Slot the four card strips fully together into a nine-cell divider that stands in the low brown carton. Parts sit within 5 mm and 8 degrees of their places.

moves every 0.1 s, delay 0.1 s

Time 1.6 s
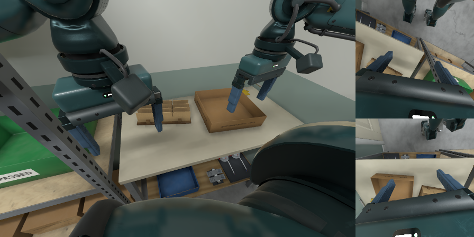C542 R548553327500600501411500455110e614512292 L476549292500600501411501454110e405513272

hold
B500499501
B498495504
B496491508
B495486512
B494482516
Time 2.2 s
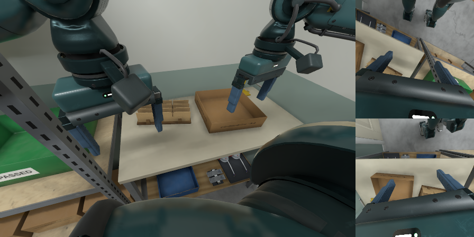C542 R548553327500600501411501455110e614512292 L476549292501600501411501454110e405513272

B493478519
B491475522
B490471526
B489468528
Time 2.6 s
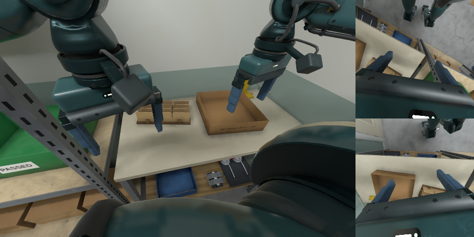C542 R548553327500600501411501455110e614512292 L476549292501600501411501454110e405513272

B488466530
B488465531
B488464532
B488463533
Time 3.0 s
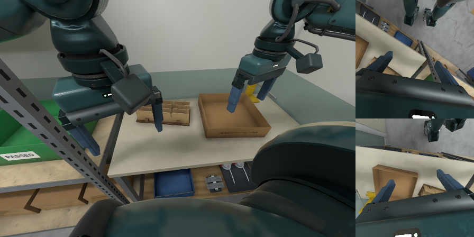C542 R548553327500600501411500455110e613512292 L476549292501600501411501454110e405513272

B488463532
B488463532
B488465531
B488467529
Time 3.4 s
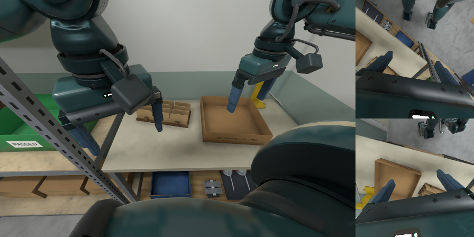C542 R548553327500600501411500455110e613512292 L476549292501600501411501454110e405513272

B489469527
B490472525
B491475522
B493479519
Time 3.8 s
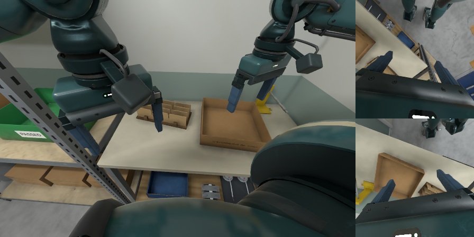C542 R548553327500600501411500455110e613512292 L476549292500600501411501454110e405513272

B494482516
B495486512
B497491508
B499496504
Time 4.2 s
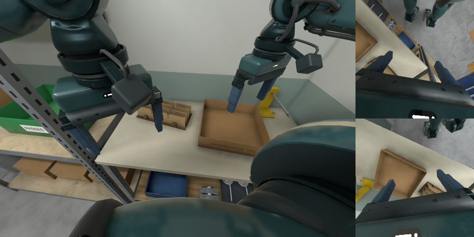C543 R548554327500600501411500455110e614512292 L476549292500600501411501454110e405513272

hold
hold
hold
hold
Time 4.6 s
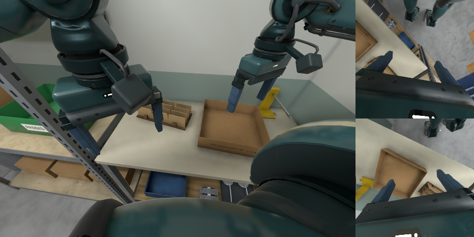C542 R548553327500600501411500455110e614512292 L476549292501600501411501454110e405513272

L494502509500494500460e496494495
L487503519500488500460e493490491
L483504525500485500460e493495493
L482505527500484500460e496500497
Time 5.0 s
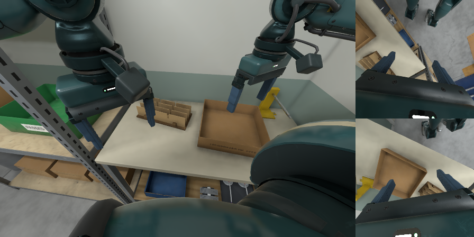C542 R548553327500600501411500455110e614512292 L472550297500600501417501444093e404511270

L481505527500483500460
L481505527500483501460
L482505527500483501460
L482505527500483500464
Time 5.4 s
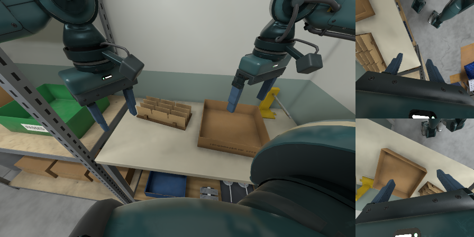C542 R548553327500600501411500455110e614512292 L464552310500600500434500425057e402511269

L482505528500483500500
L481505527500483501500
L484504524501485501500
L487503520501487500500
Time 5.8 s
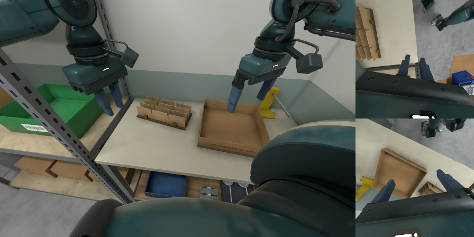C542 R548553327500600501411500455110e614512292 L457554322500600499456499410026e403513271

L492502512
L497501504500498500500
hold
hold
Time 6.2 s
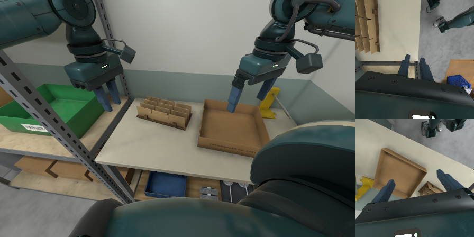C542 R548553327500600501411500455110e614512292 L454555326500600500464500407026e404514272

hold
R500501502500503501500
R499502506499507504500
R499503511498511506500
R498504515497515508500e504519506
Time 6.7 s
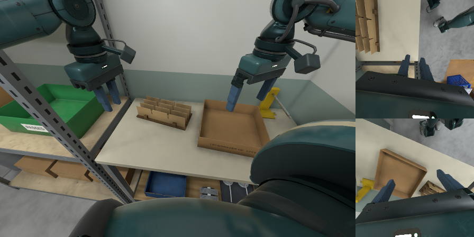C542 R548554328498600500408498460110e614513293 L454555326500600500464500407026e404514272

R497507518495519510500e504526508
R496510522493523511500e502530511
R495513526491526512500e500534513
R491517529489528512500e497536516
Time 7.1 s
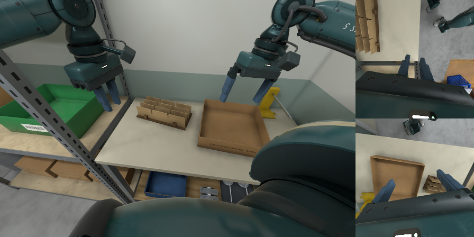C542 R547557336482598495402482488110e615523296 L454555326500600500464500407026e403514272

R486522530486529510500e492537519
R481526531483530509500e487538524
R475530531481530507500e481535526
R467532530480529504500e474534529
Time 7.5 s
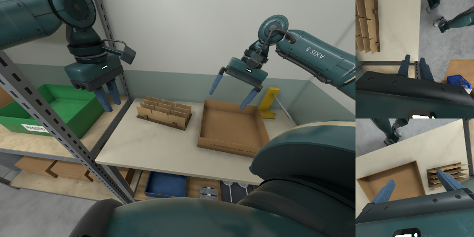C542 R542567349462592487412469537110e612541305 L454555326500600500464500407026e403514272

R461533527479527500500e468529531
R455535524478526497500e463522532
R450534521480524493500e457516533
R447531518482523489500e452511532
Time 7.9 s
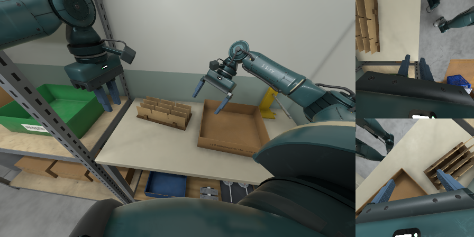C542 R525582362453585476438487577110e598553319 L454555326500600500464500407026e403514272

R447527515485522485500e450503529
R449524513489521483500e449496526
R451520513493521482500e448489523
R457514513498520481500e451484518
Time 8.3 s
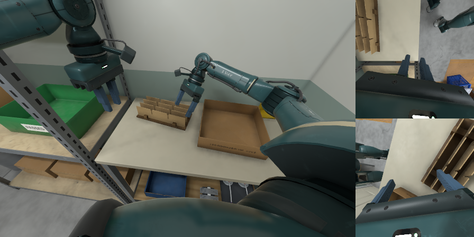C542 R501595369462587469468519593110e575555332 L454555326500600500464500407026e404514272

R463508514502519481500e452482514
R469503515504519482500e454480510
R475498516507518484500e460478506
R480495517509516486500e466478502
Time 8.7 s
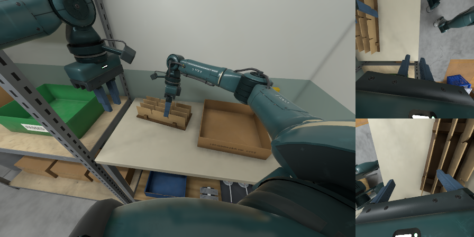C542 R484599375480595477503524597110e553548339 L454555326500600500464500407026e404514272

R484492517510515488500e468480501
R488490515509512491500e476482499
R491490512508510494500e483485498
R494492510507508495500
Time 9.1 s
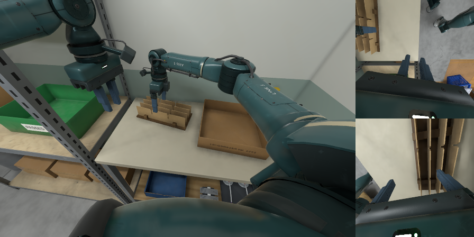C542 R477596382495600493528508596110e539539340 L454555326500600500464500407026e404514272

R496495506504504497500
R498497502502501499500
hold
hold
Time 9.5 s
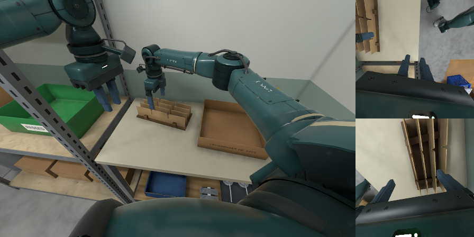C542 R475593385500600500536500593110e535536339 L454555326500600500464500407026e404514272

R500500500500500500500
R500500500500500500460
R500500500500500500460
R500500500500500500460
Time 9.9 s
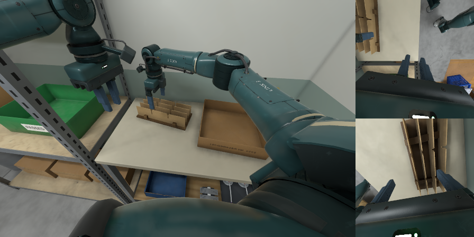C542 R475593385500600500536500593108e535536339 L454555326500600500464500407026e404514272

R500500500500500500460
R500501500500500500460
R500501500500500500460
R500500500500500500460
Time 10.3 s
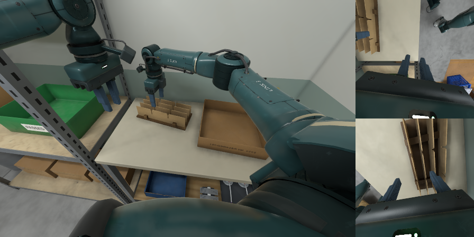C542 R475593385500600500536500593072e535536339 L454555326500600500464500407026e404514272

R500500500500500500463
hold
hold
hold
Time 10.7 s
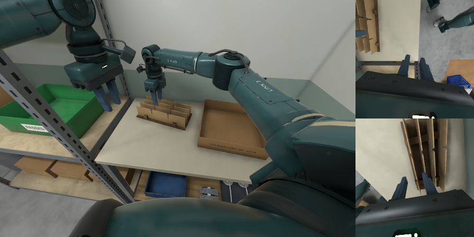C542 R475593385500600500536500593036e535536339 L454555326500600500464500407026e403514272

hold
hold
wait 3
R500510499
R500521499500501500500
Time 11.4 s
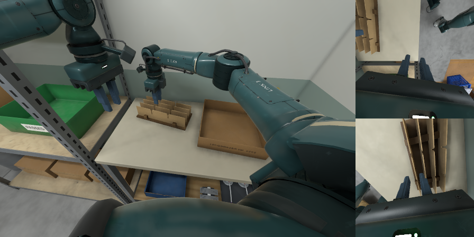C542 R475594385500600500536500593026e535536339 L454555326500600500464500407026e404514272

R500528499
R500530499500501500500
R500528499
R500525499
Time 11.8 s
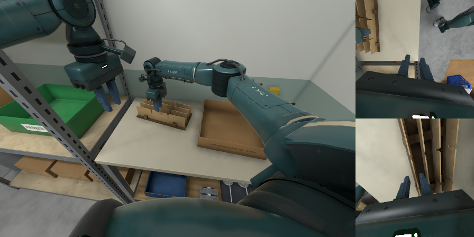C542 R475606384500600500537500593026e535541339 L454555326500600500464500407026e404514272

R500523500
R500518500
R500511500
hold
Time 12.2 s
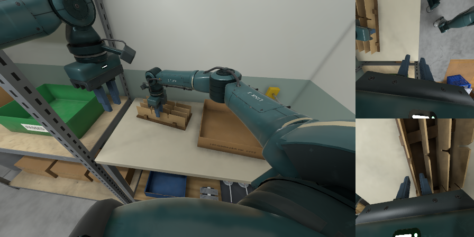C542 R475615384500600500537500593026e534546338 L454555326500600500464500407026e404514272

R500500500
R500500500500500500475
R500500500
hold
hold
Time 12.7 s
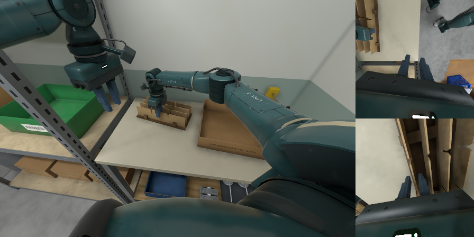C542 R475616384500600500537500593016e533547338 L454555326500600500464500407026e403514272

hold
hold
hold
hold
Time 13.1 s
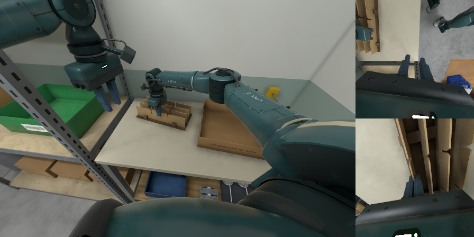C542 R475616384500600500537500593002e533547338 L454555326500600500464500407026e404514272

hold
hold
R500484500
R500468500
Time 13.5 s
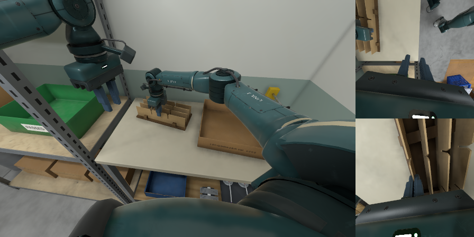C542 R475616384500600500537500593002e533547338 L454555326500600500464500407026e404514272

R500455500
R503451500
R515455499
R530466499499499500500
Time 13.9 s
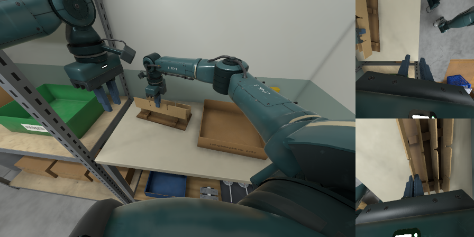C542 R476598384500600501537500593002e536538339 L454555326500600500464500407026e404514272

R543482500499498500500
R550496499499498500500
R553502499499498500500
R553503499499498499500e546499492
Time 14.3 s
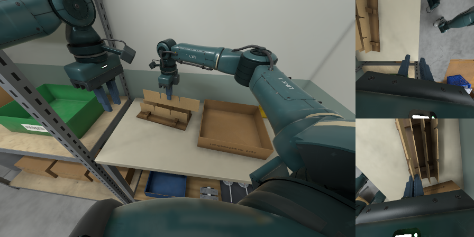C542 R493588384500600500535500594002e554534340 L454555326500600500464500407026e403514272

R553503499499497499500e544499489
R553503499e542499487
R553503500500498500500e540502485
R553502500500498500500e538503483
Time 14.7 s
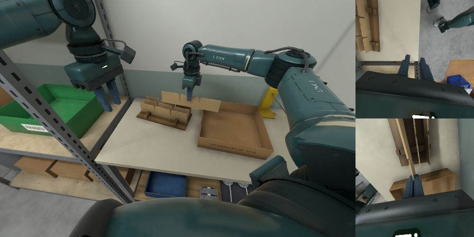C542 R517590383500600500532500595002e574534335 L454555326500600500464500407026e403514272

R554502499500498500500e537504481
R553502500500498500500e533503480
R553503500499497500500e529501480
R552503500
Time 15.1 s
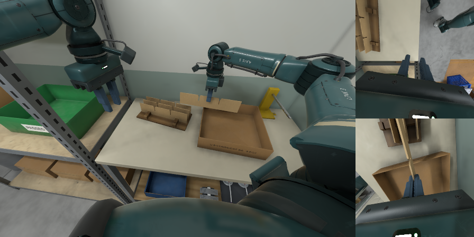C542 R541591383500600500528500596002e591535326 L454555326500600500464500407026e403514272

R549501500500498500500
R543502499
R525501500500499499500
R508500500
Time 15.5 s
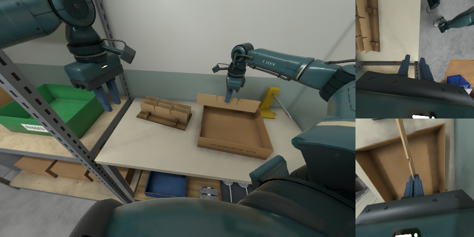C542 R562591382499600500525500597002e601536318 L454555326500600500464500407026e403514272

hold
hold
hold
R507505499500500499500
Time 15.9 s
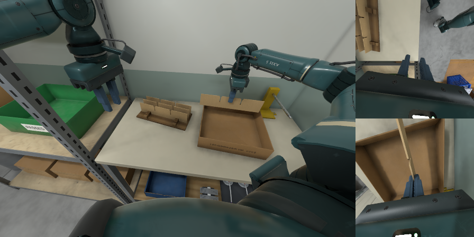C542 R565591382500600500525500597002e602536317 L454555326500600500464500407026e404514272

R514509498500500498500
R516511497499500497500
R514510497499500497500
R509506499
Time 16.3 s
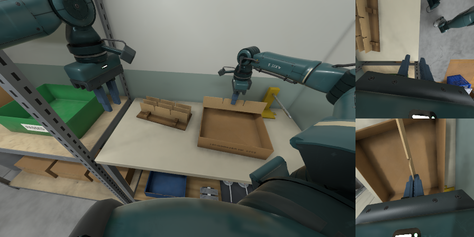C542 R569594381503600499525500597002e603537316 L454555326500600500464500407026e403514272

hold
hold
hold
R500501500
R500504500
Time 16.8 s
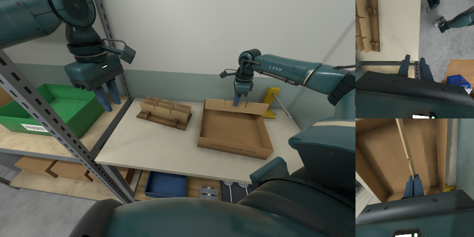C542 R572596381505600499525500597002e604537315 L454555326500600500464500407026e404514272

R500505500
R499505500
R499506500
R498506500
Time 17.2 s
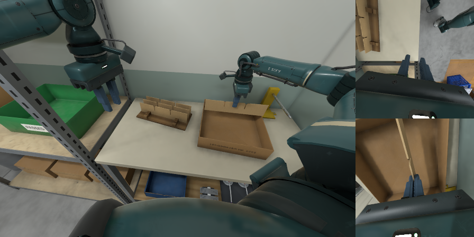C542 R571598381505600499525500597002e604537315 L454555326500600500464500407026e403514272

R498505501
R497504501
R498504500
R499505500
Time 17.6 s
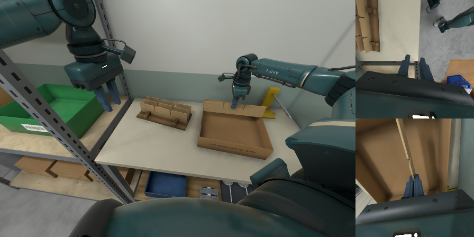C542 R570600381505600499525500597002e603538316 L454555326500600500464500407026e403514272

R500506500
R500506500
R501505500501500501500
R502505500501500502500
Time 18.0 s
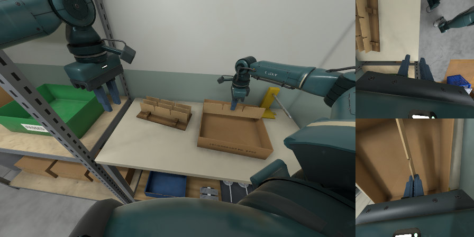C542 R570603381504600499525500597002e603538316 L454555326500600500464500407026e404514272

R502505499500500502500
R501505499500500502500
R501505499501500502500
R501505500501500502500
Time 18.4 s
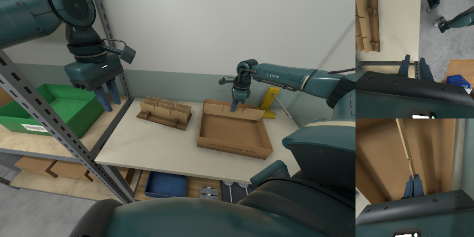C542 R571605381501600500525500597002e604539315 L454555326500600500464500407026e404514271

R501505500
R501505500
R500505500
R500506500
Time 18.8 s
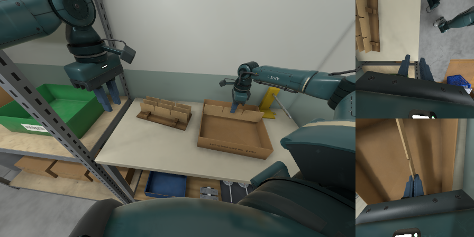C542 R572607381500600500525500597002e604539314 L454555326500600500464500407026e404514272

R500506500
R500505500
R500505500
R500506500
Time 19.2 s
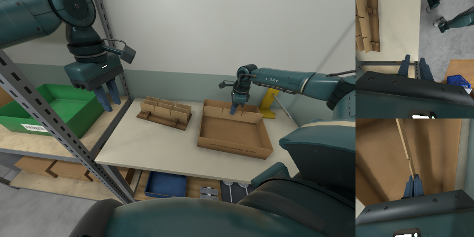C542 R571610381500600500525500597002e604540315 L454555326500600500464500407026e404514272

R500506500
R500505500
R500505500
R500505500
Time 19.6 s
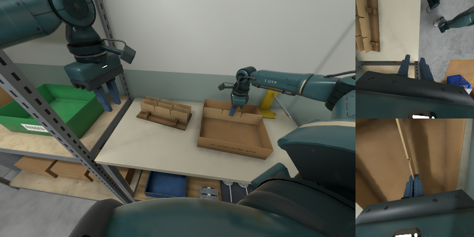C542 R571612381500600500525500597002e604540315 L454555326500600500464500407026e403514272

R500506500500500501500
R500505500
R500505500
R499505500
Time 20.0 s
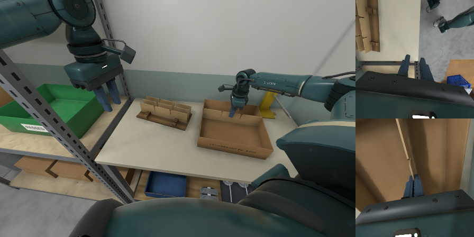C542 R572615381499600500525500597002e604541315 L454555326500600500464500407026e403514272

R499506500
R500506500
R500500500
hold
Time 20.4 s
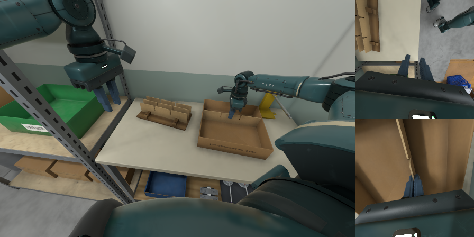C542 R571617381500600500525500597002e603541316 L454555326500600500464500407026e404514272

hold
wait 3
R500500500500500500510
R500500500500500500507
hold
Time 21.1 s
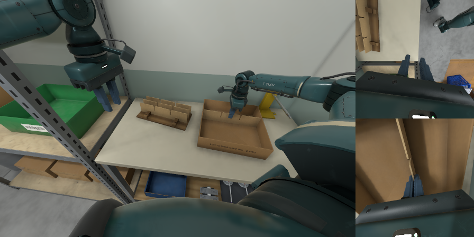C542 R571616381500600500525500597005e603541316 L454555326500600500464500407026e404514272

hold
hold
hold
hold
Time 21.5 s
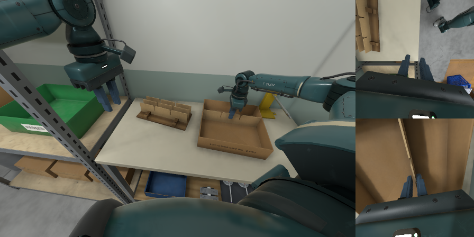C542 R571616381500600500525500597011e603541316 L454555326500600500464500407026e404514272

hold
hold
hold
hold
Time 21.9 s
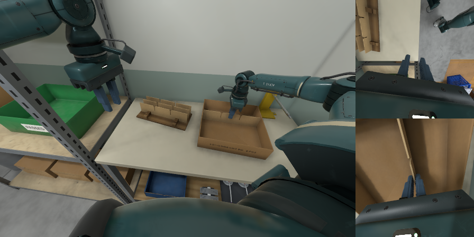C542 R571616381500600500525500597008e603541316 L454555326500600500464500407026e404514272

hold
R500500500500500500519
hold
hold
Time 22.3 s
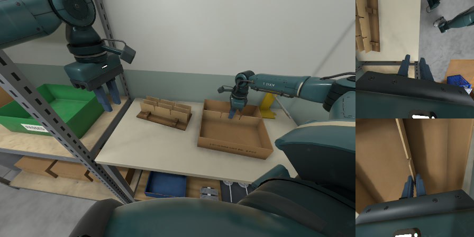C542 R571616381500600500525500597013e603541316 L454555326500600500464500407026e404514272

hold
hold
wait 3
R500487500
R499472500
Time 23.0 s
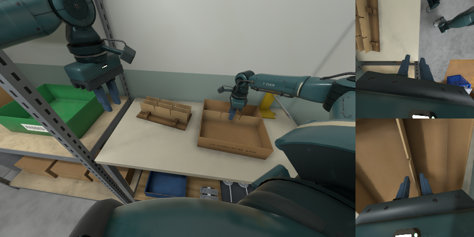C542 R571616381500600500525500597027e603541316 L454555326500600500464500407026e404514272

R492463501
R483462502500501500500
R468475503
R455489505499502499500
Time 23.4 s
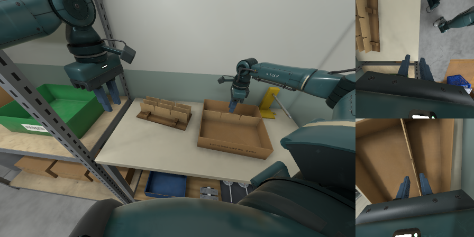C542 R568602381499600501525500597027e604539315 L454555326500600500464500407026e403514272

R450497506499502499500
R450498506500502500500
R450497505500502500500e471496522
R451497505500502500500
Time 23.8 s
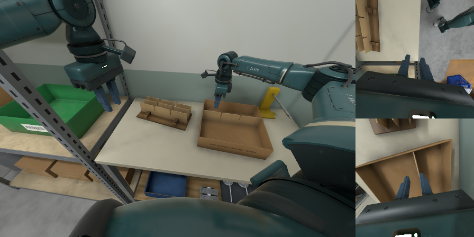C542 R546599384500600500528500596027e593539325 L454555326500600500464500407026e404514271

R450496506500502500500
R450497506500502500500
R450497506501502500500
R449497506501502500500
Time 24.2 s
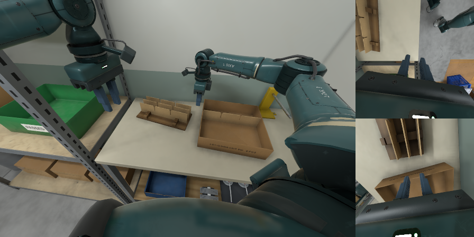C542 R524597387500600499531501595027e577538334 L454555326500600500464500407026e404514272

R449497506500502500500
R450497506500502500500
R450496506501502500500
R451496506501502500500
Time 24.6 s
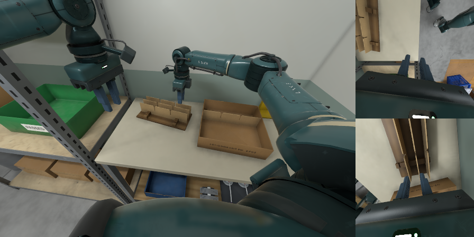C542 R501596389500600499534501594027e557538339 L454555326500600500464500407026e404514272

R453496506501502500500
R458497505
R476498503
R492499501
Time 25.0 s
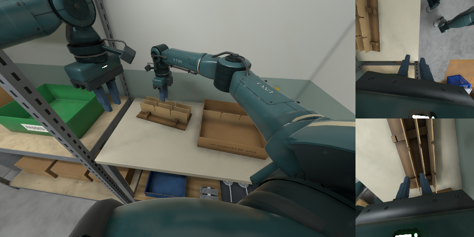C542 R481595392501600499537500593027e534538339 L454555326500600500464500407026e404514272

hold
hold
hold
hold
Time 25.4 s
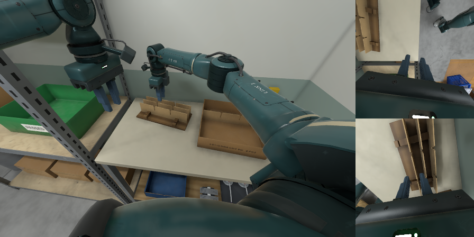C542 R479594392500600500537500593027e531537338 L454555326500600500464500407026e403514272

hold
R500511501500501501500
R499521501
R499528500
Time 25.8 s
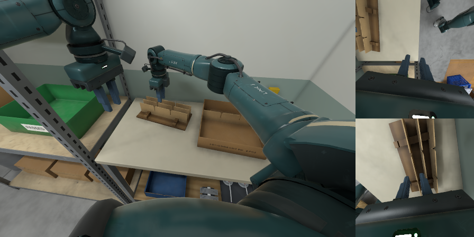C542 R479598392500600500538500593027e532538339 L454555326500600500464500407026e403514272

R498528500
R499527500
R500525500
R500522500
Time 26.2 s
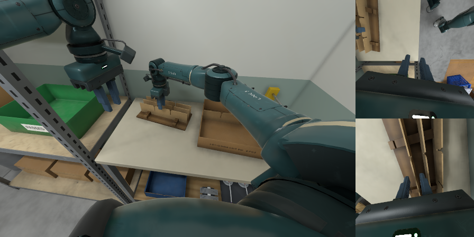C542 R479610392500600500538500593027e530544338 L454555326500600500464500407026e403514272

R499518500
R499510500
R500503500
hold
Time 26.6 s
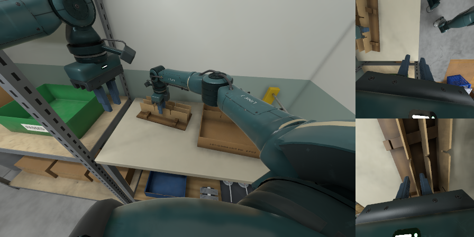C542 R478616392500600500538500593027e528548337 L454555326500600500464500407026e404514272

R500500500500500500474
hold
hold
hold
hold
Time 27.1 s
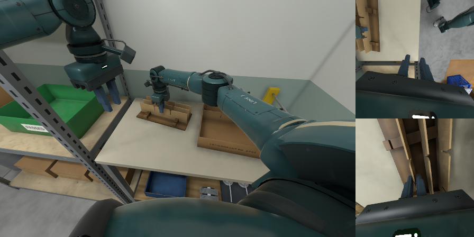C542 R478616392500600500538500593005e528548337 L454555326500600500464500407026e404514272

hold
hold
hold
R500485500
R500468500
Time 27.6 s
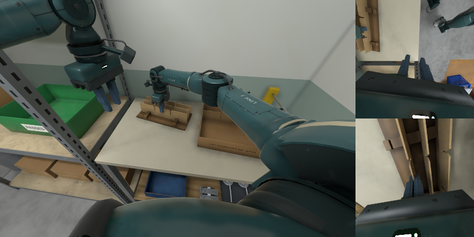C542 R478616392500600500537500593002e528548337 L454555326500600500464500407026e404514271

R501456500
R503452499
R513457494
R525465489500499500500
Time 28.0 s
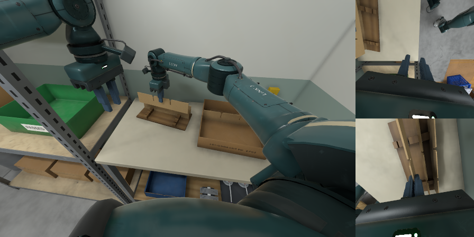C542 R479596392499600500538500593003e532540339 L454555326500600500464500407026e404514272

R537482485499498500500
R545496481499498500500
R548503480499498500500
R550504479499498500500e555497491
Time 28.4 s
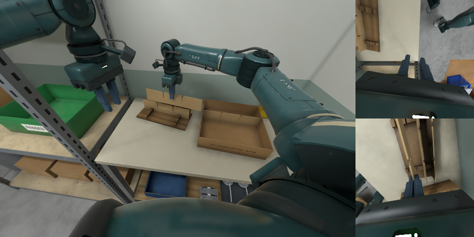C542 R496589385499600501535499594002e553535340 L454555326500600500464500407026e403514271

R549505479499498500500e552499487
R549504479499498500500
R549504480499497499500
R549504480
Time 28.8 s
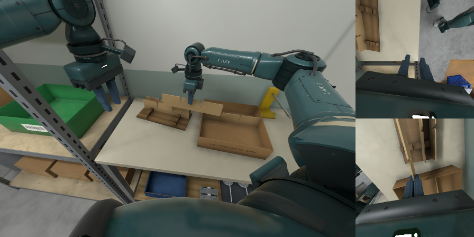C542 R518590376499600501532499595002e577535334 L454555326500600500464500407026e404514272

R548504480499498500500
R549504480499498500500
R549504480499497500500
R547504480
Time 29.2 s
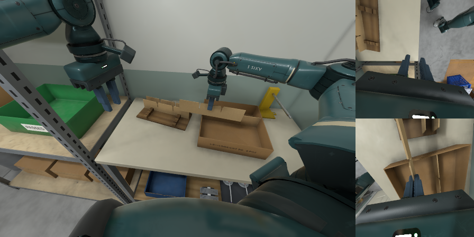C542 R539591367500600501529500596002e596536322 L454555326500600500464500407026e403514272

R544503482499498500500
R537502485
R522502491
R507501497
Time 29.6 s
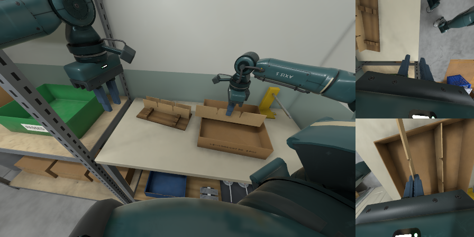C542 R557592359499600500526500596002e610537307 L454555326500600500464500407026e403514272

hold
hold
hold
R508503499500499498500
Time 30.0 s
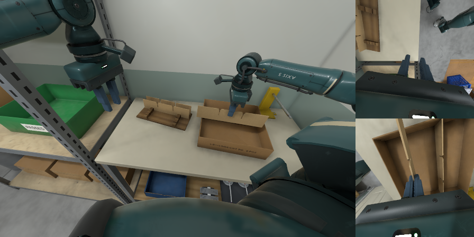C542 R558593359500600500526500597002e611537306 L454555326500600500464500407026e404514272

R515506497500499497500
R518508496500499497500
R516507497500499497500
R509504498
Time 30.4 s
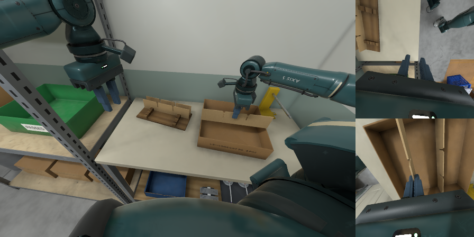C542 R564595358504600500525499597002e613538303 L454555326500600500464500407026e403514272

R503501499499500499500
hold
hold
hold
R500503501
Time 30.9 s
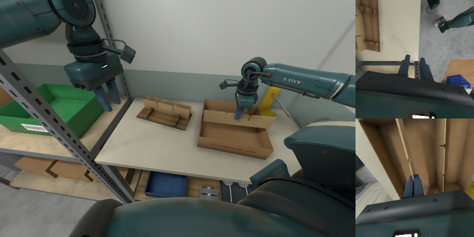C542 R565596357505600499524500597002e613538302 L454555326500600500464500407026e404514272

R500505501
R500506500
R499505500
R498505500
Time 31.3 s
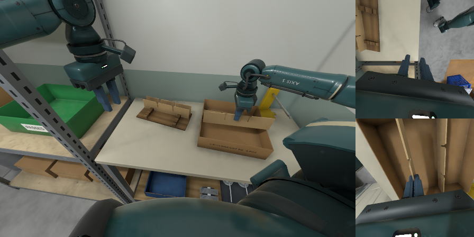C542 R565598358505600499524500597002e613538303 L454555326500600500464500407026e404514272

R498505501
R498505501
R498505500
R499505500
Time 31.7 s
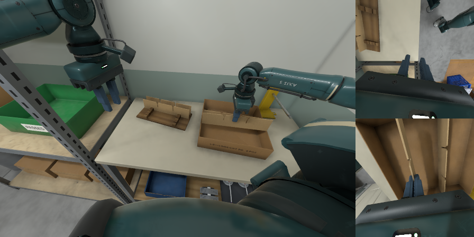C542 R565600358505600499524500597002e613538304 L454555326500600500464500407026e404514272

R499505500
R500505500
R500505500500500501500
R501505499501500502500
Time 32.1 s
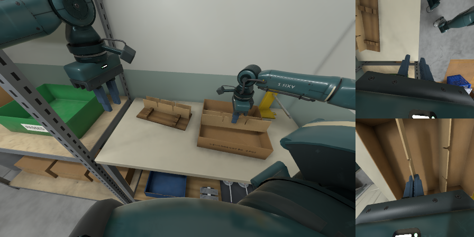C542 R564602358505600499524500597002e612538304 L454555326500600500464500407026e404514272

R502505499501500502500
R502505499501500502500
R501505500500500502500
R501505500500500502500
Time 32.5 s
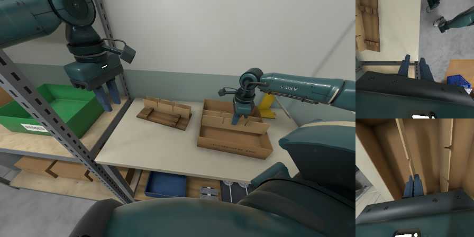C542 R565605358502600500524499597002e613538302 L454555326500600500464500407026e404514272

R501505500
R500505500500500501500
R500506500
R500506500
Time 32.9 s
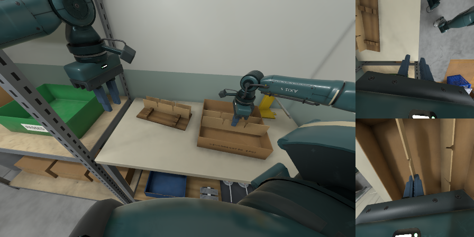C542 R565607358500600500524500597002e614538302 L454555326500600500464500407026e404514272

R500505500
R500505500
R500505500
R500505500
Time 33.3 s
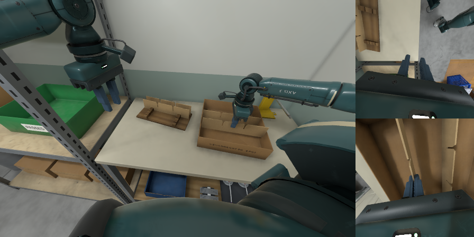C542 R565609358500600500524500597002e614539302 L454555326500600500464500407026e404514272

R500506500
R500506500
R500505500
R500505500
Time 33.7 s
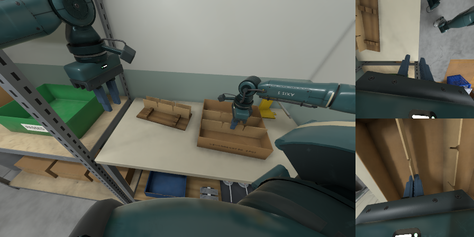C542 R565612358500600500524500597002e613539302 L454555326500600500464500407026e404514272

R500505500
R500505500
R500506500
R500506500
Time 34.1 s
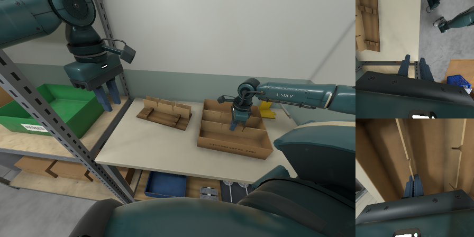C542 R565614358500600500524500597002e613539303 L454555326500600500464500407026e404514272

R500506500
R500505500
R500505500
R500505500
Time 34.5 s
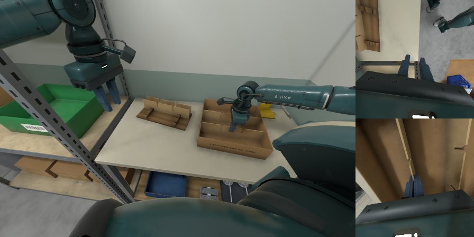C542 R565617358500600500524500597002e613539304 L454555326500600500464500407026e404514272

R500500500
hold
hold
hold
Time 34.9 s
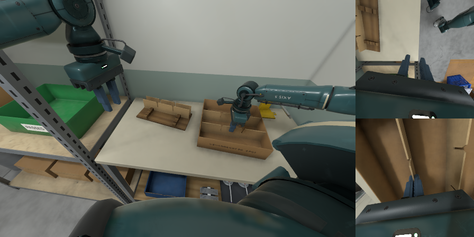C542 R565617358500600500524500597002e613539304 L454555326500600500464500407026e404514272

hold
hold
R500500500500500500510
R500500500500500500507
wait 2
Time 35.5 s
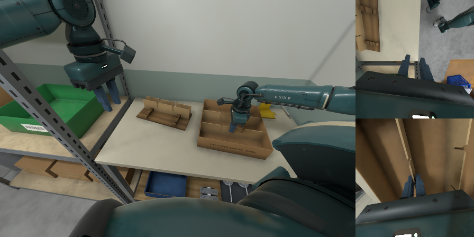C542 R565617358500600500524500597008e613539304 L454555326500600500464500407026e404514272

hold
hold
hold
hold
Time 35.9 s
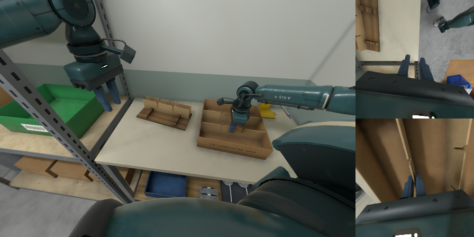C542 R565617358500600500524500597008e613539304 L454555326500600500464500407026e404514272

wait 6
R500500500500500500519
hold
hold
hold
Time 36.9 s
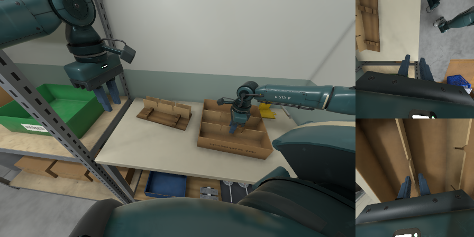C542 R565617358500600500524500597025e613539304 L454555326500600500464500407026e404514272

hold
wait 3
R500487500
R500472500
R499461500
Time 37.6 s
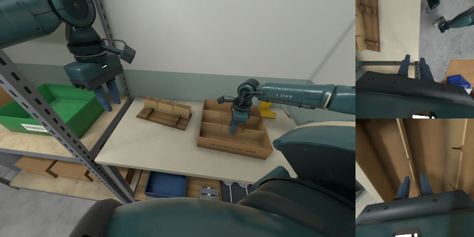C543 R565613358500600500524500597027e613539303 L454555326500600500464500407026e404514271

R496457501
R485462507500500500500
R472472514
R462480519
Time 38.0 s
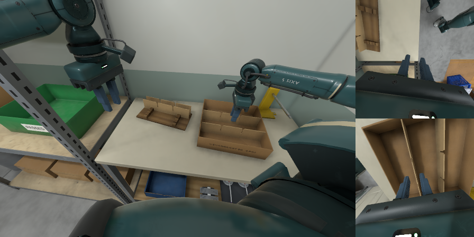C542 R560596360500600501525500597027e613538303 L454555326500600500464500407026e403514272

R460487519
R464490516
R473493512
R485496507
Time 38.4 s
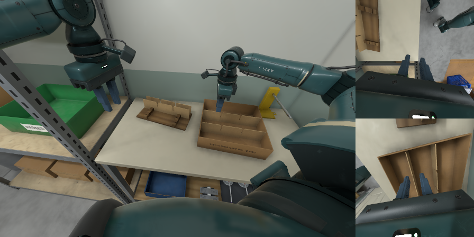C542 R544590367500600500525500597027e602538317 L454555326500600500464500407026e404514271

hold
hold
hold
hold
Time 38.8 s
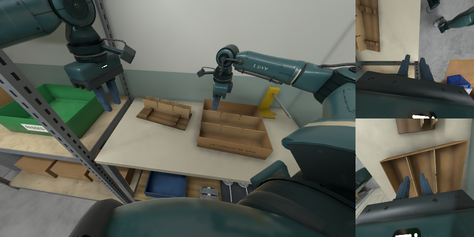C542 R542589369500600500525500597027e599538320 L454555326500600500464500407026e404514272

hold
B500501495
B501502485
B503503474
B504504464
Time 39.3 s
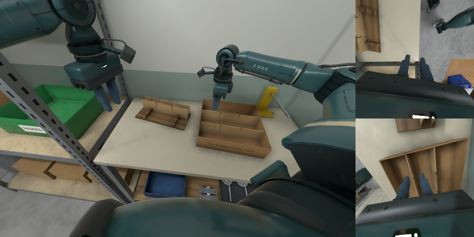C542 R542589369500600500525500597027e599538320 L454555326500600500464500407026e404514272

B504505454
B504506446
B505507439
B506507433
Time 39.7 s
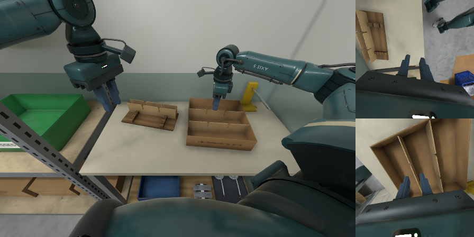C542 R542589368500600500525500597027e599538320 L454555326500600500464500407026e404514272

B507508428
B507508425
B507508422
B507508421
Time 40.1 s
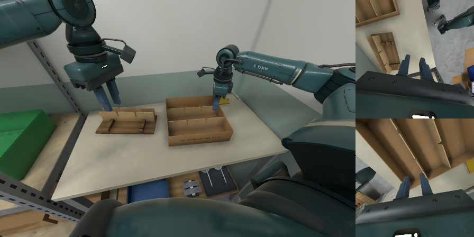C542 R542589368500600500525500597027e599538319 L454555326500600500464500407026e404514271

B507509423
B507509426
B506508430
B506507435
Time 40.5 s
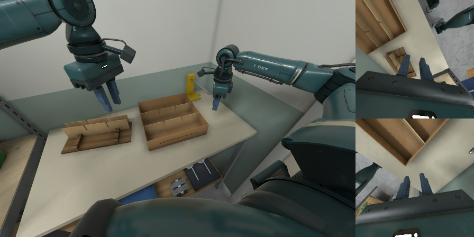C542 R542589368500600500525500597027e599538320 L454555326500600500464500407026e404514272

B505506442
B505505450
B504505459
B503504467
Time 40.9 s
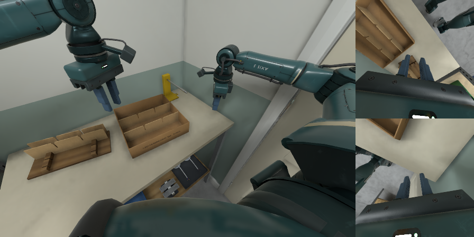C542 R542589368499600500525500597027e599538320 L454555326500600500464500407026e404514272

B502502478
B501501489
hold
hold
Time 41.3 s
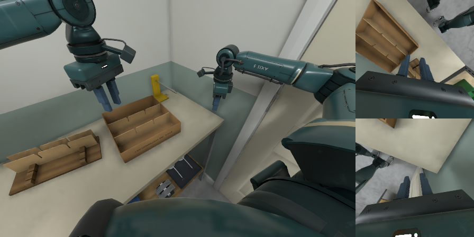C542 R542589368499600500525500597027e599538319 L454555326500600500464500407026e403514271

hold
hold
L482509500500495500500
L463518500500489500500
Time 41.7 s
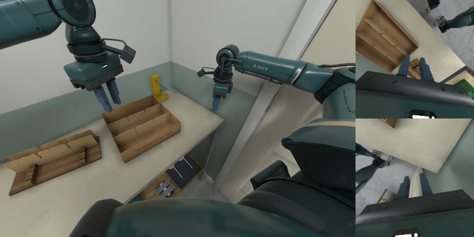C542 R542589368500600500525500597027e599538320 L454555326500600500464500407026e403514272

L454522500500487500500
L454523500500486500500
L454523500500486500500
L453523500500486500500e480510482
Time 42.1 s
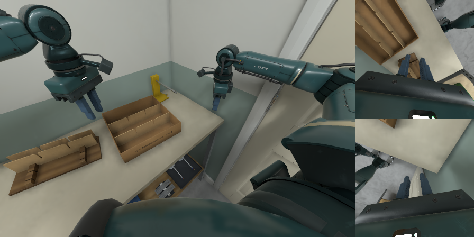C542 R542589368500600500525500597027e599538320 L435564326500600500483500401026e393520265

L451523500500486501500
L452523500500486501500
L453523500500486500500
L453523500500485500500
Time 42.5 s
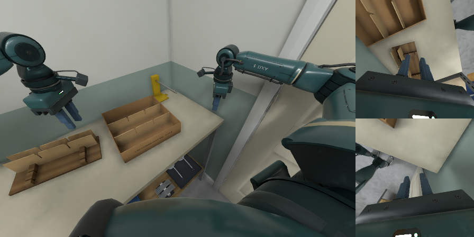C542 R542589368500600500525500597027e599538320 L414574327500600500504500400026e385525258

L453523500500486501500
L453523500500486501500
L452523500500486501500e495509493
L452523500501486500500e496508495
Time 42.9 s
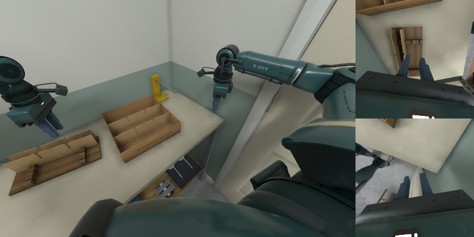C542 R542589368500600500525500597027e599538320 L393584327500600500526499404026e381531253

L455521500501487500500
L461518500500488501500
L477511500500493501500
hold
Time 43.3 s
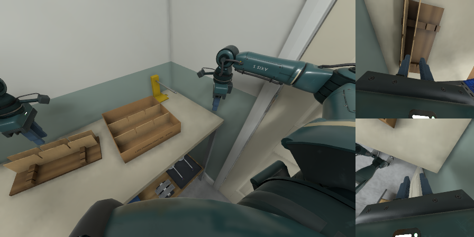C542 R542590369500600500525500597027e599538320 L373594328501600500545500411026e380536253

L500499500
hold
hold
L502509502
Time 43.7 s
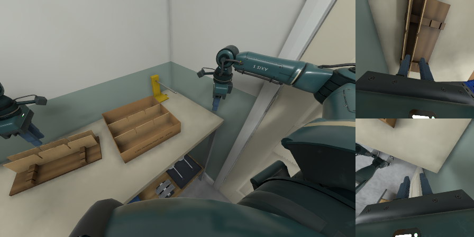C542 R542590368500600500525500597027e599538320 L372595328500600500547500412026e380536253

L503518503500499500500
L504524503
L503526502
L502525502
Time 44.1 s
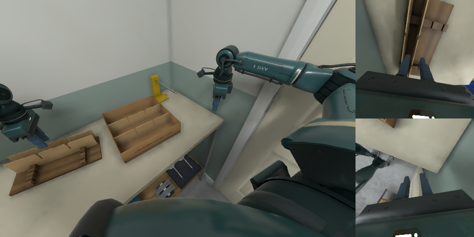C542 R542590368500600500525500597027e599538320 L373602329500600500548500412026e381540254

L500522501
L500520500
L500517500500500501500
L500510500
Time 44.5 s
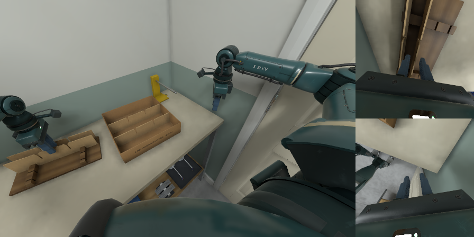C542 R542590368500600500525500597027e599538320 L373612329500600500548500412026e382545255

hold
hold
L500500500500500500474
hold
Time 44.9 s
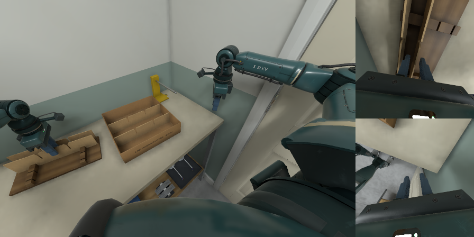C542 R542590368500600500525500597027e599538320 L373614329499600500548500412026e382546256

hold
hold
hold
hold
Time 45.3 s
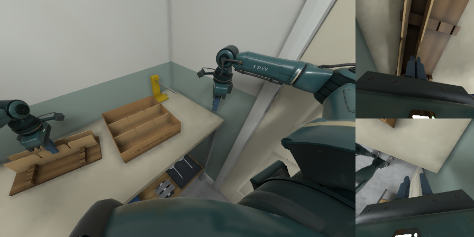C542 R542590368500600500525500597027e599538320 L373614329499600500548500412003e382546256

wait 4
L500498500
L500485500e498489499
L500470500
L500457500
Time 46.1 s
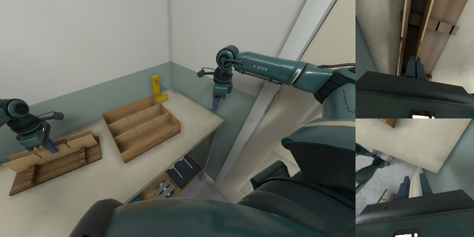C543 R542590368500600500525500597027e599538319 L373612329500600500548500412002e382544255

R498499499500500501506 L502451501500500498500
R488495497500499507500 L509450503502501494500
R477491495500497513500 L518454505504502490500e499481499
R472489493501496516500 L526463507505502486500
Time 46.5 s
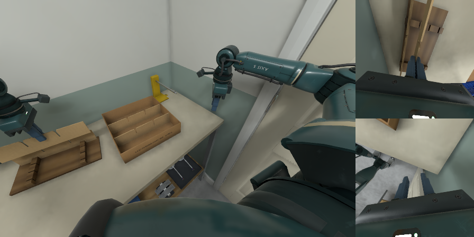C542 R540589368495600500524501597033e600538319 L375592330503600501547500412002e381536254

R471487492501496517500 L530472508505502484500
R470487493500497518500 L531476509506503483500
R469487493500497518500 L532477509506503483500
R471487492500497517500 L531478508506503483500
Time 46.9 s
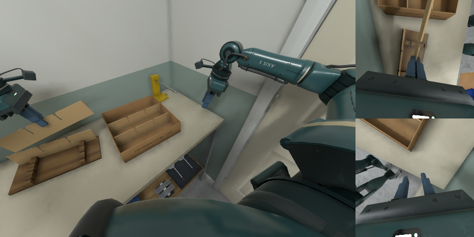C542 R527583365470595501518505598033e601538318 L387576333526596509543496410002e381532253

R471487492500496517500 L531478508506503483500
R471487492500496518500 L531481508506503483500
R471486493500497518500 L531483508506503483500
R471486493501497517500 L531484508506502482500
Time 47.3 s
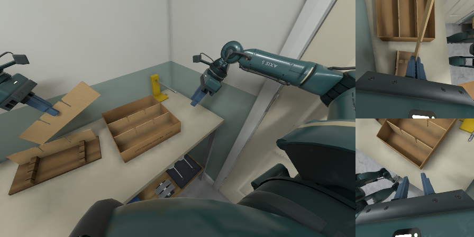C542 R514577362446584499510508599033e602539317 L401567336550585515537494407002e381534254

R472486492501496517500 L530486508506502483500e500509501
R471485492500496518500 L531487508506503483500e502509503
R472485493500497518500 L530488507506503483500e502512502
R472486492500497517500 L530491507506503483500
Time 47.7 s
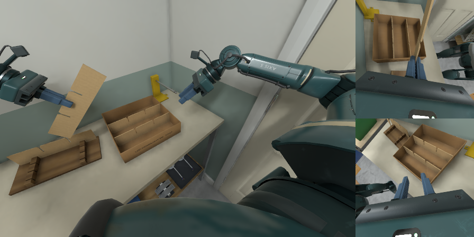C542 R501571359426567496502508600033e602541317 L415560339571567519532493405002e382538255

R472485492500497517500 L530491507506503483500
R473484492501496517500 L529493507506503483500
R473484492501496518500e493506506 L529494507506502483500
R473485492500497518500 L529494507507503483500
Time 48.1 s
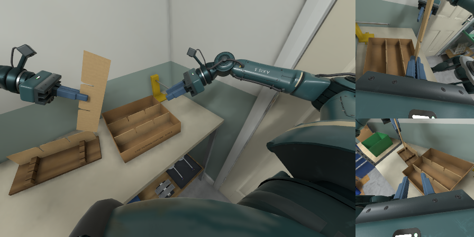C542 R488564355411546492495507600033e600544319 L428556342587545520525494403002e383546257

R474484493500497517500 L529494507507503483500
R474484492500496517500 L529494507506503483500
R474485492501497517500 L528494506505503484500e517526509
R475485492501497517500 L524495505505502485500e518527508
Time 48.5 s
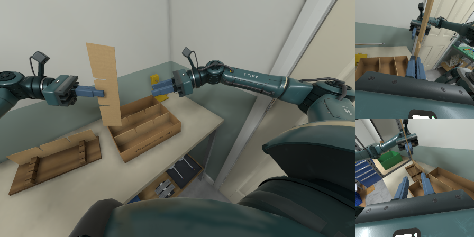C542 R476557352403521487488504599033e595549322 L441553345596519519520497402002e388555260

R478486493500497515500 L519496504504501488500e517523507
R487491496500498509500 L511497502503501493500
hold
L501500500
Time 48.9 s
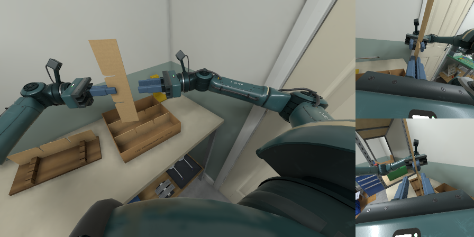C543 R467552349401501484484500599033e588557325 L449552346599500517517500401002e395565263

hold
hold
hold
R491501499
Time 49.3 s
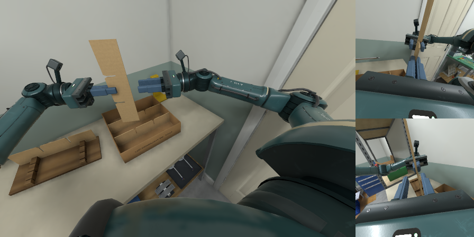C542 R467552349401500483483500599033e588557325 L449552346599500517517500401002e395565263

R483502499
R480502499 L499500500
R480503499
R480503498
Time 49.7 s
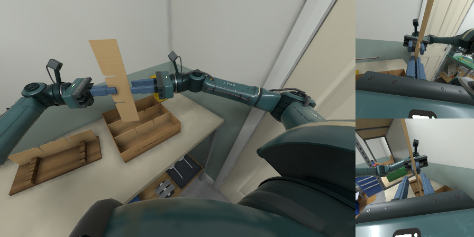C542 R460553349401500483483500599033e584558327 L449552346599500517517500401002e395565263

R483502499
R490501499
hold
hold
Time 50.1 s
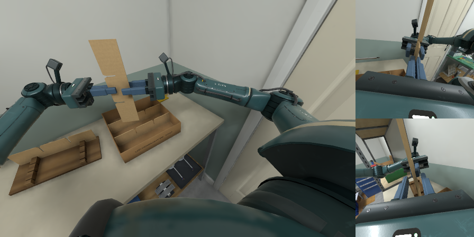C542 R454553348401500483483500599033e578560330 L449552346599500517517500401002e395565263

R501500500500500500468
R500500500
hold
hold
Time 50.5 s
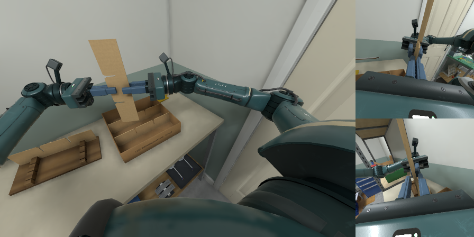C542 R454553348401500483483500599015e578560330 L449552346599500517517500401002e395565263

hold
hold
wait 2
L500500501500500500524
hold
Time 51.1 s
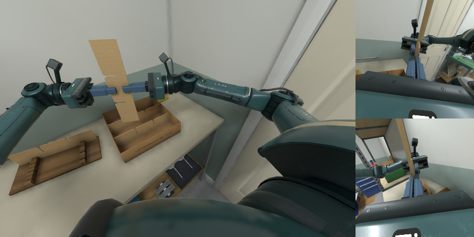C542 R454553349401500484484500599002e578560330 L449552346599500517517500401002e395565263

L500500500
hold
hold
hold
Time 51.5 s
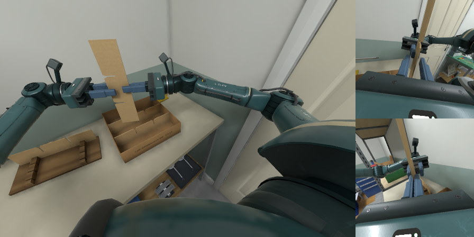C542 R454553348401500483483500599002e578560330 L449552346599500517517500401026e395565263

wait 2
R514500503
R526500505501499500500
R522501505506494498500
R511502504511490496500
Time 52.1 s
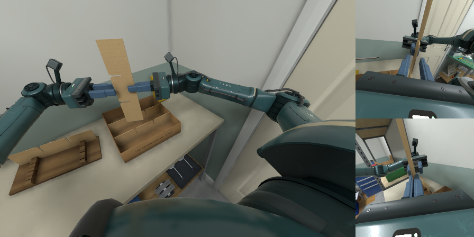C542 R460553349401501483483500599002e582559328 L449552346599500517517500401026e395565263

R501503502513488495500
R497503501513488495500
R496503502513488495500
R494503502513488494500
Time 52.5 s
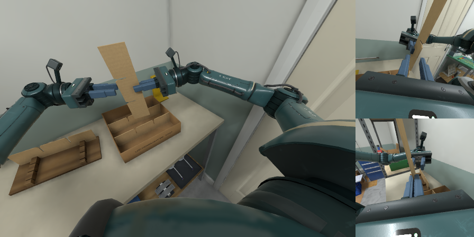C542 R462554350406512468466484593002e578557331 L449552346599500517517500401026e395565263

R493503501513489494500
R494503501513489495500
R494503502513488495500
R493504502514488494500 L499501500499500501500
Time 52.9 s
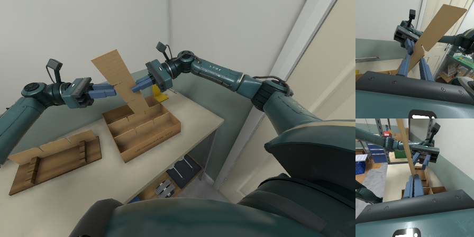C542 R460556351415527455449470581002e569553335 L449552346599500517517500401026e395565263

R492506501514489494500 L490505499498499506500
R493507501514489494500 L480510498496498512500
R494506502513488495500 L473516497494497515500
R494506503513488495500 L471517497494497516500
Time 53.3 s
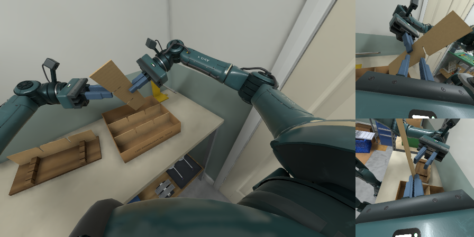C542 R457558352427543448433461563002e558548339 L445555346598510518518499402026e392562262

R494507503513489495500 L471517497494497516500
R495508504513489495500 L471517497494497516500
R495509504513488495500 L470517497494497516500
R494509504513488494500 L470516496494497517500
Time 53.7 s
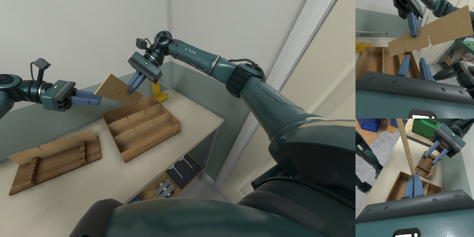C542 R454561353440559446420456541002e547543340 L432562345591535520524495403026e388556260

R494510504514489494500 L470516496494498517500
R495511504514489495500 L469516496494498516500
R495512505513488495500 L470516496495497516500
R494514505513488495500 L470516496495497517500
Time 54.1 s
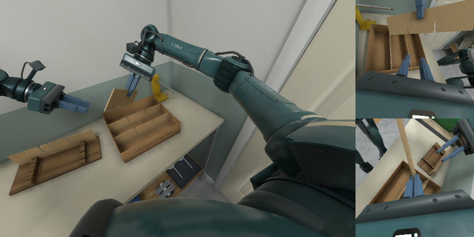C542 R452565355456575450411458516002e536538339 L418570344579559519529493405026e386549259

R494515505513488495500 L469516496494497517500e498485501
R495516506513489495500 L469515496494497516500e499485503
R495517506513489495500 L469515496494498516500
R494517506513488495500 L469515496494498517500
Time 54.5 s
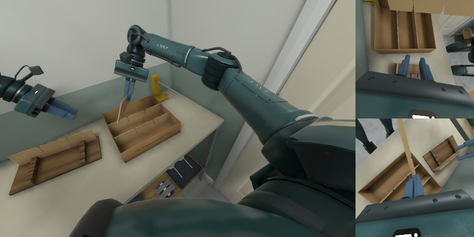C542 R450572357471586459407465492002e527535337 L405577342560578517535493407026e385544259

R494518506513488494500 L469514496494497517500
R494519506514489494500 L469514495494497516500
R494519506514489495500 L468514495494497516500
R494519506513488495500 L468515495494497517500
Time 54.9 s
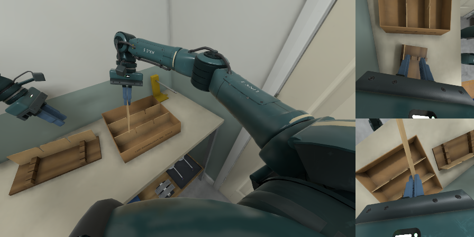C542 R447580360485595473408477469002e519534335 L391583340538592512541494409026e386540261

R494519506513488495500 L469514496494498517500
R494518507513488495500 L469513496495498516500
R494516506512489496500 L469512495495497516500
R495513504510492496500 L472511496495497515500
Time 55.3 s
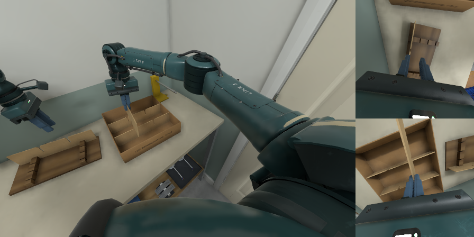C542 R445588363496600491414492449002e513535332 L377590338514599504545498411026e388539263

R497507503505496498500 L484506498497498509500
R499502501 L495502499
hold
R500500500500500500500
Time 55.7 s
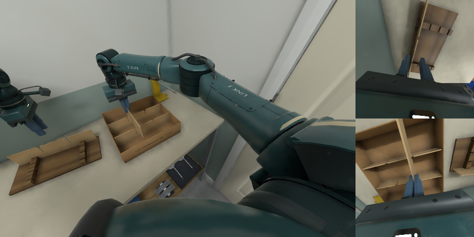C542 R443592364500600500418500442002e511535331 L369593337500600500548500412026e390539265

R500500500
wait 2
R498507502503500502500e504499502
R496514504505500504500
R497511503
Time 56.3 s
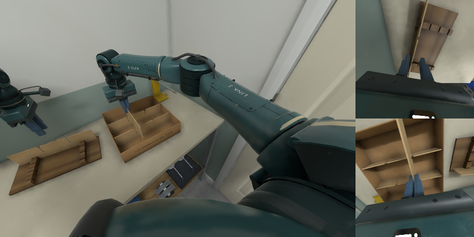C542 R443593364499600502418500442002e511535332 L369593337500600500548500412026e390539265

hold
hold
hold
R500501500
R500503500
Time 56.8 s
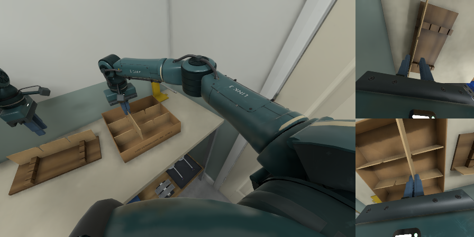C542 R442596365497600504418500442002e512536332 L369593337500600500548500412026e390539265

R500505500
R500506500
R500506499
R501505498
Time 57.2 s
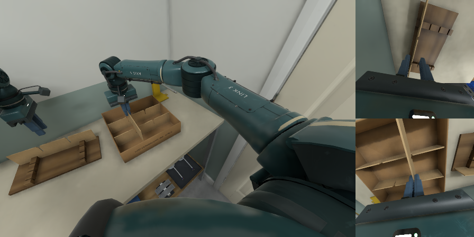C542 R442598365497600504418500442002e512537332 L369593337500600500548500412026e390539265

R502504498
R502505499
R501506499
R500506499
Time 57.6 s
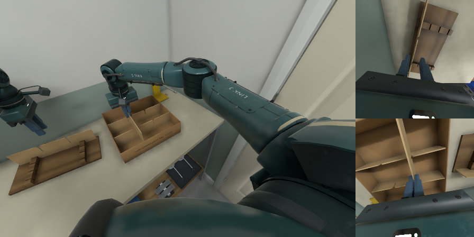C542 R442600364497600504418500442002e513538332 L369593337500600500548500412026e390539265

R500505499
R500505500
R500505501499500499500
R499505501
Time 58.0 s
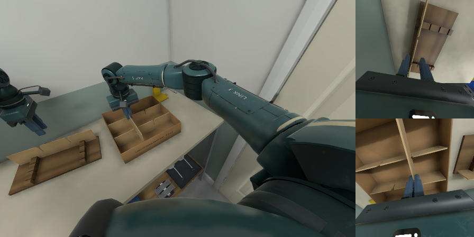C542 R443602364497600504418500442002e513539332 L369593337500600500548500412026e390539265

R499505501498500499500
R499505501498500499500
R499505501498500499500
R499505501499500499500
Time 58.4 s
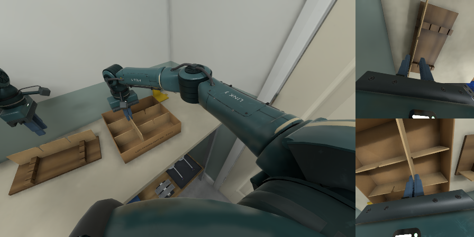C542 R442604365498600501418500442002e510541331 L369593337500600500548500412026e390539265

R499505501
R500505500500500499500
R501505500
R500506500
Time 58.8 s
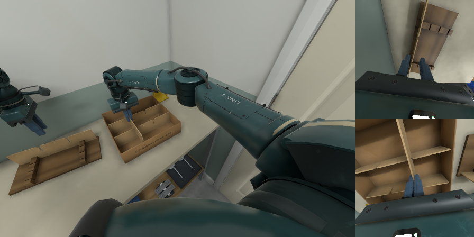C542 R442607365500600500418500442002e508542330 L369593337500600500548500412026e390539265

R500506500
R500505500
R500505500
R500506500
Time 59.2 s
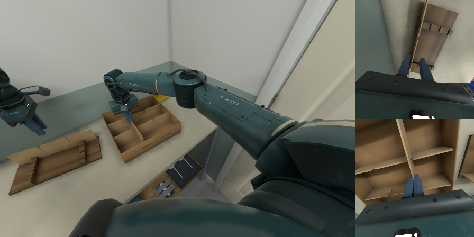C542 R442609365500600500418500442002e508544329 L369593337500600500548500412026e390539265

R500506500
R499505500
R499505500
R500505500
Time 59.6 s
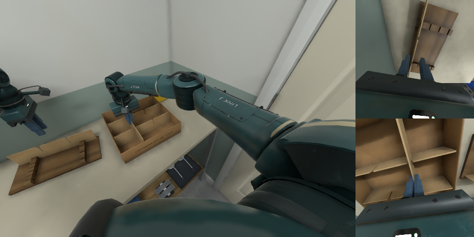C542 R442612365500600500418500442002e507545329 L369593337500600500548500412026e390539265

R500506500
R500506500
R500506500
R500505501
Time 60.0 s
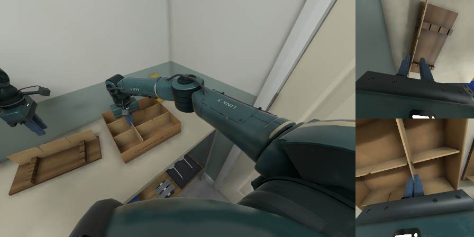C542 R442614365500600500418500442002e506546328 L369593337500600500548500412026e390539265

R500505501
R500505500
R500505500
R500506500
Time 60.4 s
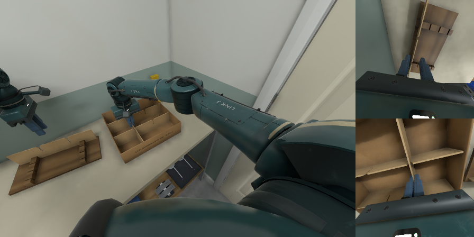C542 R442616365500600500418500442002e506548328 L369593337500600500548500412026e390539265

R500500500500500500500
hold
hold
hold
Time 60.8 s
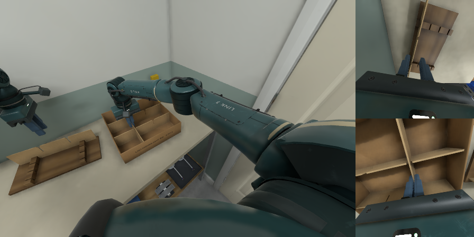C542 R442617365501600500418500442002e506548327 L369593337500600500548500412026e390539265

hold
hold
R499500500501500501524 L500510500
L499520499
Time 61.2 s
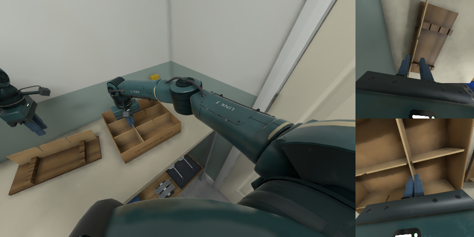C542 R442617365500600500418500442002e506548327 L369593337500600500548500412026e390539265

L499526499500501500500
R500498500 L499527500
R501485500 L500527500
R501470500499500500500 L500524499
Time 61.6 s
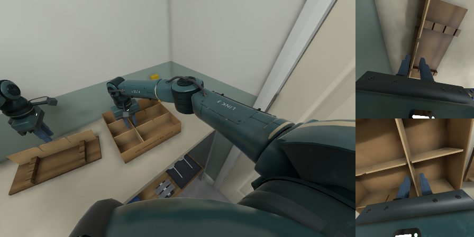C542 R442616365500600501418500442026e506547328 L369604337500600500548500412026e390544265

R502460498497502501500 L499521499
R503458496494505502506 L499518500
R505466495491508503500 L500510501
R507477493488511505500 L501504500500500500474
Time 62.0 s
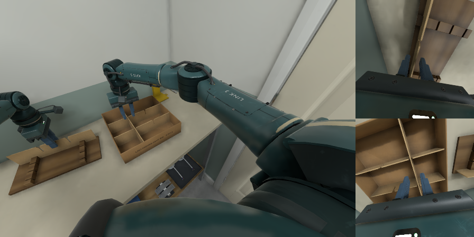C542 R443598364497600494415494447032e510540331 L369613337500600500548500412026e392549266

R508484493487512505500 L500500500
R507487493486512505500
R506489492486512506500
R507489493487512505500
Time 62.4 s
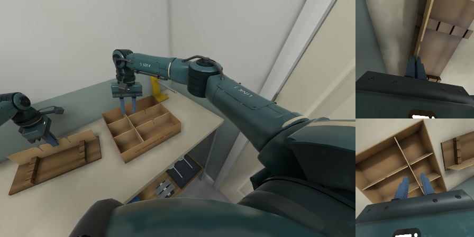C542 R446591361486596476409478466032e517538334 L369613337500600500548500412003e392549266

R507488494487512505500
R506488493486512506500 L500498500
R506489493486512505500 L500485500
R507488494486512505500 L500470500
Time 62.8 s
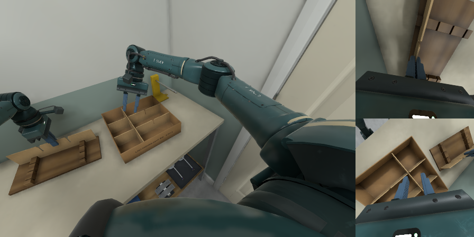C542 R449586358472588462407466489032e525540337 L369612337500600500548500412002e392549266

R507487494487512505500 L500458500
R507488494487512505500 L502451500500500499500e495474499
R506487494487512506500 L511450502501501495500e496474498
R506487495486512506500 L520454503503502490500
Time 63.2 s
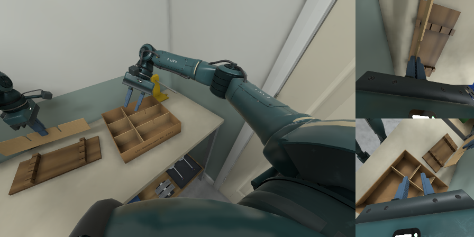C542 R452581355458577452410459514032e535543339 L370593337501600501547500412002e389541264

R506487495486512506500 L527464504505502486500
R506487495487512505500 L531473505506502484500
R506487495487511505500 L533476505506503483500
R506487495487511506500 L533477505506503482500
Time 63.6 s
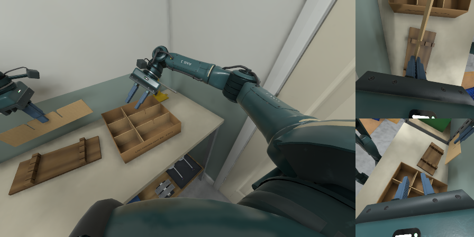C542 R455575353442562447419457539032e546547339 L382578339523597508544497410002e387535262

R507487496487512506500 L533478505505503482500
R507487497486512505500 L533479505506503483500
R507487497486512505500 L534481505506503483500
R506486496487512506500 L532482504506503483500e497506497
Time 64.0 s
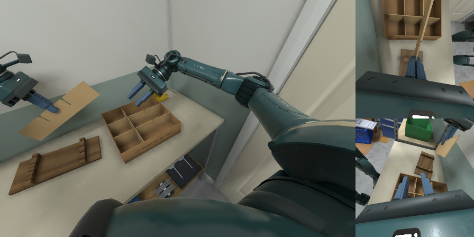C542 R457569352427545448432460561032e557552338 L397568341548587514538494408002e386536261

R506486497487512506500 L533484505506503483500e498506498
R507487497486512505500 L532486505506502483500
R507488497486511505500 L532488504506503482500
R507487498487512506500 L532489504506503482500
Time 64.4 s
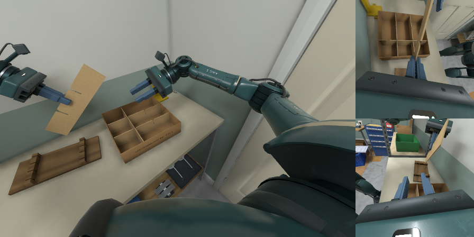C542 R460563350415529456448470580032e568555335 L411561342569570519532493406002e385540260

R507487498487512506500 L532490504506503483500
R508486498487512505500 L532491504506503483500
R507487498487512505500e522499490 L531492504506503483500
R507487499487512506500 L531494504506503483500
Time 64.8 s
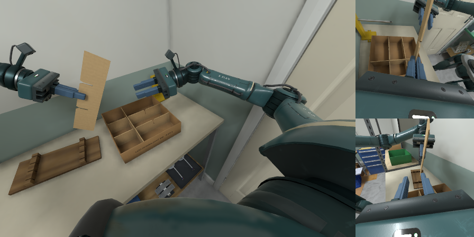C542 R464556350406514468466483593032e579557330 L425556344586547520526494404002e386548260

R508488499487511506500 L531494503506502483500
R508489499487511505500 L530494503506502483500
R505493499492507503500 L530494503506503483500
L529494503506503483500
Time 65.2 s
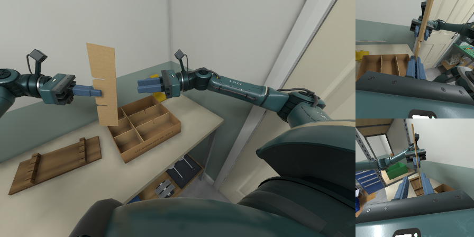C542 R467552349401501483483499599032e588557325 L439553345596522519521497402002e390558261

L526495503506502485500
L521496502504502488500
L512498501502501493500
hold
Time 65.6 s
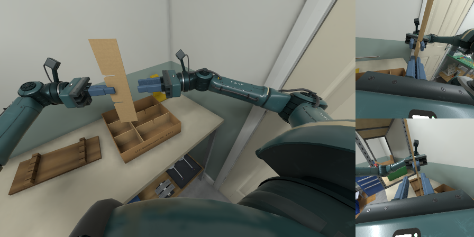C542 R467551349401501484484500599032e588558325 L449551346599500517517499401002e396567263

hold
hold
hold
R492501500
R483502499
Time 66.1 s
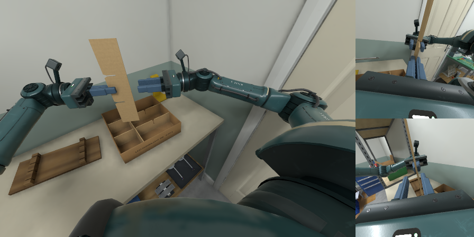C542 R467551349401501484484499599032e588558325 L449551346599500517517500401002e396567263

R479502498
R480502499
R481503499
R483502499
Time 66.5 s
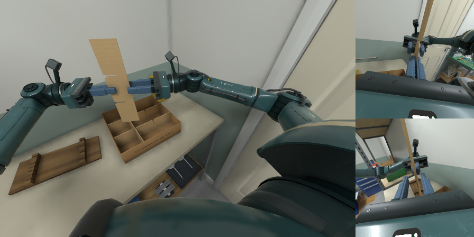C542 R458553349401501484484500599032e582559328 L449551346599500517517500401002e396567263

R490501499
hold
hold
R501500500500500500468
R500500500
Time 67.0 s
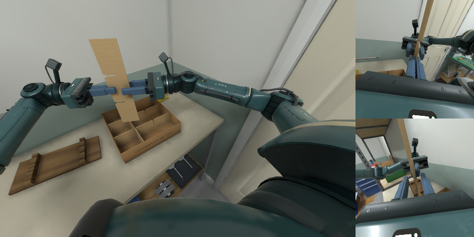C542 R454553348401501484484500599032e578560330 L449551346599500517517500401002e396567263

hold
hold
hold
R500500500
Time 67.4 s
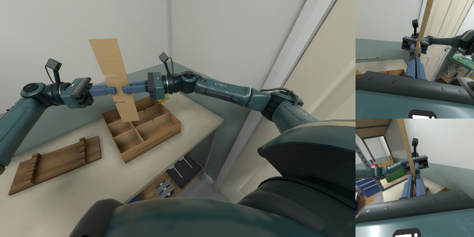C542 R454553348401501484484500599004e578560330 L449551346599500517517500401002e396567263

L500500500500500500500
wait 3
L500500501500500500524
hold
hold
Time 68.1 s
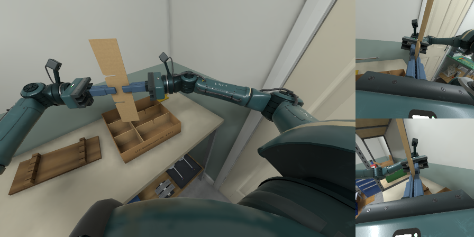C542 R454553348401501484484500599002e578560330 L449551346599500517517500401005e397567263

hold
hold
hold
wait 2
R514500503
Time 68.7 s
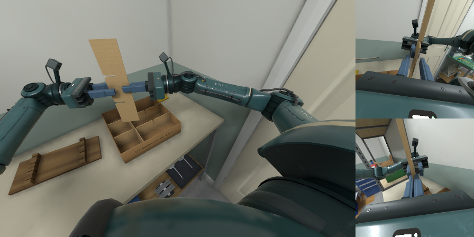C542 R454553348401501484484500599002e578560330 L449551346599500517517500401026e397567263

R526500505501499499500
R524501506506494498500
R515502506511490496500
R507503506513488495500 L499500500
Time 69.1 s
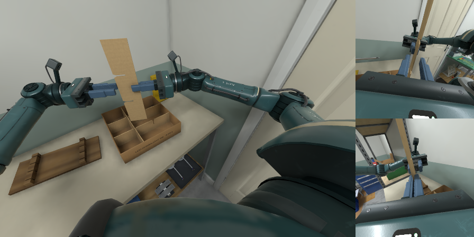C542 R462553350402503480480496598002e583559328 L449551346599500517517500401026e396567263

R503503506513488495500 Le497497499
R501502505513488494500
R499503505513488494500
R499503505513489495500e480488511
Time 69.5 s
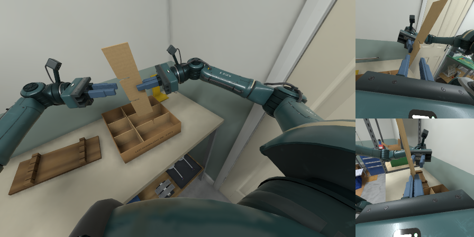C542 R464554352408516464462480590002e577556331 L449551346599500517517500401026e396566263

R499503505513489495500e481486510
R499503505514488495500
R499503506513488495500
R500504506513489494500
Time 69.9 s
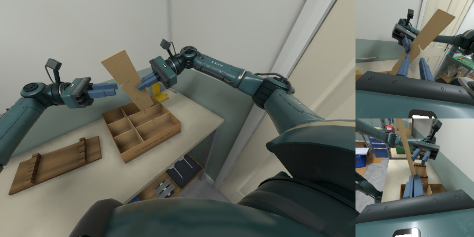C542 R464556355417532453444466576002e569551336 L449551346599500517517500401026e396567263

R500504506513489494500
R499505506513488495500
R499506507513488495500
R500507507513488495500
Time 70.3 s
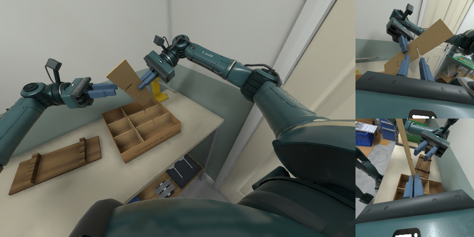C542 R464558357430548447429459557002e559546339 L449551346599500517517500401026e396567263

R500508507513489495500
R500509507514489495500
R500510508514489494500
R500511508513488494500
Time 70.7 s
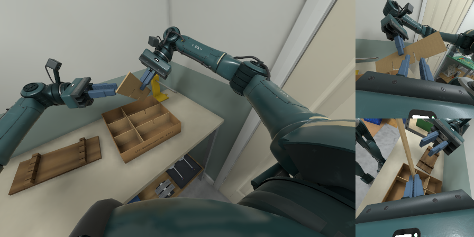C542 R464561360444564447417456535002e550541340 L449551346599500517517500401026e396567263

R500512508513488495500
R500513508513488495500
R500514509513488494500
R499515509513489495500
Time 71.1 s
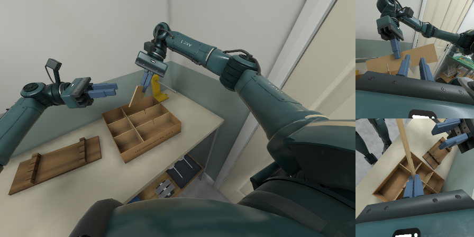C542 R464567364459578452409459510002e541537340 L449551346599500517517500401026e396567263

R500516509514489495500
R500517509514488495500
R500518509513488495500
R500519509513489494500
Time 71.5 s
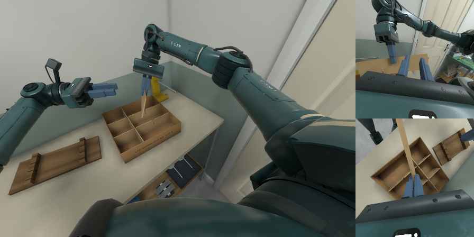C542 R464574367474589463407467485002e535535339 L449551346599500517517500401026e396567263

R499519510513488494500
R499519510513488495500
R499520509513488495500
R500520510513489495500
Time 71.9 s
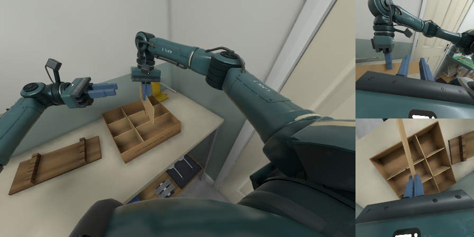C542 R464582372488597478409480463002e530535338 L449551346599500517517500401026e396567263

R499518510513489495500
R499516508512490496500
R499513507509491497500
R500508505505495498500
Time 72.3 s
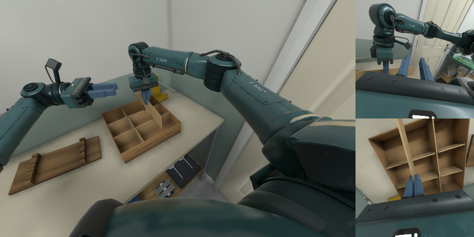C542 R464590376497600496416496446002e529536338 L449551346599500517517500401026e396567263

hold
hold
hold
hold
R497506503502500502500
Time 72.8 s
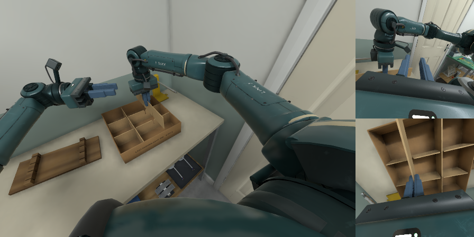C542 R464593377499600500419500442002e528537338 L449551346599500517517500401026e396567263

R495511507504500503500
R496509505503500502500
hold
hold
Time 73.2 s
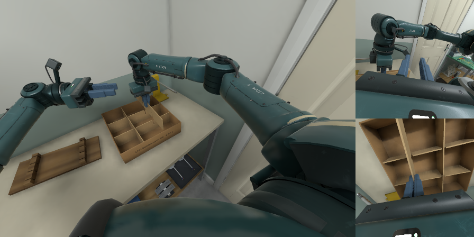C542 R462596379497600504419500442002e529538338 L449551346599500517517500401026e396567263

hold
hold
R500502500
R500505500
R500506500
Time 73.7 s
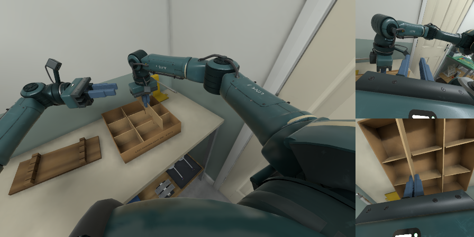C542 R462596379497600504419500442002e529539338 L449551346599500517517500401026e396567263

R500506500
R501505499
R502505498
R502505498
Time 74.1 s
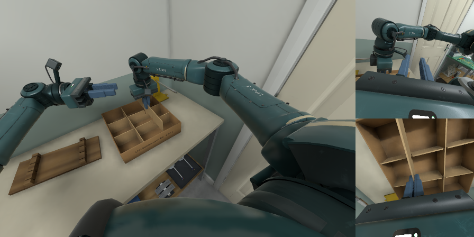C542 R462598379497600505419500442002e529540338 L449551346599500517517500401026e396567263

R501505498
R501506498
R500506499
R500505500
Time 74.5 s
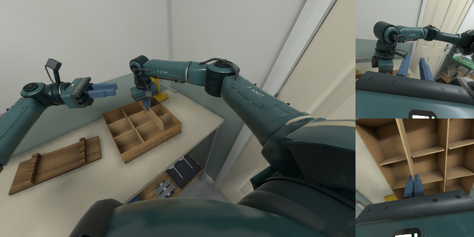C542 R463601378497600505419500442002e530541338 L449551346599500517517500401026e396567263

R499505501
R499505502499500499500
R499505502498500498500
R499505501498500498500
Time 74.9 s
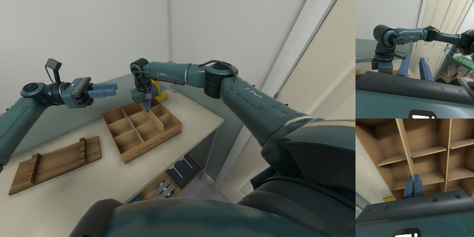C542 R463603378497600504419500442002e529542338 L449551346599500517517500401026e396567263

R499505501498500499500
R499505501
R499505501499500499500
R499505501
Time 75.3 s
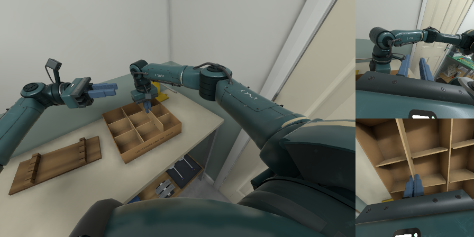C542 R462605379499600501419500442002e525543337 L449551346599500517517500401026e396567263

R500505501
R501505501
R500505500
R500506500
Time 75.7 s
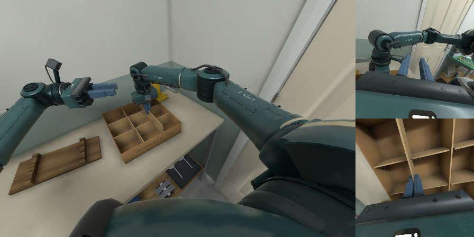C542 R462608379500600500419500442002e524544336 L449551346599500517517500401026e396567263

R500506500
R500505500
R500505500
R499505500
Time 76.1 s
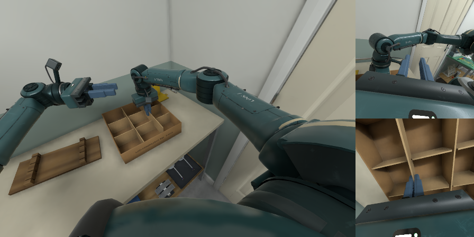C542 R462610379500600500419500442002e523546336 L449551346599500517517500401026e396567263

R499505500
R500506500
R500506500
R500505500
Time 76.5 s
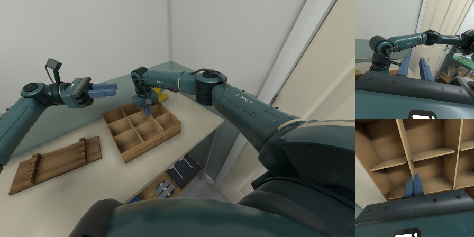C542 R462613379500600500419500442002e523547336 L449551346599500517517500401026e396567263

R500505500
R500506500
R500506500
R500505500
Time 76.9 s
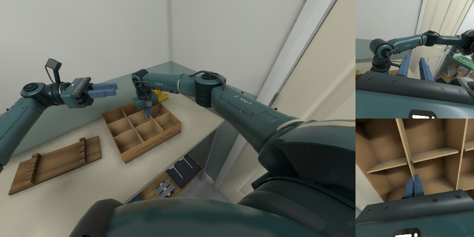C542 R462615379500600500419500442002e522548335 L449551346599500517517500401026e396567263

R500505500
R500505500
R500506500
R500500500500500500500
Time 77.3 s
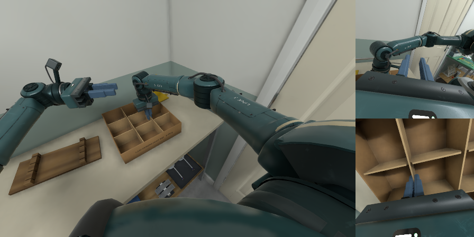C542 R462617379500600500419500442002e522549335 L449551346599500517517500401026e396567263

hold
hold
hold
hold
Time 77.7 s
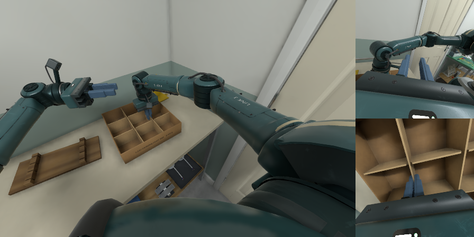C542 R462617379500600500419500442002e522549335 L449551346599500517517500401026e396567263

hold
R500500500500500500524
hold
R500500500501500501500
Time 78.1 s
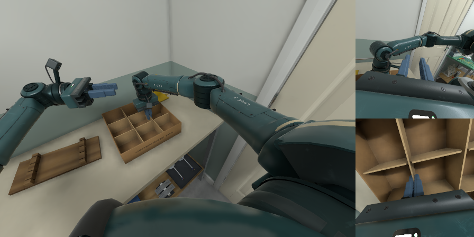C542 R462617379500600500419500442003e522549335 L449551346599500517517500401026e396567263

hold
R500500500500500500500
R499500500
hold
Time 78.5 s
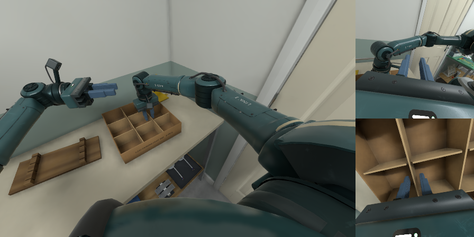C542 R462617379500600501419500442026e522549335 L449551346599500517517500401026e396567263

hold
R500499500
R500487500
R500472500
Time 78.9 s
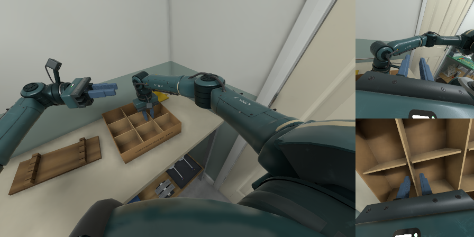C542 R462616379500600500419500442026e522549335 L449551346599500517517500401026e396567263

R501459500
R501452500
R501454500
R500462499
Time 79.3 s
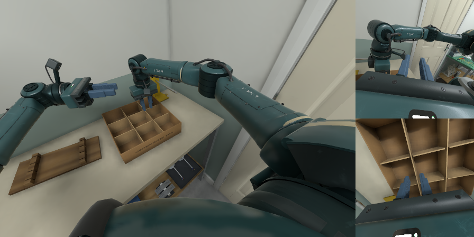C542 R462598379499600501419500442026e525541337 L449551346599500517517500401026e396567263

R500478500
R500492500
hold
hold
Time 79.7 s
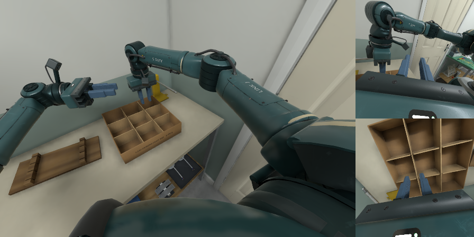C542 R462589379499600500419500442026e525535337 L449551346599500517517500401026e396567263

hold
hold
hold
hold
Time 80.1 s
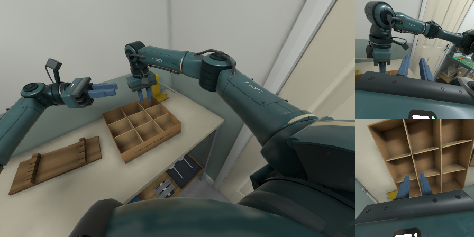C542 R462589379500600500419500442026e525535337 L449551346599500517517500401026e396567263

hold
hold
hold
hold
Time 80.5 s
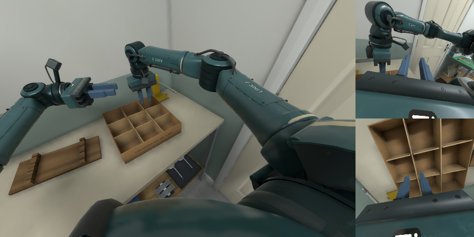C542 R462589379500600500419500442026e525535337 L449551346599500517517500401026e396567263

done
